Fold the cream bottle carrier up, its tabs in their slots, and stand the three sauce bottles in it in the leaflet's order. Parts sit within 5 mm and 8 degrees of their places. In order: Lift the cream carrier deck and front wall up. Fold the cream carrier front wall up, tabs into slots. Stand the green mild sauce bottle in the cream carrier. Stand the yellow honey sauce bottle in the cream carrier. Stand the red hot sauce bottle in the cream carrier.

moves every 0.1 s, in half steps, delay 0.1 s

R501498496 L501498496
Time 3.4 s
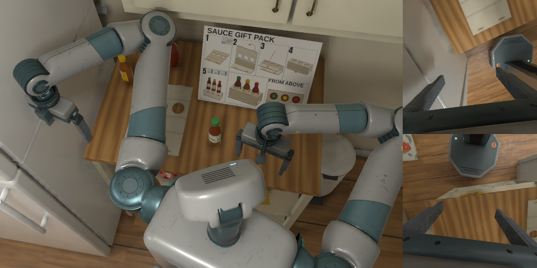C562 R534773368500600500410500544128e618716364 L392751387500600500590500456128e459700433

B500496500
B502487500
B504474500
B505461500
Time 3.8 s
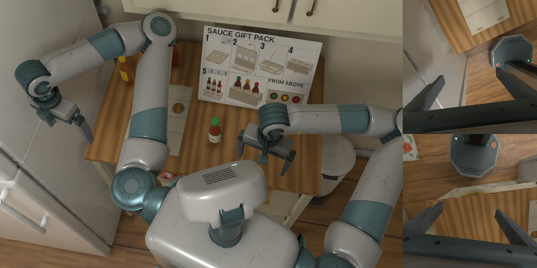C562 R536773367501600500410501544128e620716364 L394752386501600499590499456128e461700433

B506451500
B507444499
B508440499
B508439500
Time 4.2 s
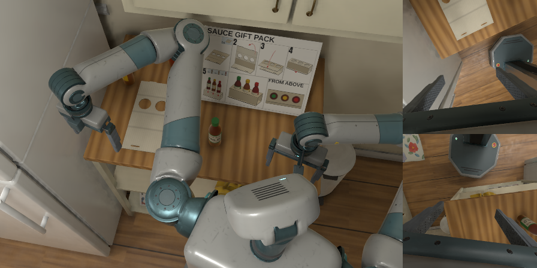C562 R560773360500600500410500544128e640716356 L417751378500600500590500456128e481700426

B508441500
B507446500
B506453500
B505463500
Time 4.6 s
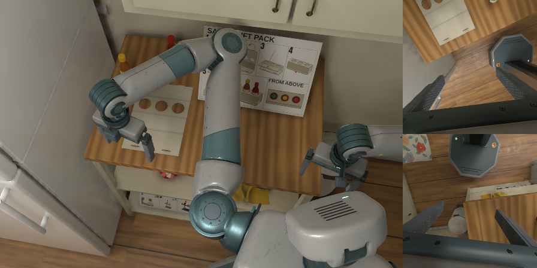C562 R583773352500600500410500544128e664716349 L441751370500600499590500456128e505701418

B503476500
B501489499
hold
hold
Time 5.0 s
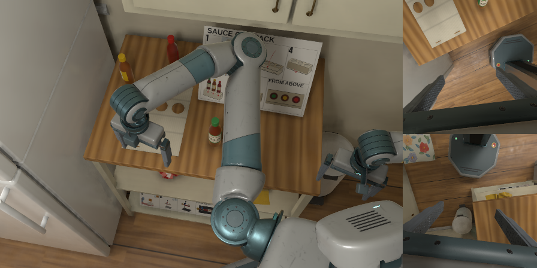C562 R592773348499600500410500544128e675716345 L450751367500600500590500456128e516700414

hold
hold
hold
hold
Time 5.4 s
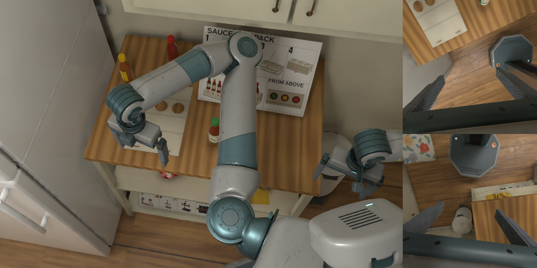C562 R591773349500600500410500544128e675716345 L449751368500600499590499456128e516700414

hold
hold
hold
hold
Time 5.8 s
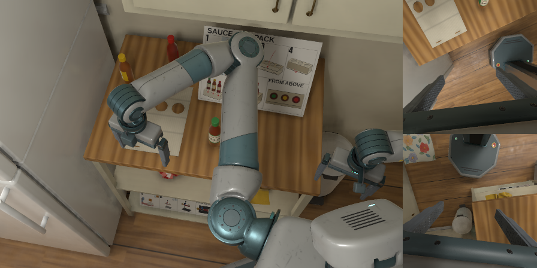C562 R591773349500600500410500544128e675716345 L449751368500600499590499456128e516700414

hold
hold
L499498496
L496496491498500499500
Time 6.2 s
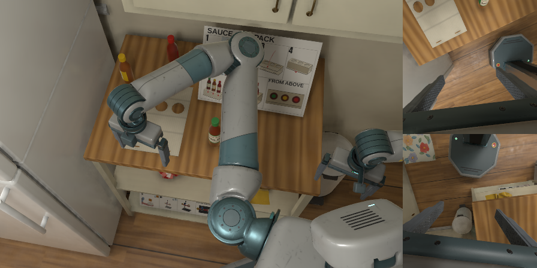C562 R591773349500600500410500544128e675716345 L449751367500600499590500456128e516700414

L493494481496500501500
L489490472493498502500e485512502
L486486461493498502500e473522507
L483484451491498504500e465526507
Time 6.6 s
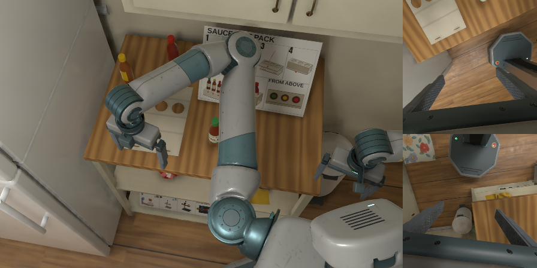C562 R591773349500600500410500544128e675716345 L447750364500600497590499456128e515701414

L480480440487496502500e459524507
L478474431482496503500e451528505
L481468422480494503500e443532504
L483464414479494502500e435534502
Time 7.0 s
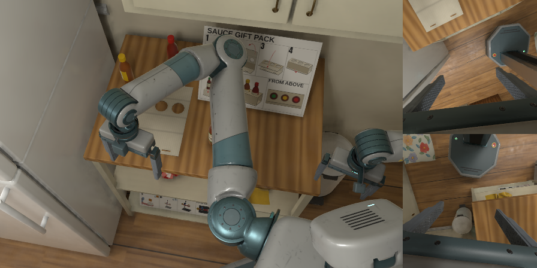C562 R591773349500600500410500544128e675716345 L444747354498599488591497458128e506704415

L487458409477492502500e424536497
L491452402475492501500e418540495
L498444399473490501500e413540490
L508438398473488499500e407536484
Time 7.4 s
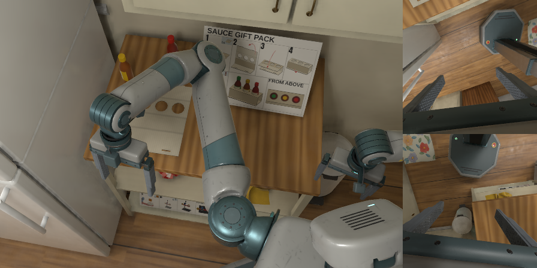C562 R591773349500600500410500544128e675716345 L441739338498596474593492463128e492709414

L518434399472486496500e402538478
L529430400472484496500e399538473
L540424405471484494500e398534465
L549422414471482492500e396536458
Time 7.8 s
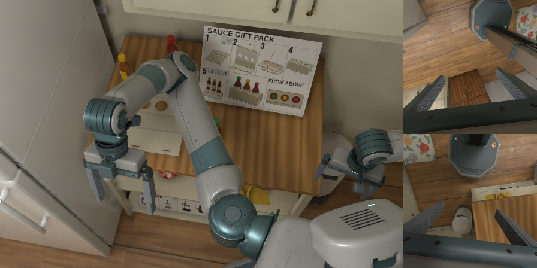C562 R591773349500600500410500544128e675716344 L445727320502591458595486473128e473715410

L561420424473478492500e395530451
L571420435476476491500e398526448
L577422447477474491500e401518440
L584426462478474490500e400518434
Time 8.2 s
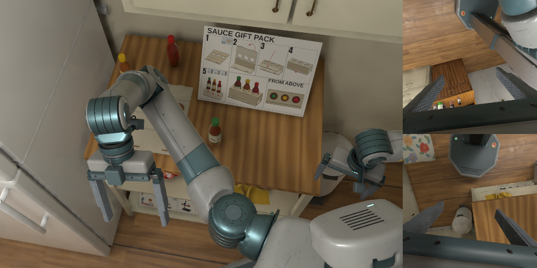C562 R591773349500600500410500544128e675716344 L455713308512583445597478489128e454719402

L588432475482472491500e401514430
L590438490484470489500e409508426
Re500502500 L589446503488470490500e416502422
L587454515490470493500e423496420
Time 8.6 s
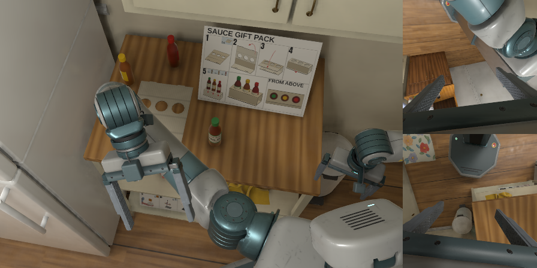C562 R591773349500600500410500544128e675716344 L469702304524576439596474505128e436720389

L582462526493470494500e428492419
L577470535495468495500e437488422
L569478541497470497500e445484424
L562486545498472499500e451480426
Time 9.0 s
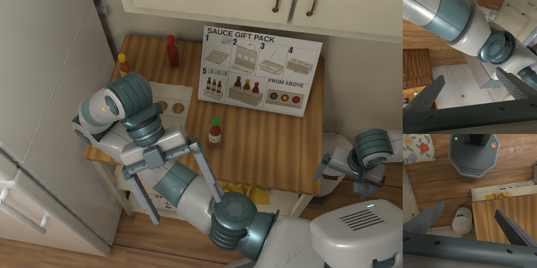C562 R591773349500600500410500544128e675716344 L485695310539571442592471526128e422718373

L553492548502474501500e458480428
L544498548504474501500e463476433
L536502548503476503500e470478437
L529504544503478503500e473478442
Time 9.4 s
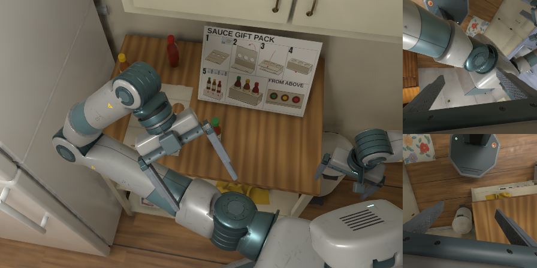C562 R591773349500600500410500544128e675716344 L494694319547571448587472540128e413714360

L523506542503482503500e478476446
L519508537505484504500e482478453
L514508531503486505500e486480461
L509508526503488505500e489482466
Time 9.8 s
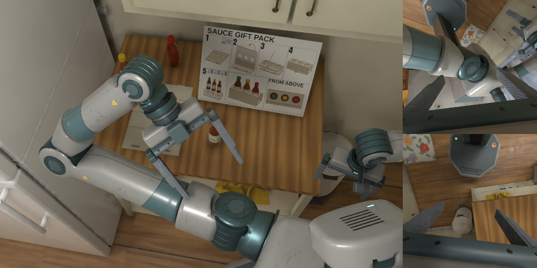C562 R591773349500600500410500544128e675716344 L498696327550573455583473549128e409710349

L505506520503492503500e491488473
L502506513503494503500e495492482
L502504507e497494489
Le497500495
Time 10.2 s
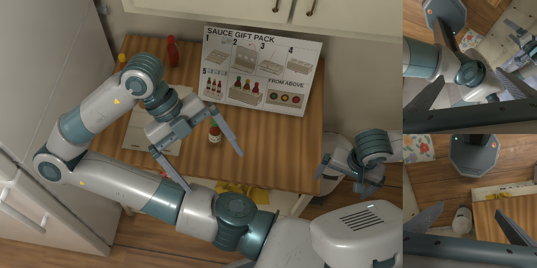C562 R591773349500600500410500544128e675716344 L498697331551575457581475553128e407707344

hold
hold
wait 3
L504496495
L504496493
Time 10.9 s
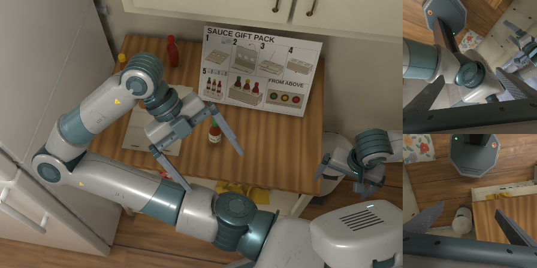C562 R591773349500600500410500544128e675716344 L499697331551575458581475553128e407706343

hold
hold
L502498494
hold
hold
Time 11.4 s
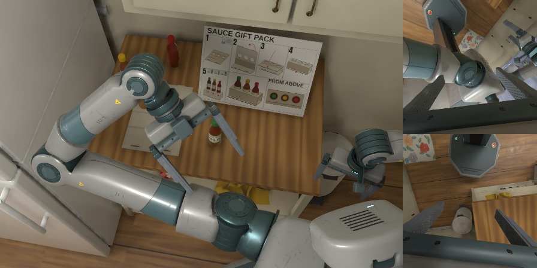C562 R591773349500600500410500544128e675716344 L499697331551575458581475553128e407706343

R503496503493510502497 L499510510501498502500
R504494509486522504491 L494526529501494504497e496522501
R507490519476540505500 L489550559502490507500e492520483
R507486525465556507485 L483572582503486511496e484512456
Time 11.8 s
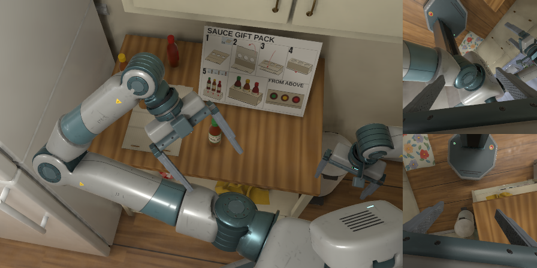C562 R592772350498600494415501552128e676716344 L498700334551576459580476555125e407707343

R509484527454568508500 L476588599504482516500
R509482526450574507494 L472596606505478518497
R509482527449576504500 L470598612507478519500
R508480529448574502492 L469600614507478519500
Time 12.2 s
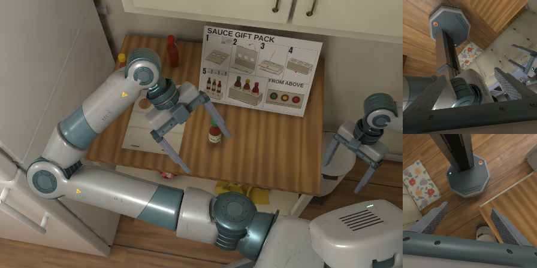C562 R593769355486594469443518580107e679719342 L494716353548581466575482563120e404709336

R507478535444574499500 L468600613507480519500
R507476540443572496493 L468600613507480519495
R509474542441570494500 L466598613507480519500
R509474540440568491494 L465598615509478519500
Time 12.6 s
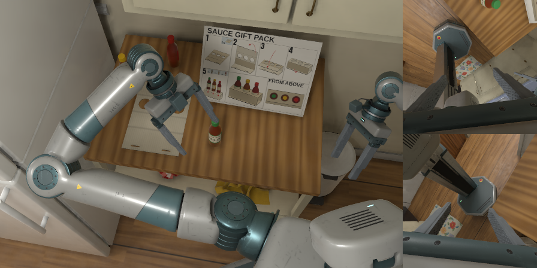C562 R594765362468579448483549586092e680723341 L488734373543586473569488572115e404708335

R506474537438566491500 L463598614509478521500
R505476535436564490494 L461596614509478521496
R505476535434562490500e498516501 L461596614507480519500
R506476537432560489493e500510500 L461596614507480519497
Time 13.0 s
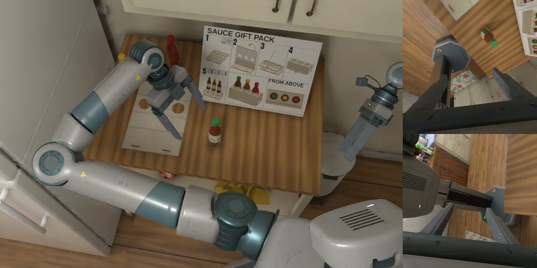C562 R595761370448559438518579559080e679726342 L482752394536591481560493580111e406709341

R507474541431558488500e497516503 L461596614507480519500
R507472548428556490492e498520501 L459596613507478519500
R509470550426552491500 L459594613507478519500
R508472550424550491495 L457594613507478521496
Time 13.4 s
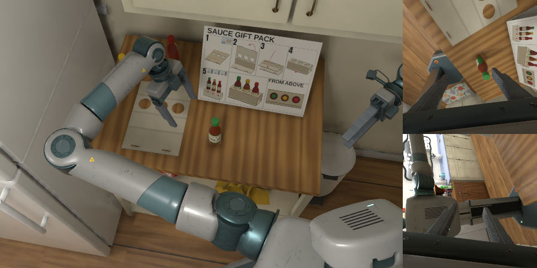C562 R596757378429535439538592509065e680728341 L474769415528595487550497586108e409713351

R509474548421546492500 L455594612507478521500
R508474546419544493495 L455594612507478519500
R508476544418542495500 L455594612507480519500
R510474545418538497496 L455594612507480519500
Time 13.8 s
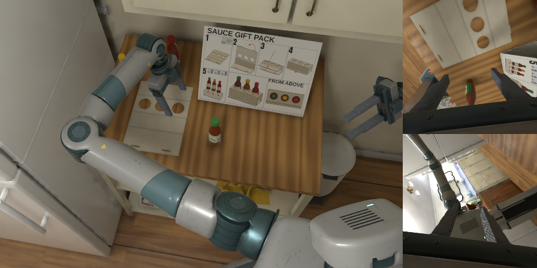C562 R598752388414511451537580453055e681732340 L466787436519598492539500592104e415720362

R511474549415536501500 L454592612507478521500
R514474554414536502500e520518483 L452592611509476521500
R515476558413532506500e521510477 L453592607509478521500
R516474559414530509500 L455590598507480519500
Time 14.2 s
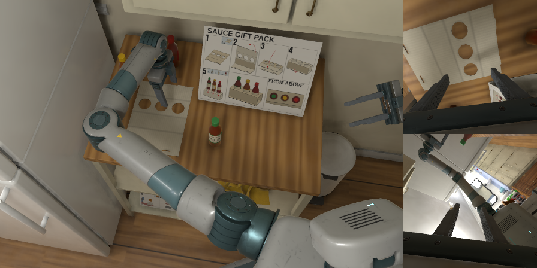C562 R600748398405490472521543412051e685736336 L458804456509600497526501597104e424731375

R515476556413528513500 L466584576506484514500
R516476554412528516500 L477574552505490510500e552536544
R517480551413526521500 L488556526504494507500
R517480549414524523500 L495536509
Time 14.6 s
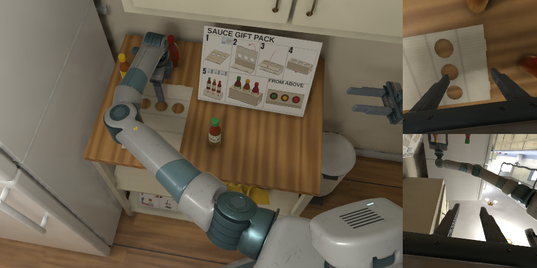C562 R602744409403474500503490401051e690737331 L452819469501600499518501598104e434740385

R519482551418522526500 L500518500
R519484551424520526500
R517488542440516522500
R513490529458512517500 L501498498
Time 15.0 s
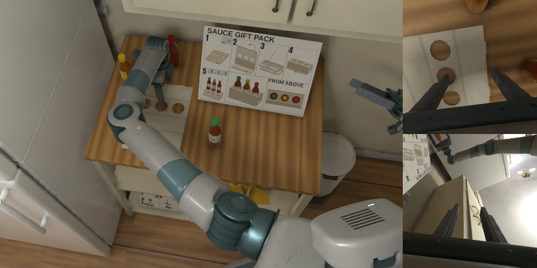C562 R605741418410466528496443418051e696738324 L452823470500600500517500599104e436741387

R508494515
R503496505493502504500
hold
R499498496500500500500
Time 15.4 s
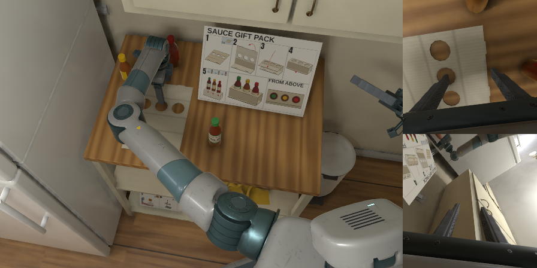C562 R607740422413465536497432427051e698738322 L452823470500600500517500599104e436741387

hold
hold
hold
hold
R501496496
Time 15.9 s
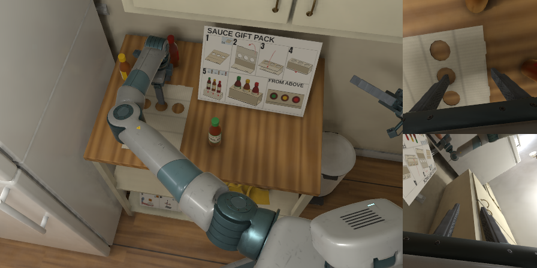C562 R606740421413466536497432427051e698738322 L452823470500600500517500599104e436741387

R502494494 L501496498
hold
R502496494
hold
hold
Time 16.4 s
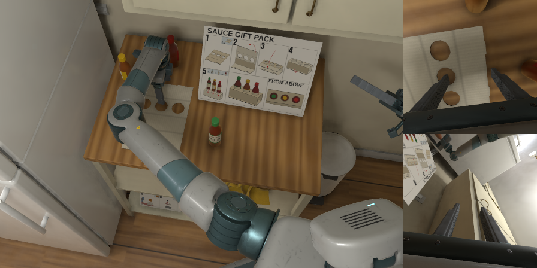C562 R607740421413466536497432427051e698738322 L452823470500600500517500599104e436741387

L501500498
L498502499
L498506501
L498508501
L498510499
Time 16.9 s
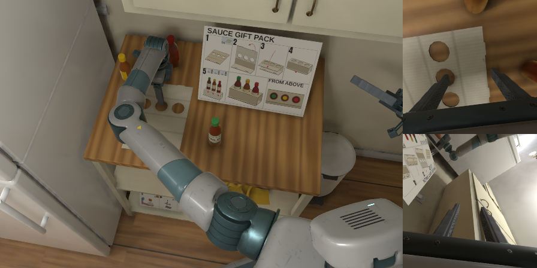C562 R607740421413466536497432427051e698738322 L451824471500600500517500599104e437742387

L499510498
L501508496
L501508496
L501508496
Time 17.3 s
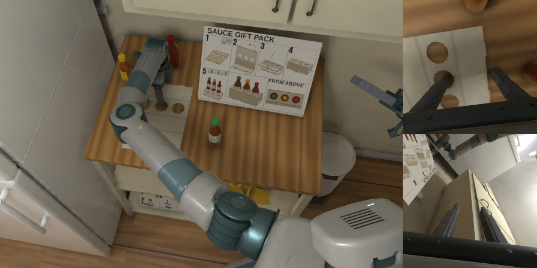C562 R607740421413466536497432427051e698738322 L451826471500600500517500599104e438743387

L501510498
L501496496
hold
hold
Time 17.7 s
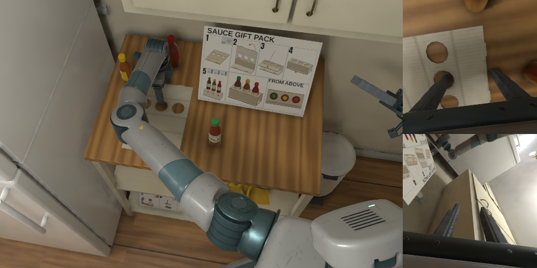C562 R607740421413466536497432427051e698738322 L451827471500600500517500599104e438743388

hold
hold
L501496498
L501498498500500500497
hold
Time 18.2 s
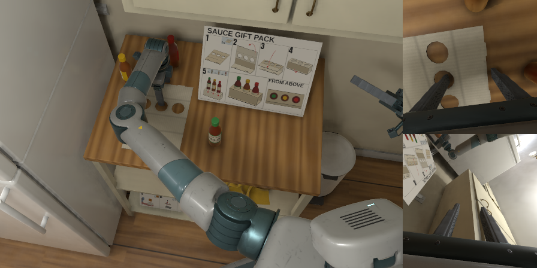C562 R607740421413466536497432427051e698738322 L451827471500600500517500599104e438743387

L501496498500502500497
hold
L501496498500500500497
hold
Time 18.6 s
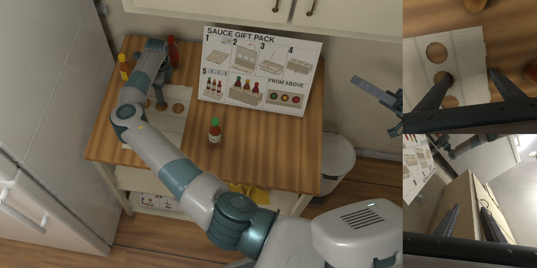C562 R607740421413466536497432427051e698738322 L451827471500600500518500598095e438743388

L501496496500500500497
hold
L501496496500500500497
hold
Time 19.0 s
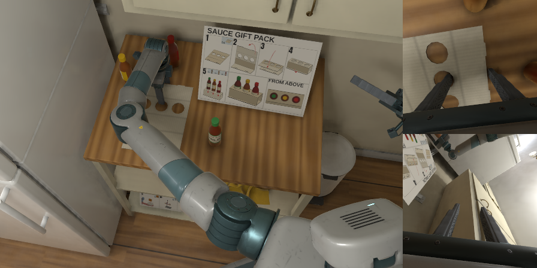C562 R607740421413466536497432427051e698738322 L451826471500600500517500598089e438743388

L501498498500500500497
hold
L501498498502500501497
hold
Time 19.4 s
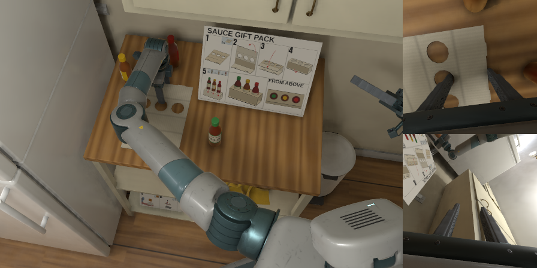C562 R607740421413466536497432427051e698738322 L451826471500600500517500598086e438743388

L501498496500500500497
hold
hold
L501486496504500499500
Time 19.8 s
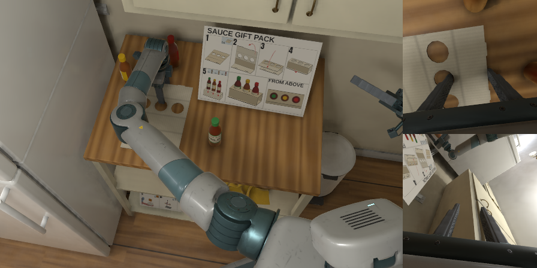C562 R607740421413466536497432427051e698738322 L451826471500600500517500598086e438743388

L501472496509500498500
L500446492516500496500
L502424486520500495500
L505402476522498496500
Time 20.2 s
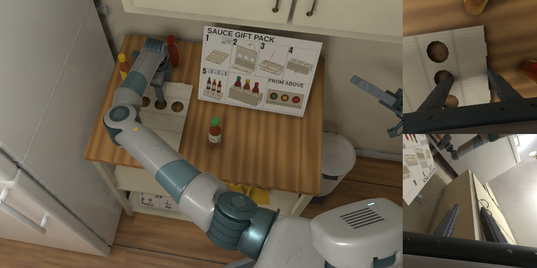C562 R607740421413466536497432427051e698738322 L451821471501600506517494598086e434740385

L511386468520498497500
L518378459516498496500
L525372455513498498500
L533374451513498498500
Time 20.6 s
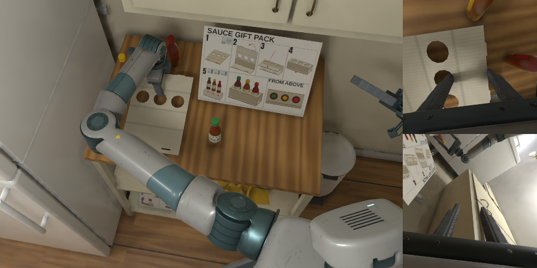C562 R607740421413466536497432427051e698738322 L453801465502598519516481597086e422730374

L541378449515498498500
L553382446516498496500
L565388448516496496500
L577398449516496496500
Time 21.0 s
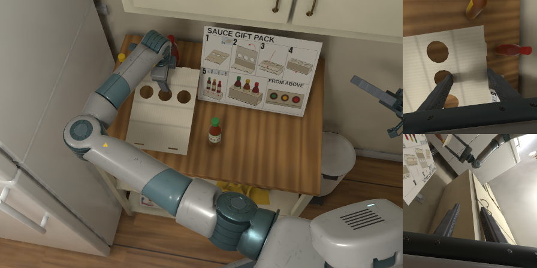C562 R607740421413466536497432427051e698738322 L461780456503596528514471595086e416721364

L589406451518496497500
L601418454518498497500
L609428454520498497500
L616440456518498497500
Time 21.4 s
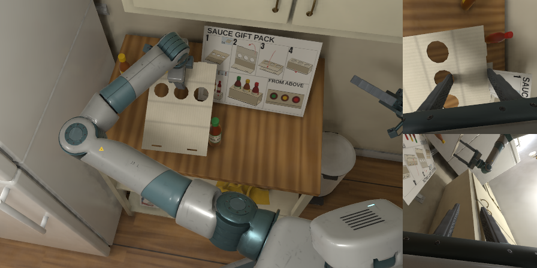C562 R607740421413466536497432427051e698738322 L477764448504592539512460591086e414719362

L622448460518496497500
L625456463517496499500e559534585
L628460466517496499500e574530596
L632464467517498499500
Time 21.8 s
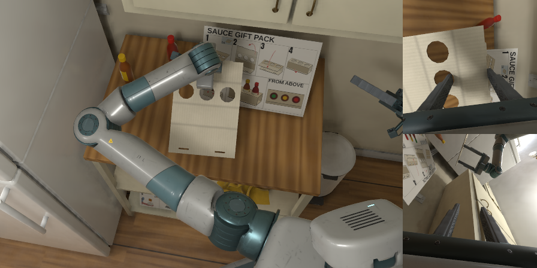C562 R607740421413466536497432427051e698738322 L498755441504587550509450586086e421723372

L632468467517498499500
L634470470517498499500e615510606
L633470471517498499500e620476597
Re496500505 L633466471517498499500e621450587
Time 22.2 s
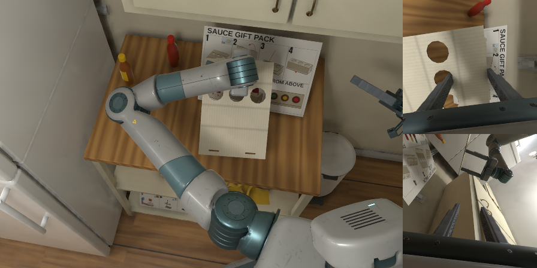C562 R607740421413466536497432427051e698738322 L522749436504581559507441580086e439727391

L631464471515498498500e628432576
L629464470515498498500e629422566
L628462474515498498500e633408553
L626458476513498498500e631396537
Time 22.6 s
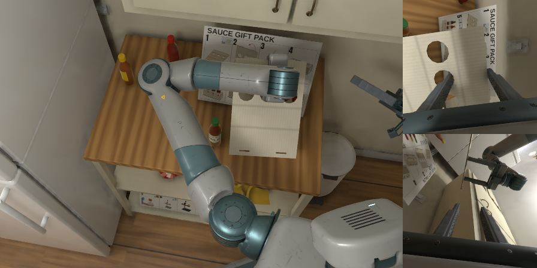C562 R607740421413466536497432427051e698738322 L546744432503574567505433574086e462716406

L617458477513498498500e625390521
L591464480e596404507
L563474485507500498500e565428498
L532486490e533458495
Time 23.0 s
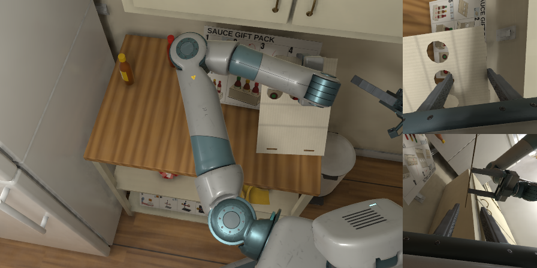C562 R607740421413465536497432427051e698738322 L566737428503569572503427569086e484697411

Le513486498
hold
hold
hold
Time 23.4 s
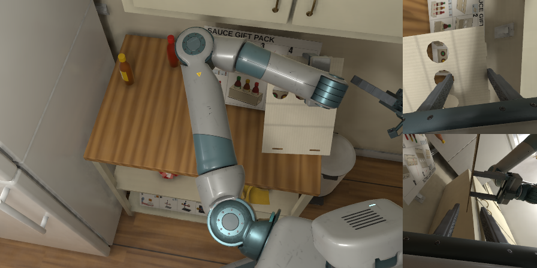C562 R607740421413466536497432427051e698738322 L568736428503568573503427568086e488692410

R492494500500500500497
R480490505500500500496
R459484513
R445480519
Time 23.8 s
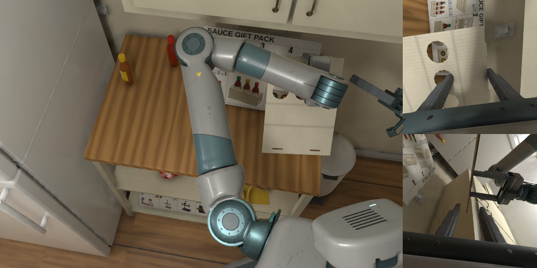C562 R605739422413466536497432427047e697738323 L569736428504568573503427568086e488692410

R437476524499502502500
R439474524
R446478520499502502497
R454480516
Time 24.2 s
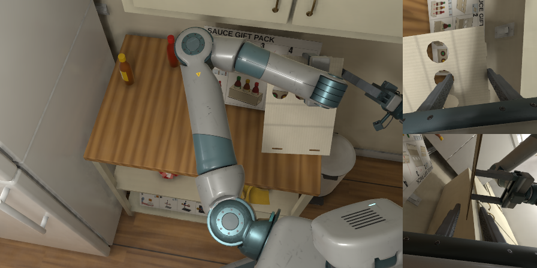C562 R594735426414465536497432427044e692738328 L568736428504568573503427568086e488692410

R466484511
R477488506
R489492501
R496496499500500500460
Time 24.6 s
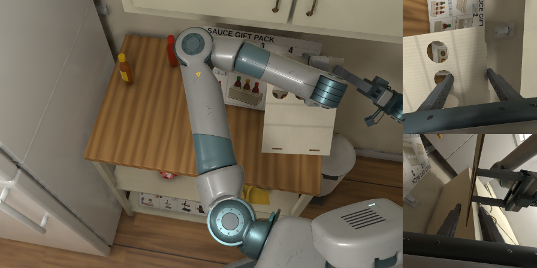C562 R588733429414465536497431427044e689738332 L568736428504568573503427568086e488692410

R499498498502500501460
R501498498502500501486
hold
R500496494500500500500
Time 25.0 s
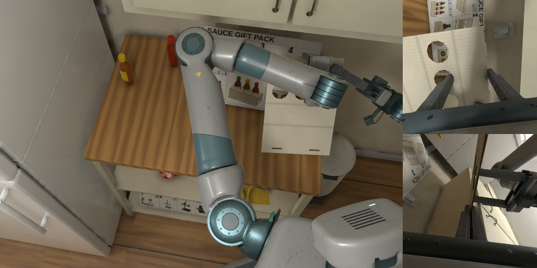C562 R588733429414465537497432427002e688738332 L568736428503568573503427568086e488692410

R500496494
hold
hold
hold
L501498498500498500518
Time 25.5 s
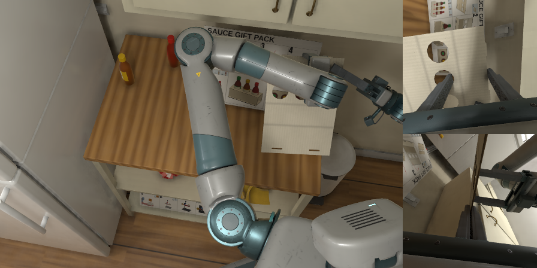C562 R588733429414465537496432427002e689738332 L568736428504568573503427568086e488692410

hold
hold
hold
hold
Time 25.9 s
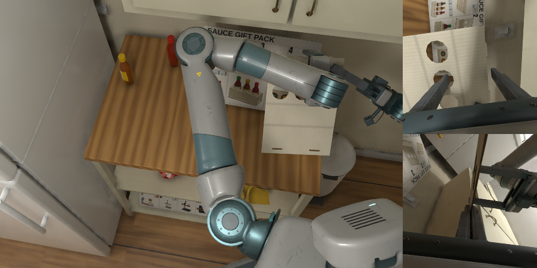C562 R588733429414465537497432427002e688738332 L568736428503568573503427568104e488692410

hold
L499492489500502500500e499494498
L497484480497502497497e490478491
L486476469487504488500e452464478
L476474460476506476500e411472468
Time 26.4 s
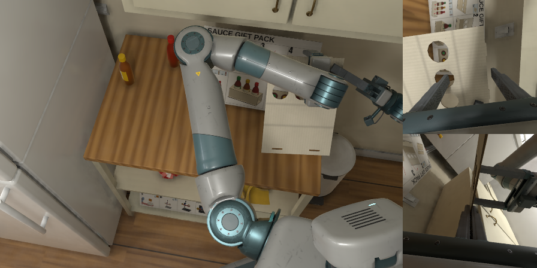C562 R588733429414465537497432427002e688738332 L568735426504569572503428569101e487690410

L461478454460510459495
L454486449447512445489
L448496448440512435500
L446504447439510430494
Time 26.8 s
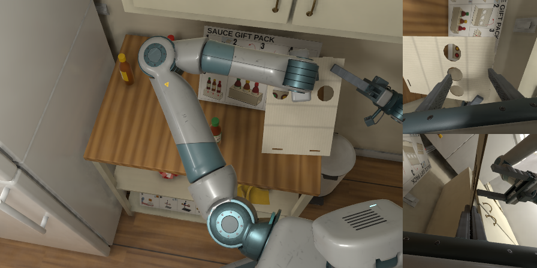C562 R588733429414465537497432427002e688738332 L562732418528581552491448585090e466690403

L443512444441506429500
L440518439443504430493
L441526437445500430500
L440532439449496431494
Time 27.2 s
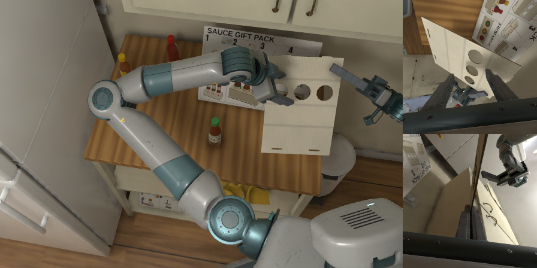C562 R587733429414465537497432427002e688738332 L551735408564574521481489597077e433710385

L443540444453494432500
Re495502505 L446548449456492435495e410538335
L448554456459490438500e435532355
L452558463465488442495e456538379
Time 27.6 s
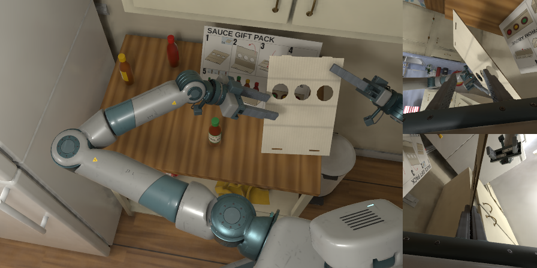C562 R587733429414465537497432427002e688738332 L541742398588546505481526595066e410720354

L459562469470486446500e471544404
L465564471473486451500e483544429
L470568473474488451500e492546454
L474572474476488454500e499544475
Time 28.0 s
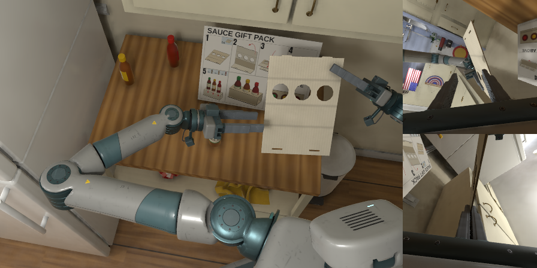C562 R588733429414465537497432427002e688739332 L533754393599515507486550586061e404728335

L478572481479488459500e504542495
L487562488485490466500e506532514
L493552490491492474500e513500549
L496548491491494479500e518458590
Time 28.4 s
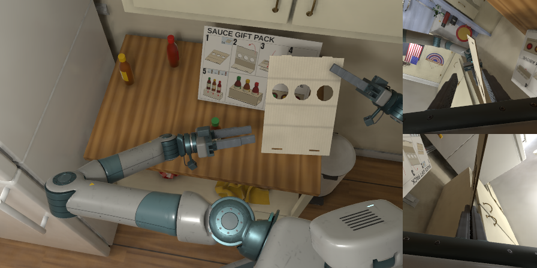C562 R587733429414465537497432427002e688738332 L530766390599491513495562578061e404736331

L506546493491494481500e540444638
L520544502490492476500
L543534510491490479497
L562514516496492486500e573510629
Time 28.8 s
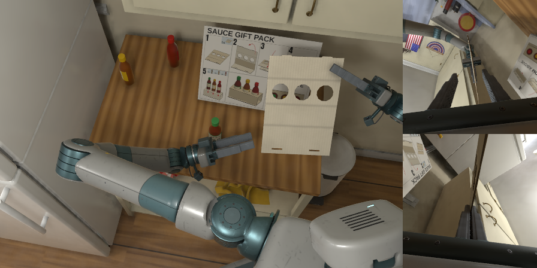C562 R588733429414465537497432427002e688738332 L531775389596478518502567574059e410728352

L573494515498496493492e554520582
L572482510e537520552
L559482506500500500495e526514534
L541484503e515512519
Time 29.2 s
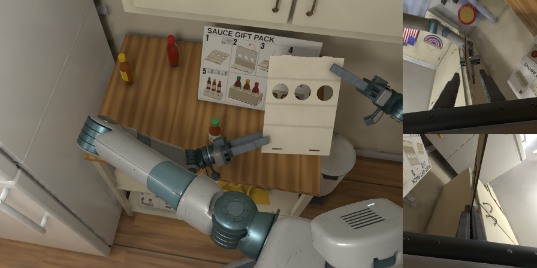C562 R588733429414465537497432427002e688738332 L543775393594474520503568573045e421731371

L524490503500500500495
hold
L504496499500500500460
hold
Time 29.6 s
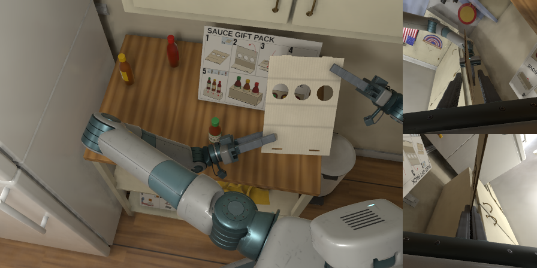C562 R588733429414465537497432427002e688739332 L548773394594474520503568573025e423733374

hold
L501498496
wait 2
R501492490508500500500
R501486482519500499500 L501498498496498501500
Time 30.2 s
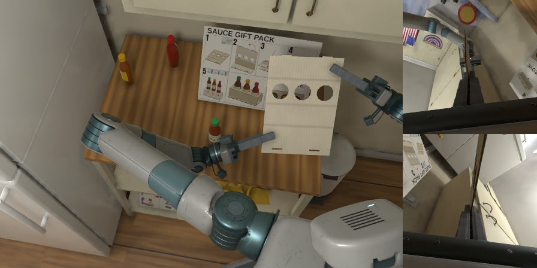C562 R588733429414465537497432427002e688739332 L548773393594474520503568573002e423733374

R501478469536500498500 L501498498491500502500
R500472456551500498500e491518504 L501500498489500501500e492502491
R499470446561500497500 L501500498487500501500
R497470439566500496500 L501500498485500502500
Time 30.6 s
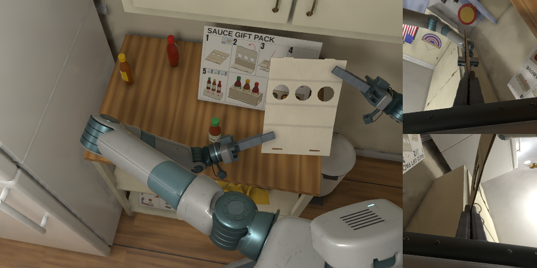C562 R587729424414458528496451413002e688741332 L548773394594475521503572570002e422732373

R498474435568500496500 L500500500483500501500
R496480432570500497500 L502500501483498501500
R497486430572500496500 L502500501483498501500
R496492428574500496500 L502498501483500501500
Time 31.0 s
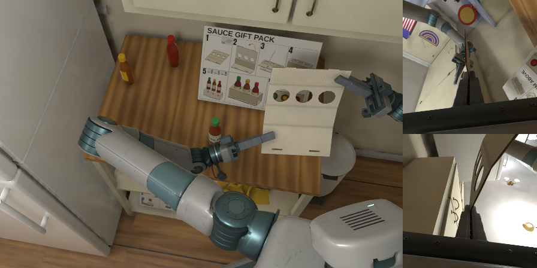C562 R587725413413452510494491401002e687745332 L548774394595478524503578563002e421732371

R497500424578500495500e487508509 L502498501483500501500
R495508422583500495500e490502507 L502498499481500501500
R496516420587500494500 L502500499479500500500
R495524422591500493500 L502500499479500500500
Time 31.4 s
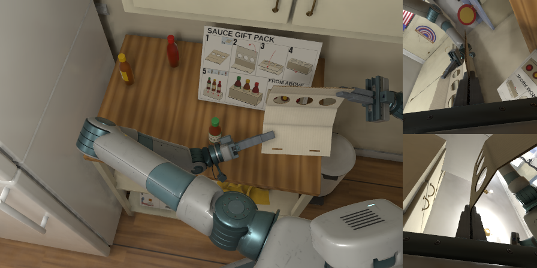C562 R586725400411456488494539408002e686747332 L548774394595481526502584554002e420732370

R495530424593500493500 L500502500479500502500
R496536428593500493500 L501502498479500502500
R496542432593500493500 L501502498479500502500
R498548441593500493500e504488499 L501502498479500502500
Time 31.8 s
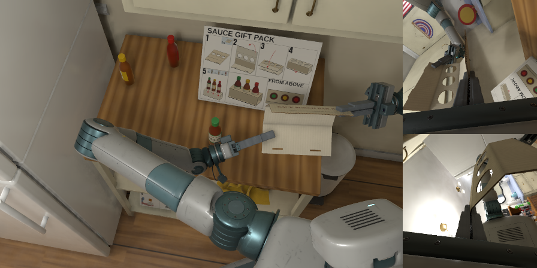C562 R585731387409473468496582443002e685747333 L548774395595484528502590544002e419731369

R499552452593500493500e507486498 L501502498479500502500
R498554462593500493500e509484496 L501502498479500502500
R500554471593500493500 L501502498479500502500
R500556479594500492500 L501502498479500502500
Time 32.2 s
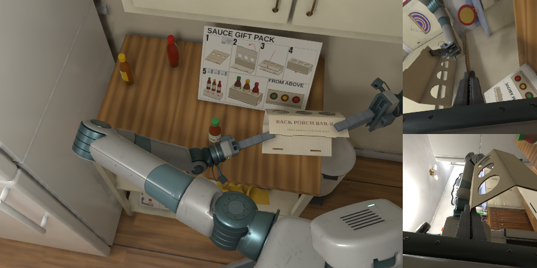C562 R584741379409498459499600497002e687746332 L548775395595488530502595532002e418730367

R500556485594500492500 L501502498479500502500
R501556490594500492500 L501502498479500502500
R501554496591502493500 L501502498479500502500
R502552501591500493500 L501500498479500502500
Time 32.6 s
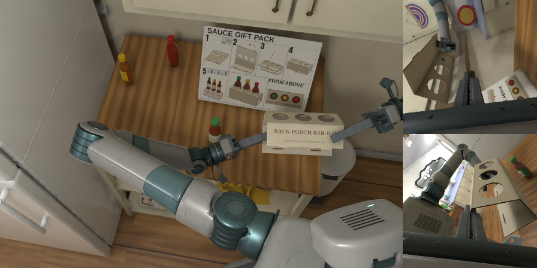C562 R584751377409524466503585552002e690745329 L548776395595493531501598520002e417729365

R503548505591500493500 L501500498479500502500
R502544507590500492500e529508463 L501500498479500502500
R502538507581500494500 L501502496481500501500
R502530507571500493500 L501502496485500502500
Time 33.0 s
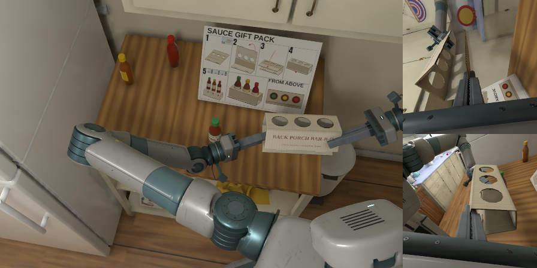C562 R584760378410540482505550586002e695747322 L548776395595497531500600509002e415728363

R503526505560500494500 L501500498489500501500
R502524501551500496500 L501500498491500502500
R501520498538500496500
R501514496528500498500 L501498496
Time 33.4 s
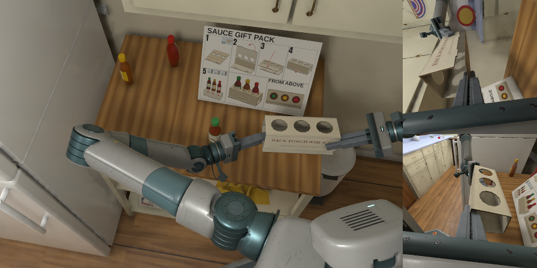C562 R584765379411546500506513599002e699751316 L548776395595500532500600501002e415728363

R501516496515500498500
R501518498
R502518501503502497500
R501514502
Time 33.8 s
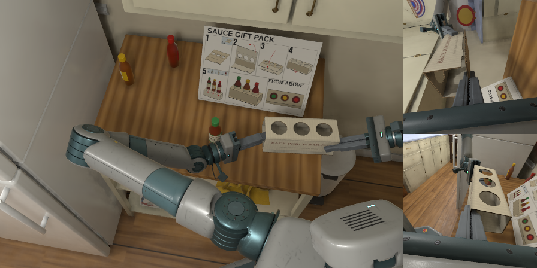C562 R584769379411546505506500600002e700753313 L548777395595500532500600500002e415728362

R502510507 L501498496500502500500
R503506511
R502504513
R502502513
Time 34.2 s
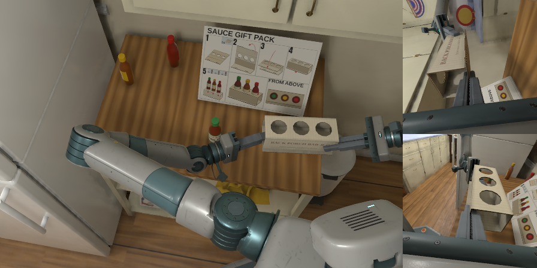C562 R584770380411545505506500600002e699755313 L548777396595501532499600501002e415728362

R503502511
R504500509
R502500507501502498500
hold
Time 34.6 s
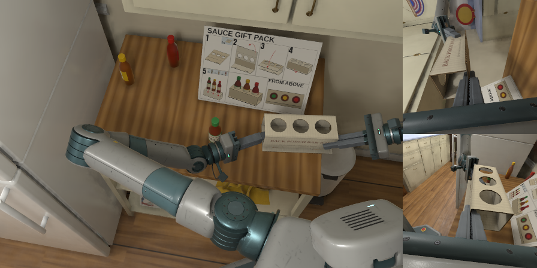C562 R584770382411546505505500600002e698755315 L547777396594501533499600500002e415728362

hold
hold
L501498496500500500500
hold
hold
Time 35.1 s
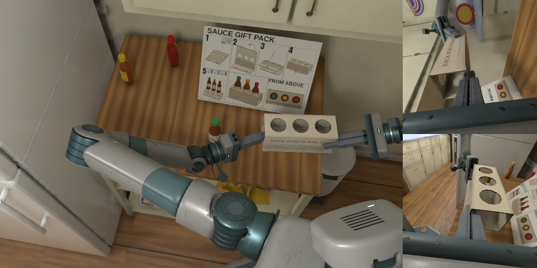C562 R584770383411546504505501600002e698755315 L547777396594501533499600500002e415728362

hold
L501498496500500500500
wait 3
L501498496500500500532
hold
hold
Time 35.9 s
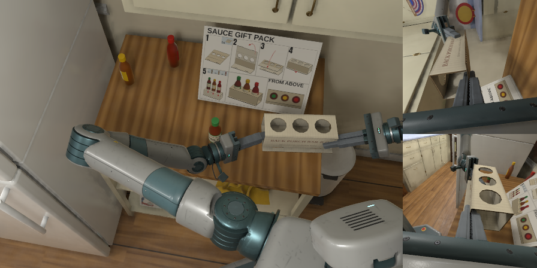C562 R584771383412546505505500600002e698755315 L547777396594500533499600501011e415728362

hold
L497498495
L488496490498504499500
L474496482
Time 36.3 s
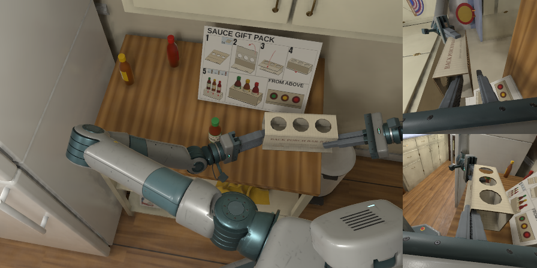C562 R584771383412547506507500600002e698754315 L547777396594501533499600501034e415728362

L447496474500504500500
R499500498 L423498472498502499503
R492514506 L406500481493498502500
R482534518500502500500 L397502497482496503504
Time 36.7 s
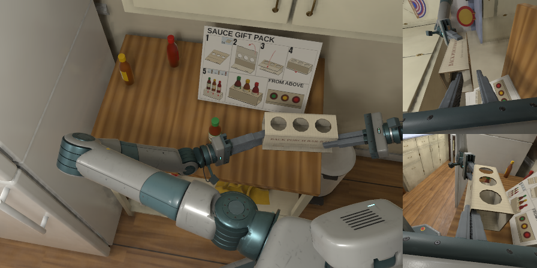C562 R584771383412547506507500600002e698754315 L539776393595501532500600499037e410725352

R466564538500506500500 L393508526467490507500
R454588553500508500500 L393512546451486511507
R443604563502510501500 L399514556440482514500
R441610566502510501500 L405514556434480514507
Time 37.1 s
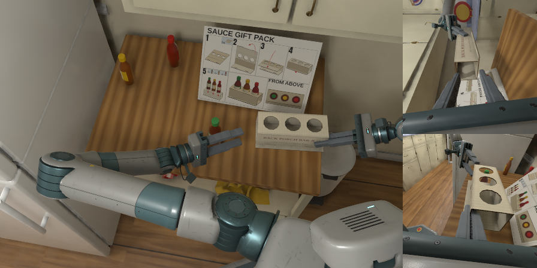C562 R579781389412547508509500600002e692760319 L520778396593511535496598481048e404715336

R443608563502510501500 L420512548432478514500
R448602560500510500500 L431510537434478514507e519412507
R457594550501510498500 L444508530433478516500e524416517
R466586538 L452506522433478516500e532414528
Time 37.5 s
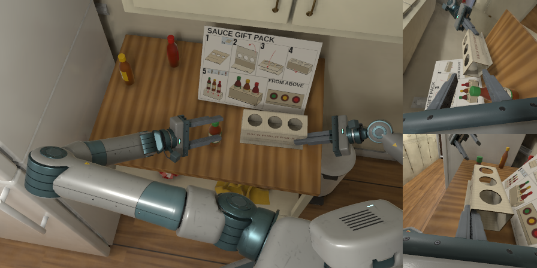C562 R568800401412546512514501599002e680771325 L504781405586534537492581442062e405699333

R476576526502506499500 L459504519431478516503e540412543
R488558513 L466500515432478514500e551412556
R496544505 L475498516432478514500e558418567
R500528500 L479496517431478516500e564426574
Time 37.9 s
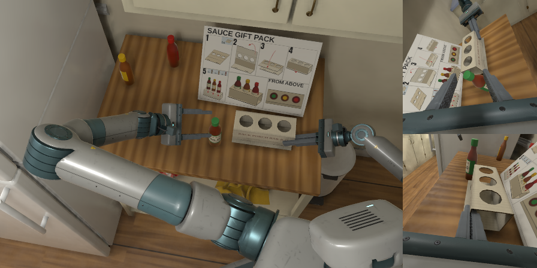C562 R563815407413547515517500599002e671778327 L496782409577557528495549413065e412683339

R501518498 L482496520431480516500e565440579
L487496517442482513500e557456570
R501500496500500500522 L492494512457486511500e548470557
R501498496 L497494503477492506500e531482536
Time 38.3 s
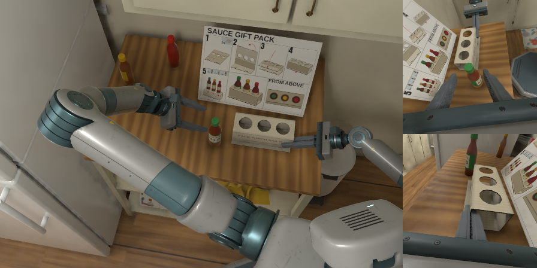C562 R563819407413547516518500598002e670781327 L492782413569572510504510401065e423671352

hold
hold
hold
L501498498500500500500
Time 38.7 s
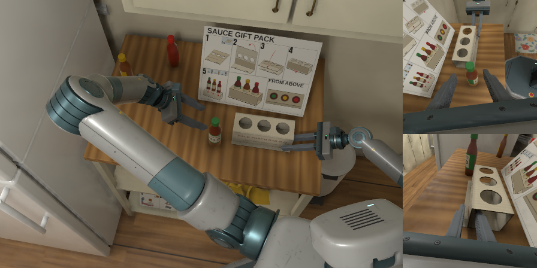C562 R563819407413547516518500598024e670781327 L492781414567574505508500400065e427668356

R501498498
hold
hold
hold
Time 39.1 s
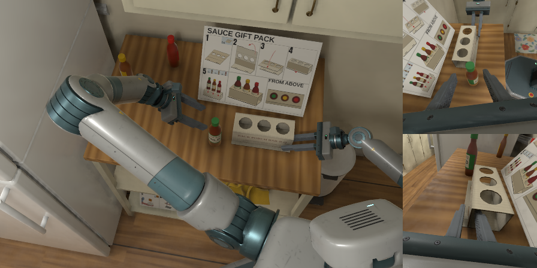C562 R563819407413547516518500598024e670781327 L492782414567574505508500400065e427668356

R510492495 L509504496500500500497
R521486493 L520512497
R540476491 L538526498500500500493
R558470487 L551536498500500500490
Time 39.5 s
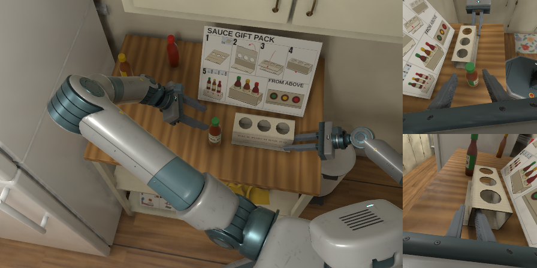C562 R565818407413547516518500598024e671780326 L494783414567574505508500400055e428669357

R576468480 L554538499
R587468471 L548534499
R597476459 L534526497
R601482452 L521516498
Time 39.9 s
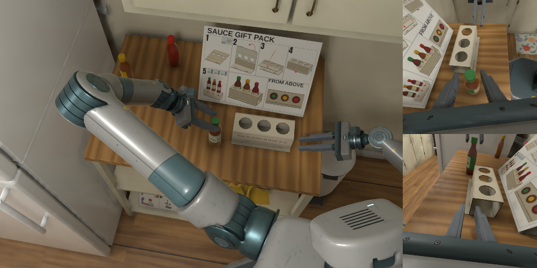C562 R579813403413547516518500598024e680777321 L503790415567574504507499400052e428674364

R585488456e552488448 L509506496
R562492466e535490464 L503502497502498501460
R533494480e517494484 L501498498502500501460
R513498491e504500495 L501498498500500500460
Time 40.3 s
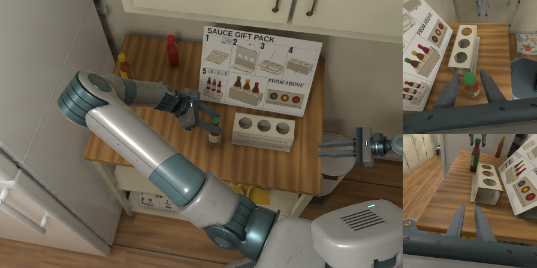C562 R592811397413547516518500598024e690775311 L505792414567574505508500400050e428676365

Re498500501 L501498498500500500474
hold
hold
hold
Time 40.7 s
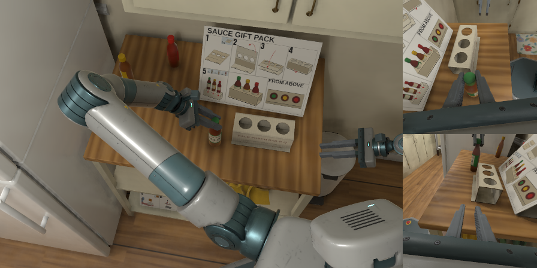C562 R594811396413547516518500598024e691774309 L505792414567574505508500400026e428676366

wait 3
R501498498
hold
hold
L501488498
R501498498 L502476501500498500500
L510446509500494500500
L520418516500490500500
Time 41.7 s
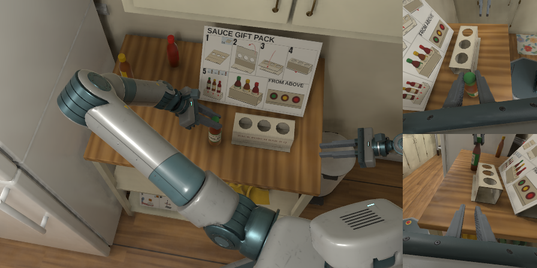C562 R594811396413547516518500598024e691775310 L505790415567574505509499400026e429675365

L538392527502484501500
L555386532502478501500
L580406533500472500500
L600436529501470498500
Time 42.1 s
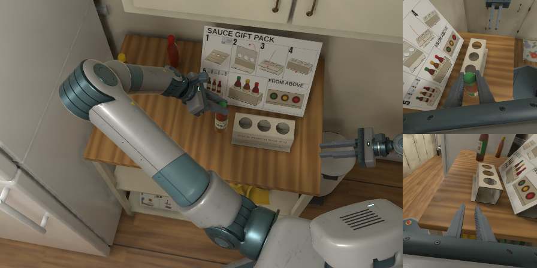C562 R594811396413547516518500598024e691774310 L512772420565575513520500402026e435662361

L602476521501474498500
L592506514501478498500
L562520507
L535520502
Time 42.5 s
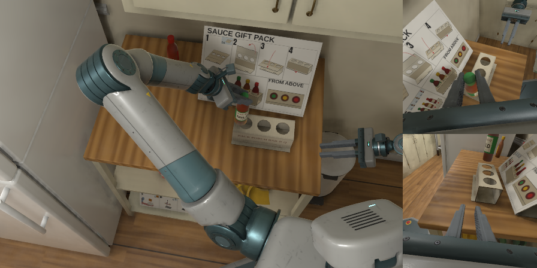C562 R594811396413547516518500598024e691774310 L530769425562575523535500406026e444656366

L513510498501498498500
hold
hold
hold
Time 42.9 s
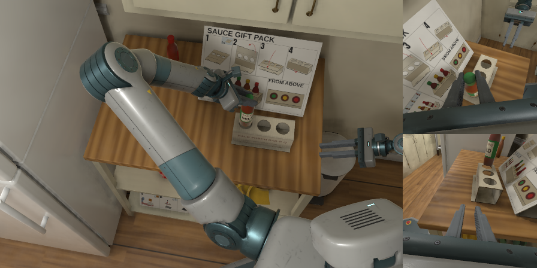C562 R594811396413547516518500598024e691774310 L532771425563574524536500407026e445659370

hold
hold
R501498498
L499498496
L501502496
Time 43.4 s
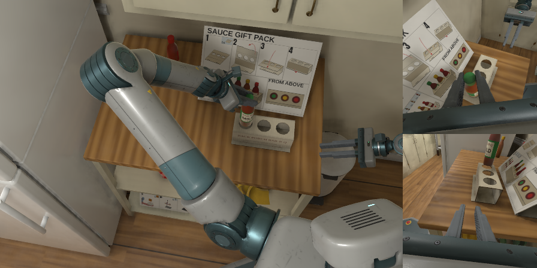C562 R594811396413547516518500598024e691774310 L532771425563574524536500407026e445659370

L501512496
L501526496
L501544496
L501564496
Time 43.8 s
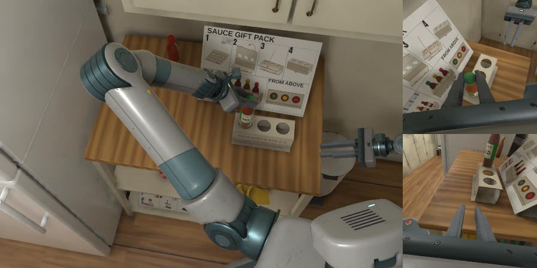C562 R594811396413547516518500598024e691774310 L532773425563574524536500407026e444662372

L500572494
L500570494
L499554496
L499534496
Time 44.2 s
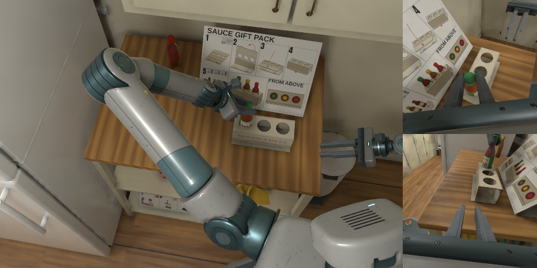C562 R594811396413547516518500598024e691774310 L533786425563574524536500407026e440674378

L499514496
L501502496
L501498496500500500529
hold
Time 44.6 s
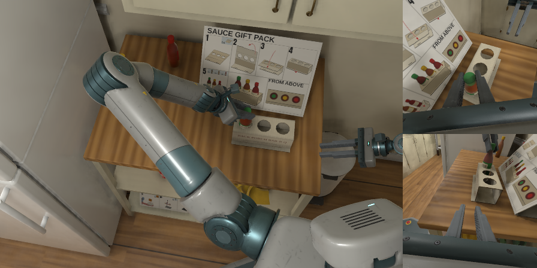C562 R594811396413547516518500598024e691774310 L532791425563574524536500407026e439678380

hold
L501498498
hold
hold
L495484495
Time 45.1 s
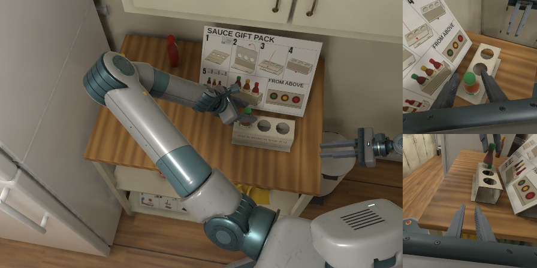C562 R594811396413547516518500598024e691774310 L532791425563574524536500407055e439678380

L487470494
L473450494500496500500
L454440499499490502500
L424446518499478502500
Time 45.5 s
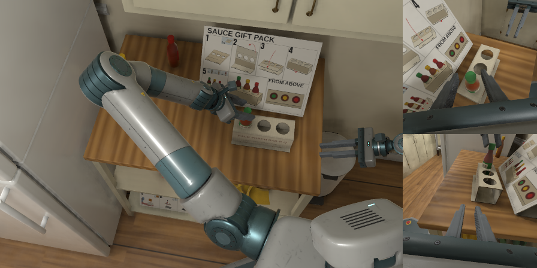C562 R594811396413547516518500598024e691774310 L529786424562574525538500407055e439674377

L397464539500466500503
L375482560500454500500
L361494571500446500500
L354500575499442502500
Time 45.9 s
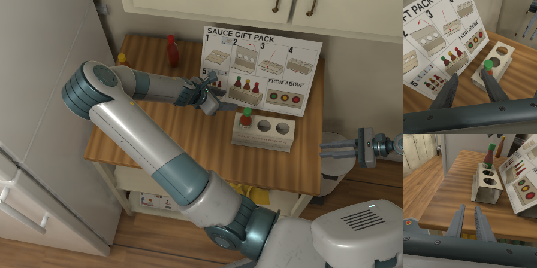C562 R594811396413547516518500598024e691775310 L510779432556574538557499418058e433668365

L351502576501442502504
L350502574501442502500
L350502574501442502500
L348502573499442502500
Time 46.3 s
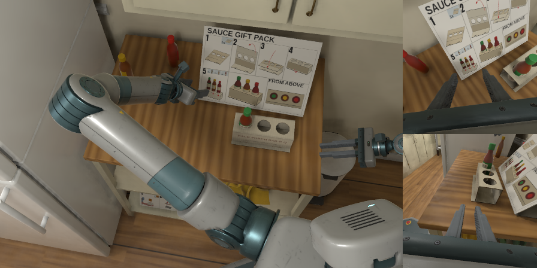C562 R594811396413547516518500598024e691775310 L484780446539574555582499443062e428669358

L348502573499442502500
L347500571499440502500e511504520
L347500569501440502503e517504528
L347500569501440502500e524504540
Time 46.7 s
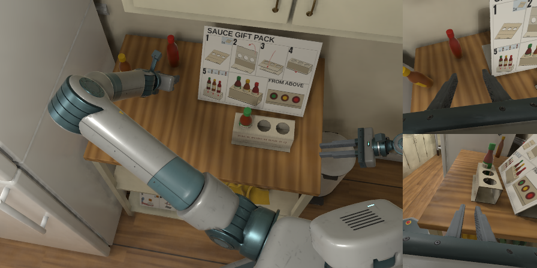C562 R594811396413547516518500598024e691775310 L456781460517575564597499476063e427670358

L348500567501442502500e531506551
L353500564502444501500e541506562
L363500558502446501500e549508570
L391498546501456502500e546508563
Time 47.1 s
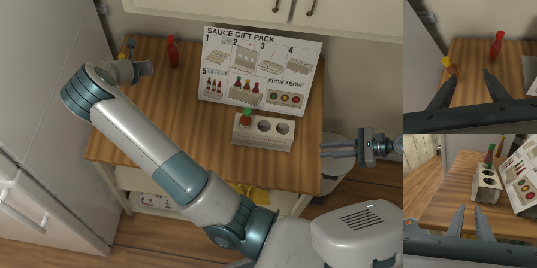C562 R594811396413547516518500598024e691775310 L429781472494575566599499511065e432670365

L426496533501470502500
L462496516
L484496504
hold
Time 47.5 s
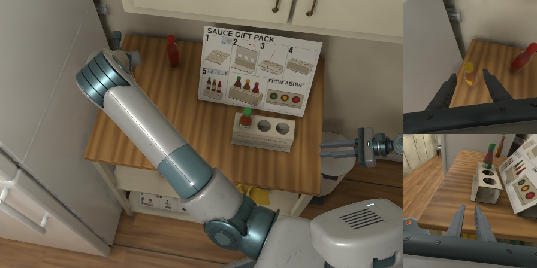C562 R594811396413547516518500598024e691775310 L416782478482574564596500527065e439671374

hold
L502498499500498500500
L502498499
hold
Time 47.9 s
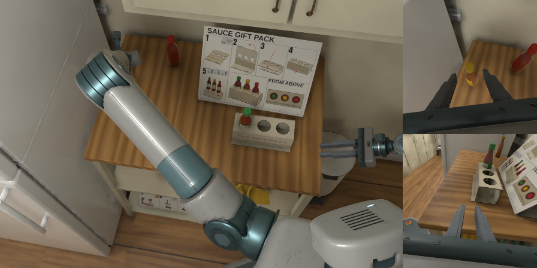C562 R594811396413547516518500598024e691775310 L416782478481574564596500528065e439671374

L501498498500500500497
L497502503
L494510513500500500493
L491524531
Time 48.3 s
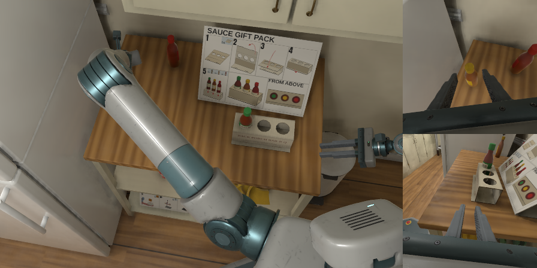C562 R594811396413547516518500598024e691775310 L416782479481575564596500528055e439671375

L488536542500500500497
L489540547
L488536540
L492524527502500501500
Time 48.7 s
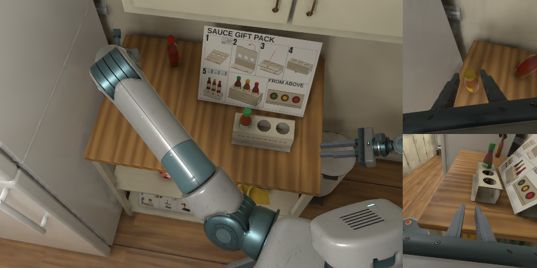C562 R594811396413547516518500598024e691775310 L414789486481575564596500528052e443678383

L496514513
L499504504
L500498500502500501460
L501496498502500501460
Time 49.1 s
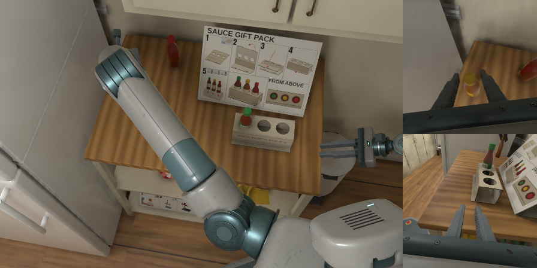C562 R594811396413547516518500598024e691775310 L413792490481575564596500528052e444683386

L501496498500500500460
hold
hold
L501496496
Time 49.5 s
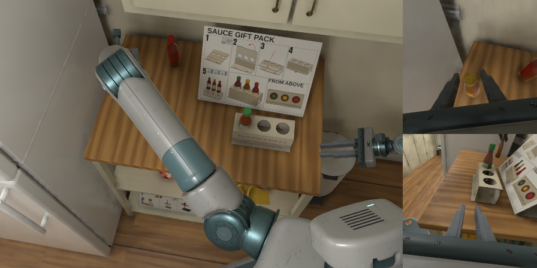C562 R594811396413547516518500598024e691775310 L413792490481575564596500528052e444683387

L501496496502500501460
L501496496502500501490
L501496496500500500490
L501496496500500500490
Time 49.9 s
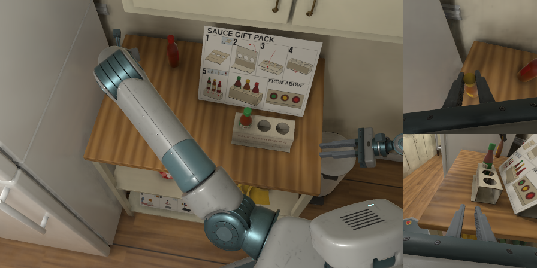C562 R594811396413547516518500598024e691775310 L413792490481574564596499528026e443683386

L501496496
hold
hold
hold
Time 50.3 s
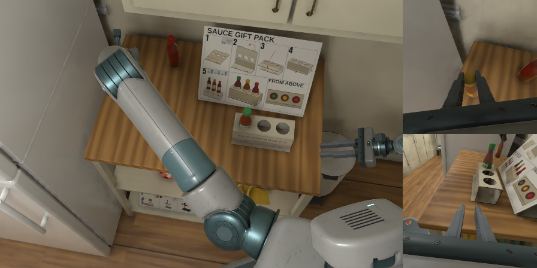C562 R594811396413547516518500598024e691775310 L413792490481574564596499528026e444683386

hold
L504486495499502502500
L509474490499504502500
L527450479500514500500
L550432464500524500500
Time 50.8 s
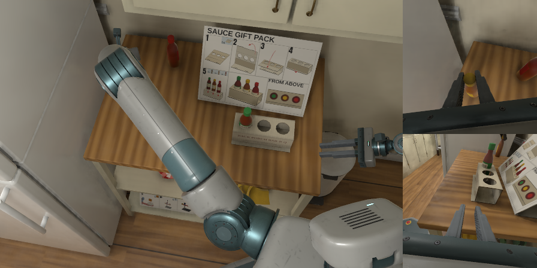C562 R594811396413547516518500598024e691775310 L413790489482575564596500527026e444682386

L581420448502534501500
L606420441502540501500
L630428439501542498500
L639438442501542498500
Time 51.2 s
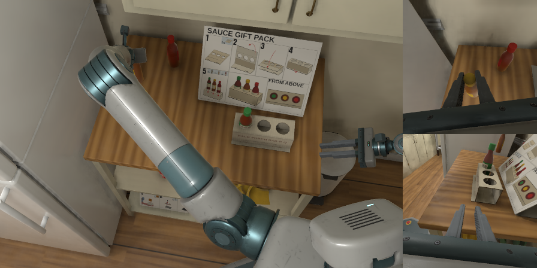C562 R594811396413547516518500598024e691775309 L428777481496574567600500506026e440670375

L648450447500542500500
L652458450500542500500
L655466451498542499500
L658472449498542499500
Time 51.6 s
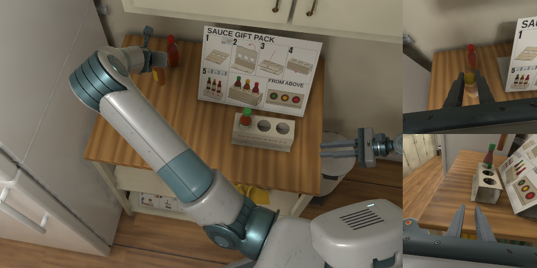C562 R594811396413547516518500598024e691775310 L454769472512574566598501481026e440660366

L659478452501540498500
L657482451501536498500
L657486451501536498500
L657488451500536500500
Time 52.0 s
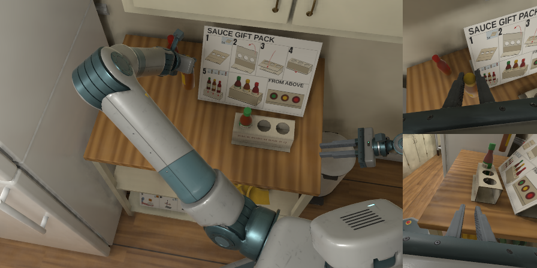C562 R594811396413547516518500598024e691775310 L482766464528574561591500458026e443656364

L656490449500538500500
L657492447500538500500
L654496442501538498500
L651500437501538498500
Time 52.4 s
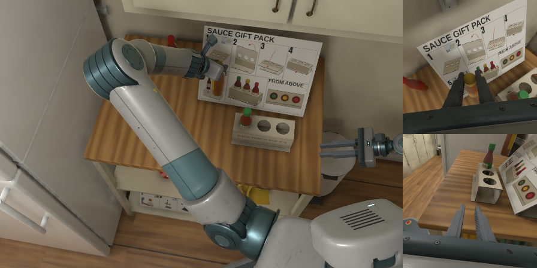C562 R594811396413547516518500598024e691775310 L511765455540575553579501439026e448654368

L647502430501542498500
L643504420499546498500
L628506408498552499500
L607508395500556500500
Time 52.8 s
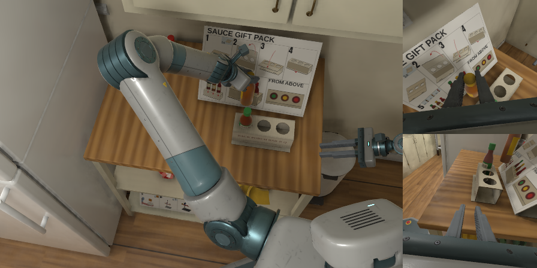C562 R594811396413547516518500598024e691775310 L537766443553574540561500420026e454655374

L571512391500554500500
L539516401501548498500
L515518427499532498500
L502516457500518500500
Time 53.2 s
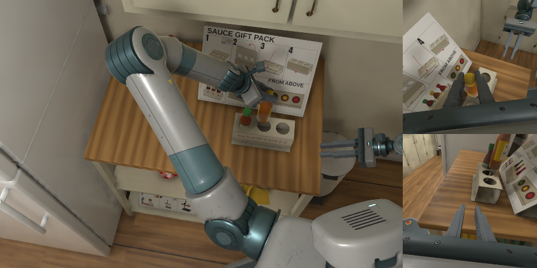C562 R594811396413547516518500598024e691775310 L549769425563574522533500406026e457656378

L500508479500508500500
L500502492
hold
hold
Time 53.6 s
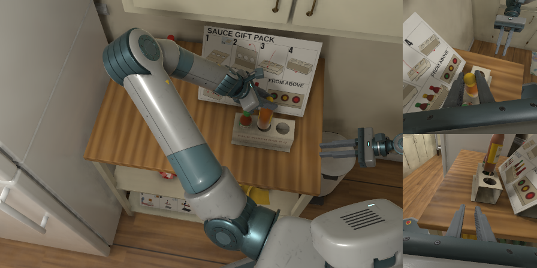C562 R594811396413547516518500598024e691775310 L549771422564574518528500404026e456658378

hold
L503498497
L505502495
L505512495
L505526495
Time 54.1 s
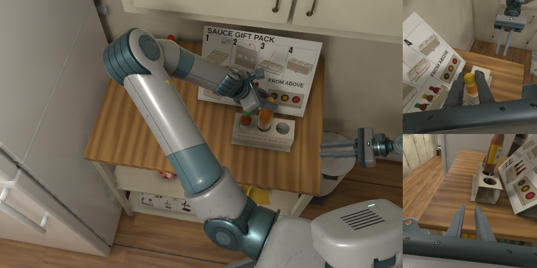C562 R594811396413547516518500598024e691775310 L549772422564574518528500404026e456659379

L504550495
L501570496
L499578496
L499572496
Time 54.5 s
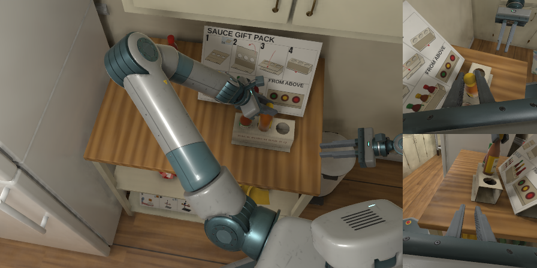C562 R594811396413547516518500598024e691775310 L550782422564574519528500404026e453667384

L499550496
L500528494
L500510494
L501502496500500500529
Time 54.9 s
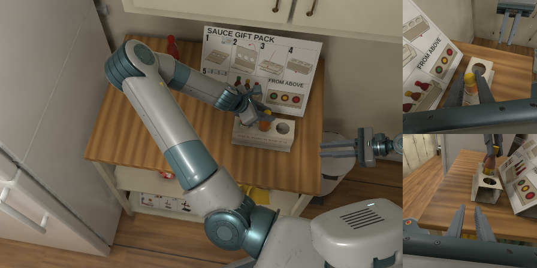C562 R594811396413547516518500598024e691775310 L550791421564574519528500404026e450679389

hold
hold
hold
hold
hold
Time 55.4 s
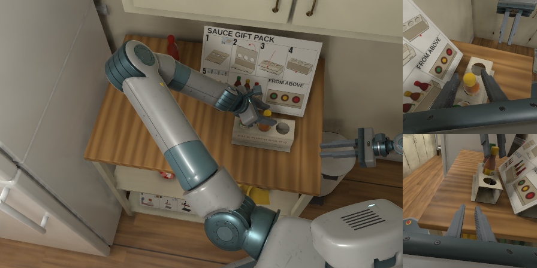C562 R594811396413547516518500598024e691775310 L550791421565574518528500404055e450680390

L495486495
L489470495
L473448499500498500500
L459434507500492500500
L435436531500484500500
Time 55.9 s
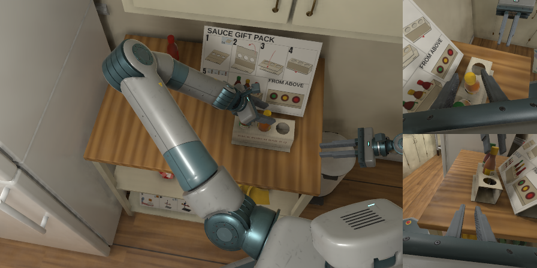C562 R594811396413547516518500598024e691775310 L548789421565574518528500404055e449675386

L415448559501474498503
L399466585499468498500
L390478602499464498503
L388488609498462499500
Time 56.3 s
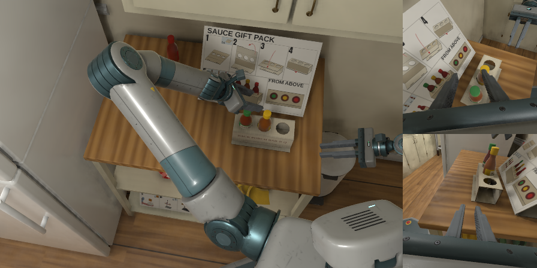C562 R594811396413547516518500598024e691775310 L534778430562573527541499409058e445666376

L387492611500462500500
L387498611500462500500
L387500613500462500503
L385504611499462502500
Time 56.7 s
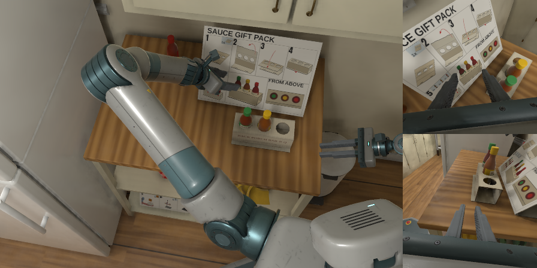C562 R594811396413547516518500598024e691775310 L513776451555573540561497421060e443666374

L385508611501464502500
L384508608501466502500
L382510606501466502500
L379510603501466504500
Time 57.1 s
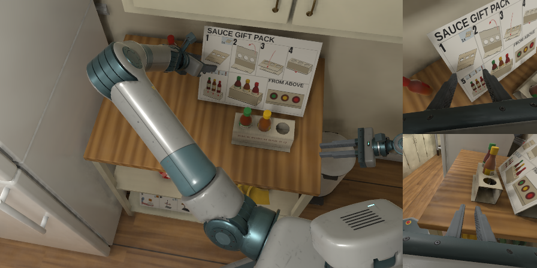C562 R594811396413547516518500598024e691775310 L492778472545574551577497436063e445668378

L378510598501466504500
L378508592501468504500
L385508583503472503500
L408504565503478503500
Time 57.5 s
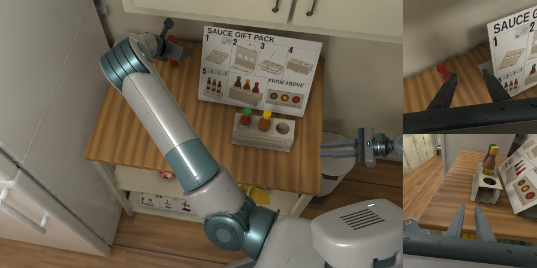C562 R594811396413547516518500598024e691775310 L470780490533575558588498453063e451673386

L435502544501484502500
L467498522
hold
L499498498502498501500
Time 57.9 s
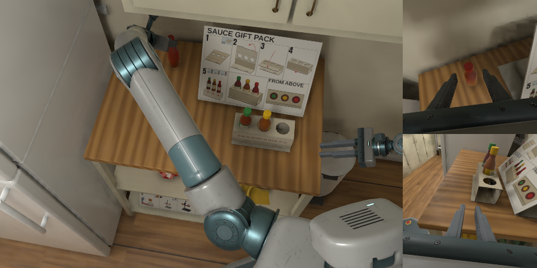C562 R594811396413547516518500598024e691775310 L456781500526575561593499462063e453679391

hold
hold
L503504505
L508512515500500500492
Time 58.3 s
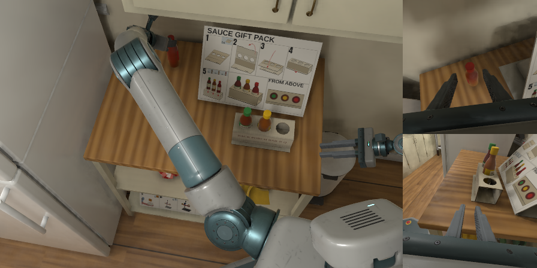C562 R594811396413547516518500598024e691775310 L456782500525574562593500463063e453679391

L515524529
L520534539500500500497
L521538541
L521536537502500501500
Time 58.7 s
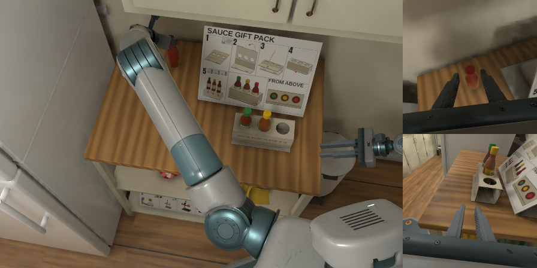C562 R594811396413547516518500598024e691775310 L458786505525575562593499463052e456685396

L514526525
L509514513
L503504505
L502498501500500500460
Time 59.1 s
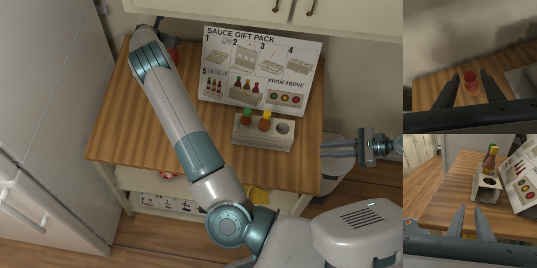C562 R594811396413547516518500598024e691775310 L461792511525575562593500463052e460692400

L501496498500500500460
L501496496500500500460
hold
hold
hold
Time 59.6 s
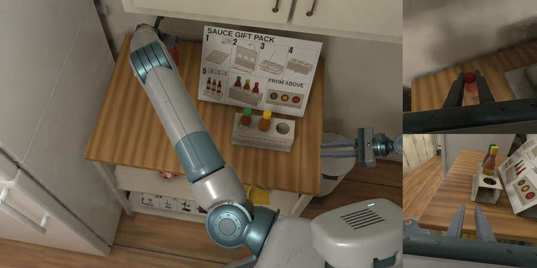C562 R594811396413547516518500598024e691775310 L461792511525575562593500463026e460693401

L502488494
L502478486
L505460462500502500500
L509444434502504501500
L515434402502506501500
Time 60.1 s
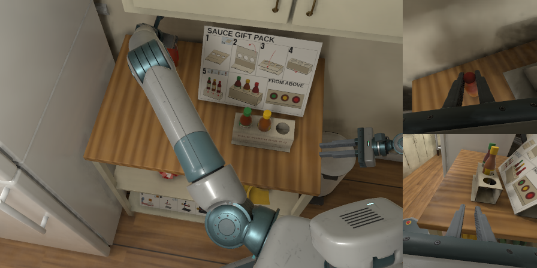C562 R594811397413547516518500598024e691775310 L461790509525575562593500463026e459689399

L525430382500510500500
L542432375498512499500
L557434375498514499500
L577438383501514498500
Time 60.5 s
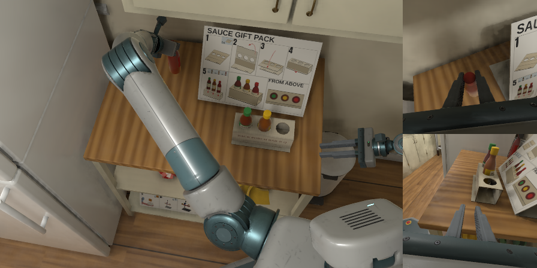C562 R594811396413547516518500598024e691775309 L465778491528574561591500458026e449672384

L594442390501514498500
L610448400500514500500
L619454411498514499500
L632462425498514499500
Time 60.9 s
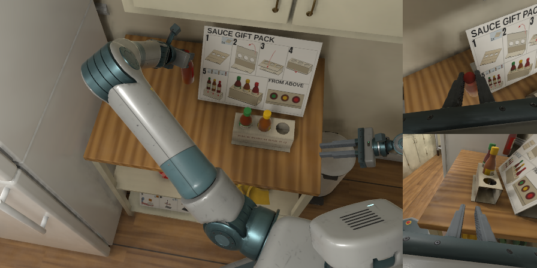C562 R594811396413547516518500598024e691775310 L480769471532574559587500451026e445659370

L639468436498516499500
L643474445500516500500
L643480451501516498500
L641486457501514498500
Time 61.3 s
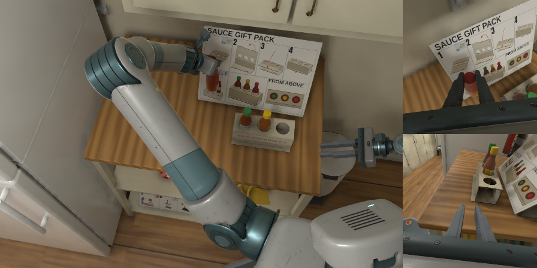C562 R594811396413547516518500598024e691775310 L504763459537575555583500444026e450653368

L636490462501514498500
L629496462500514500500
L623500462500514500500
L614502458501514498500
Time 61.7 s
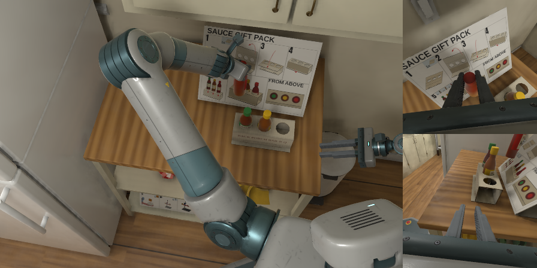C562 R594811396413547516518500598024e691775310 L529762453542574552578500437026e457652374

L603506453499512498500
L590508447499512498500
L580508440501512498500
L569508434501510498500
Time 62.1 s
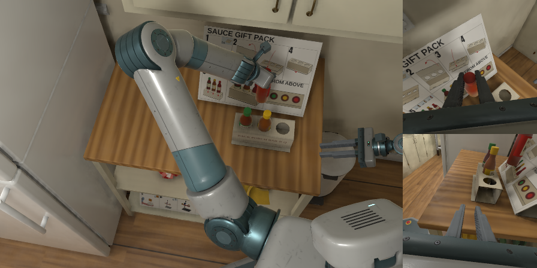C562 R594811396413547516518500598024e691775310 L548763445545575549573500432026e463655381

L560510428500510500500
L550512421500510500500
L543512416500510500500
L533514422
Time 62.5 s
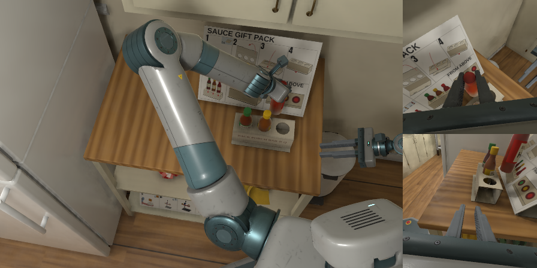C562 R594811396413547516518500598024e691775310 L560766433548574546569500427026e465659385

L523516434499506498500
L515518454
L508516473500504500500
L504510487
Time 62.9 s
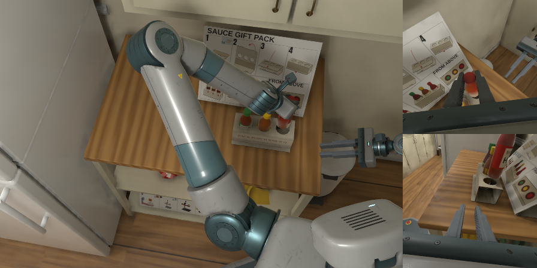C562 R594811396413547516518500598024e691775310 L565769422550574544566500425026e465664389

hold
hold
L499498496
hold
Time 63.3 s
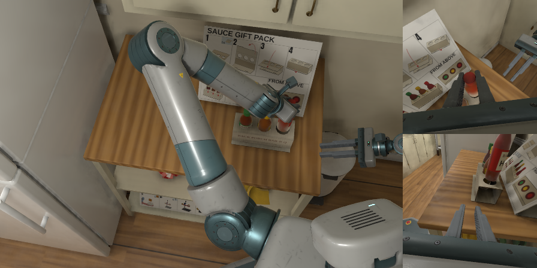C562 R594811396413547516518500598024e691775310 L565771420550574544565500424026e466666391

hold
L501500496
L502504494
L502516494
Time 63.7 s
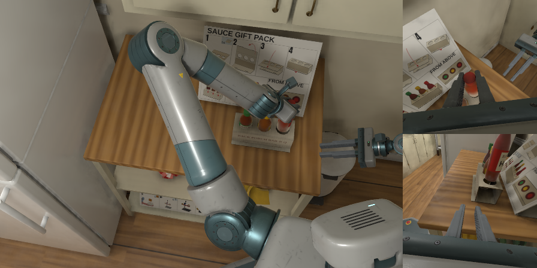C562 R594811396413547516518500598024e691775310 L565771420550574544565500424026e466666391

L502532494
L499552496
L499570496
L499574496
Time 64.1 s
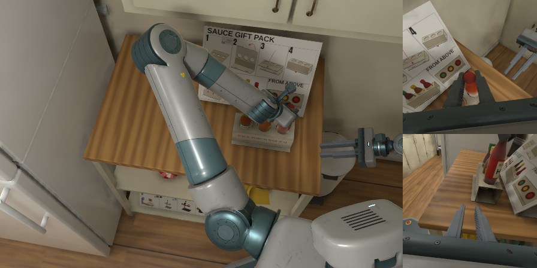C562 R594811396413547516518500598024e691775310 L565779420550574544565500424026e466672395

L500568494
L500548494
L500528494
hold
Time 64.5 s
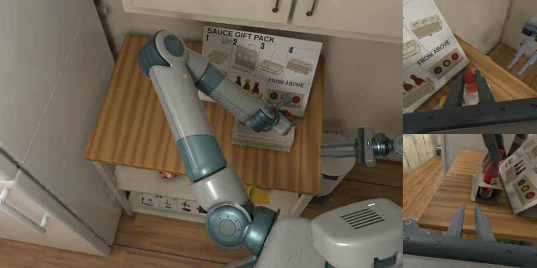C562 R594811396413547516518500598024e691775310 L565790420550574544565500424026e467685401

L499502496500500500529
hold
hold
hold
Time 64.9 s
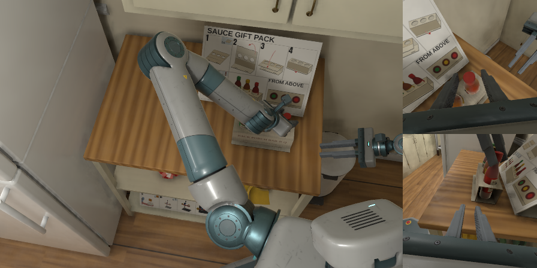C562 R594811396413547516518500598024e691775310 L565791419551574544565500424055e467687402

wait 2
L497488495
L494474492
L489454488e488456478
L481440493e481440465
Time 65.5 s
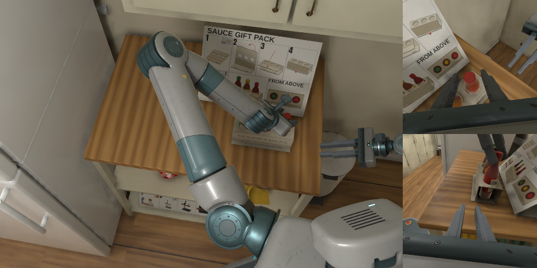C562 R594811396413547516518500598024e691775310 L565790419551574544565500424055e466685401

L479434515
L478434540
L472434563
L459430571
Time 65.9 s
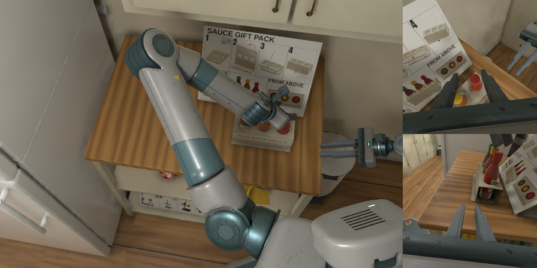C562 R594811396413547516518500598024e691775310 L561779421551574544565500424055e461675394

L444426559
L437426538
L443442517
L460462503
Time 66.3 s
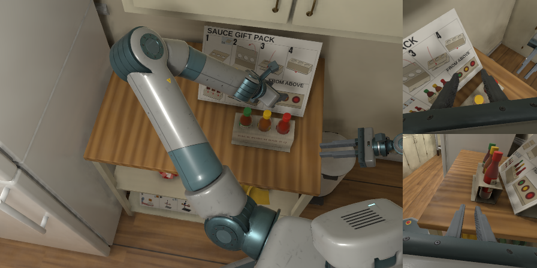C562 R594811396413547516518500598024e691775310 L552767432551574544565500424055e457660381

L478482498
hold
hold
L501498498
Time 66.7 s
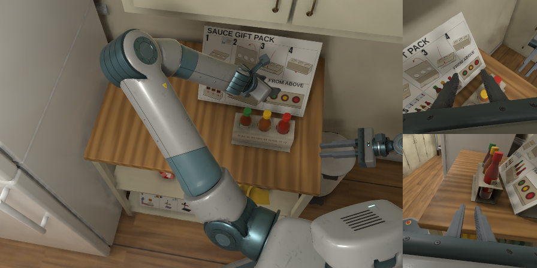C562 R594811396413547516518500598024e691775310 L547762433551574544565500424055e455655375

hold
hold
hold
hold
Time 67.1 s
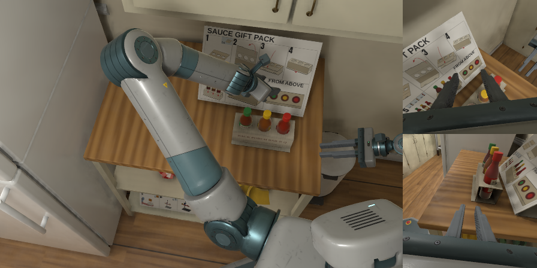C562 R594811396413547516518500598024e691775310 L547762433551574544565500424055e456655375

hold
hold
hold
hold
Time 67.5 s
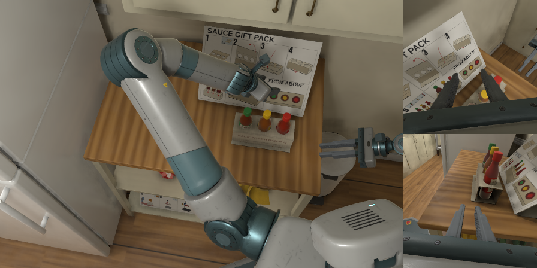C562 R594811396413547516518500598024e691775310 L547762433550574544565500424055e456655375

done
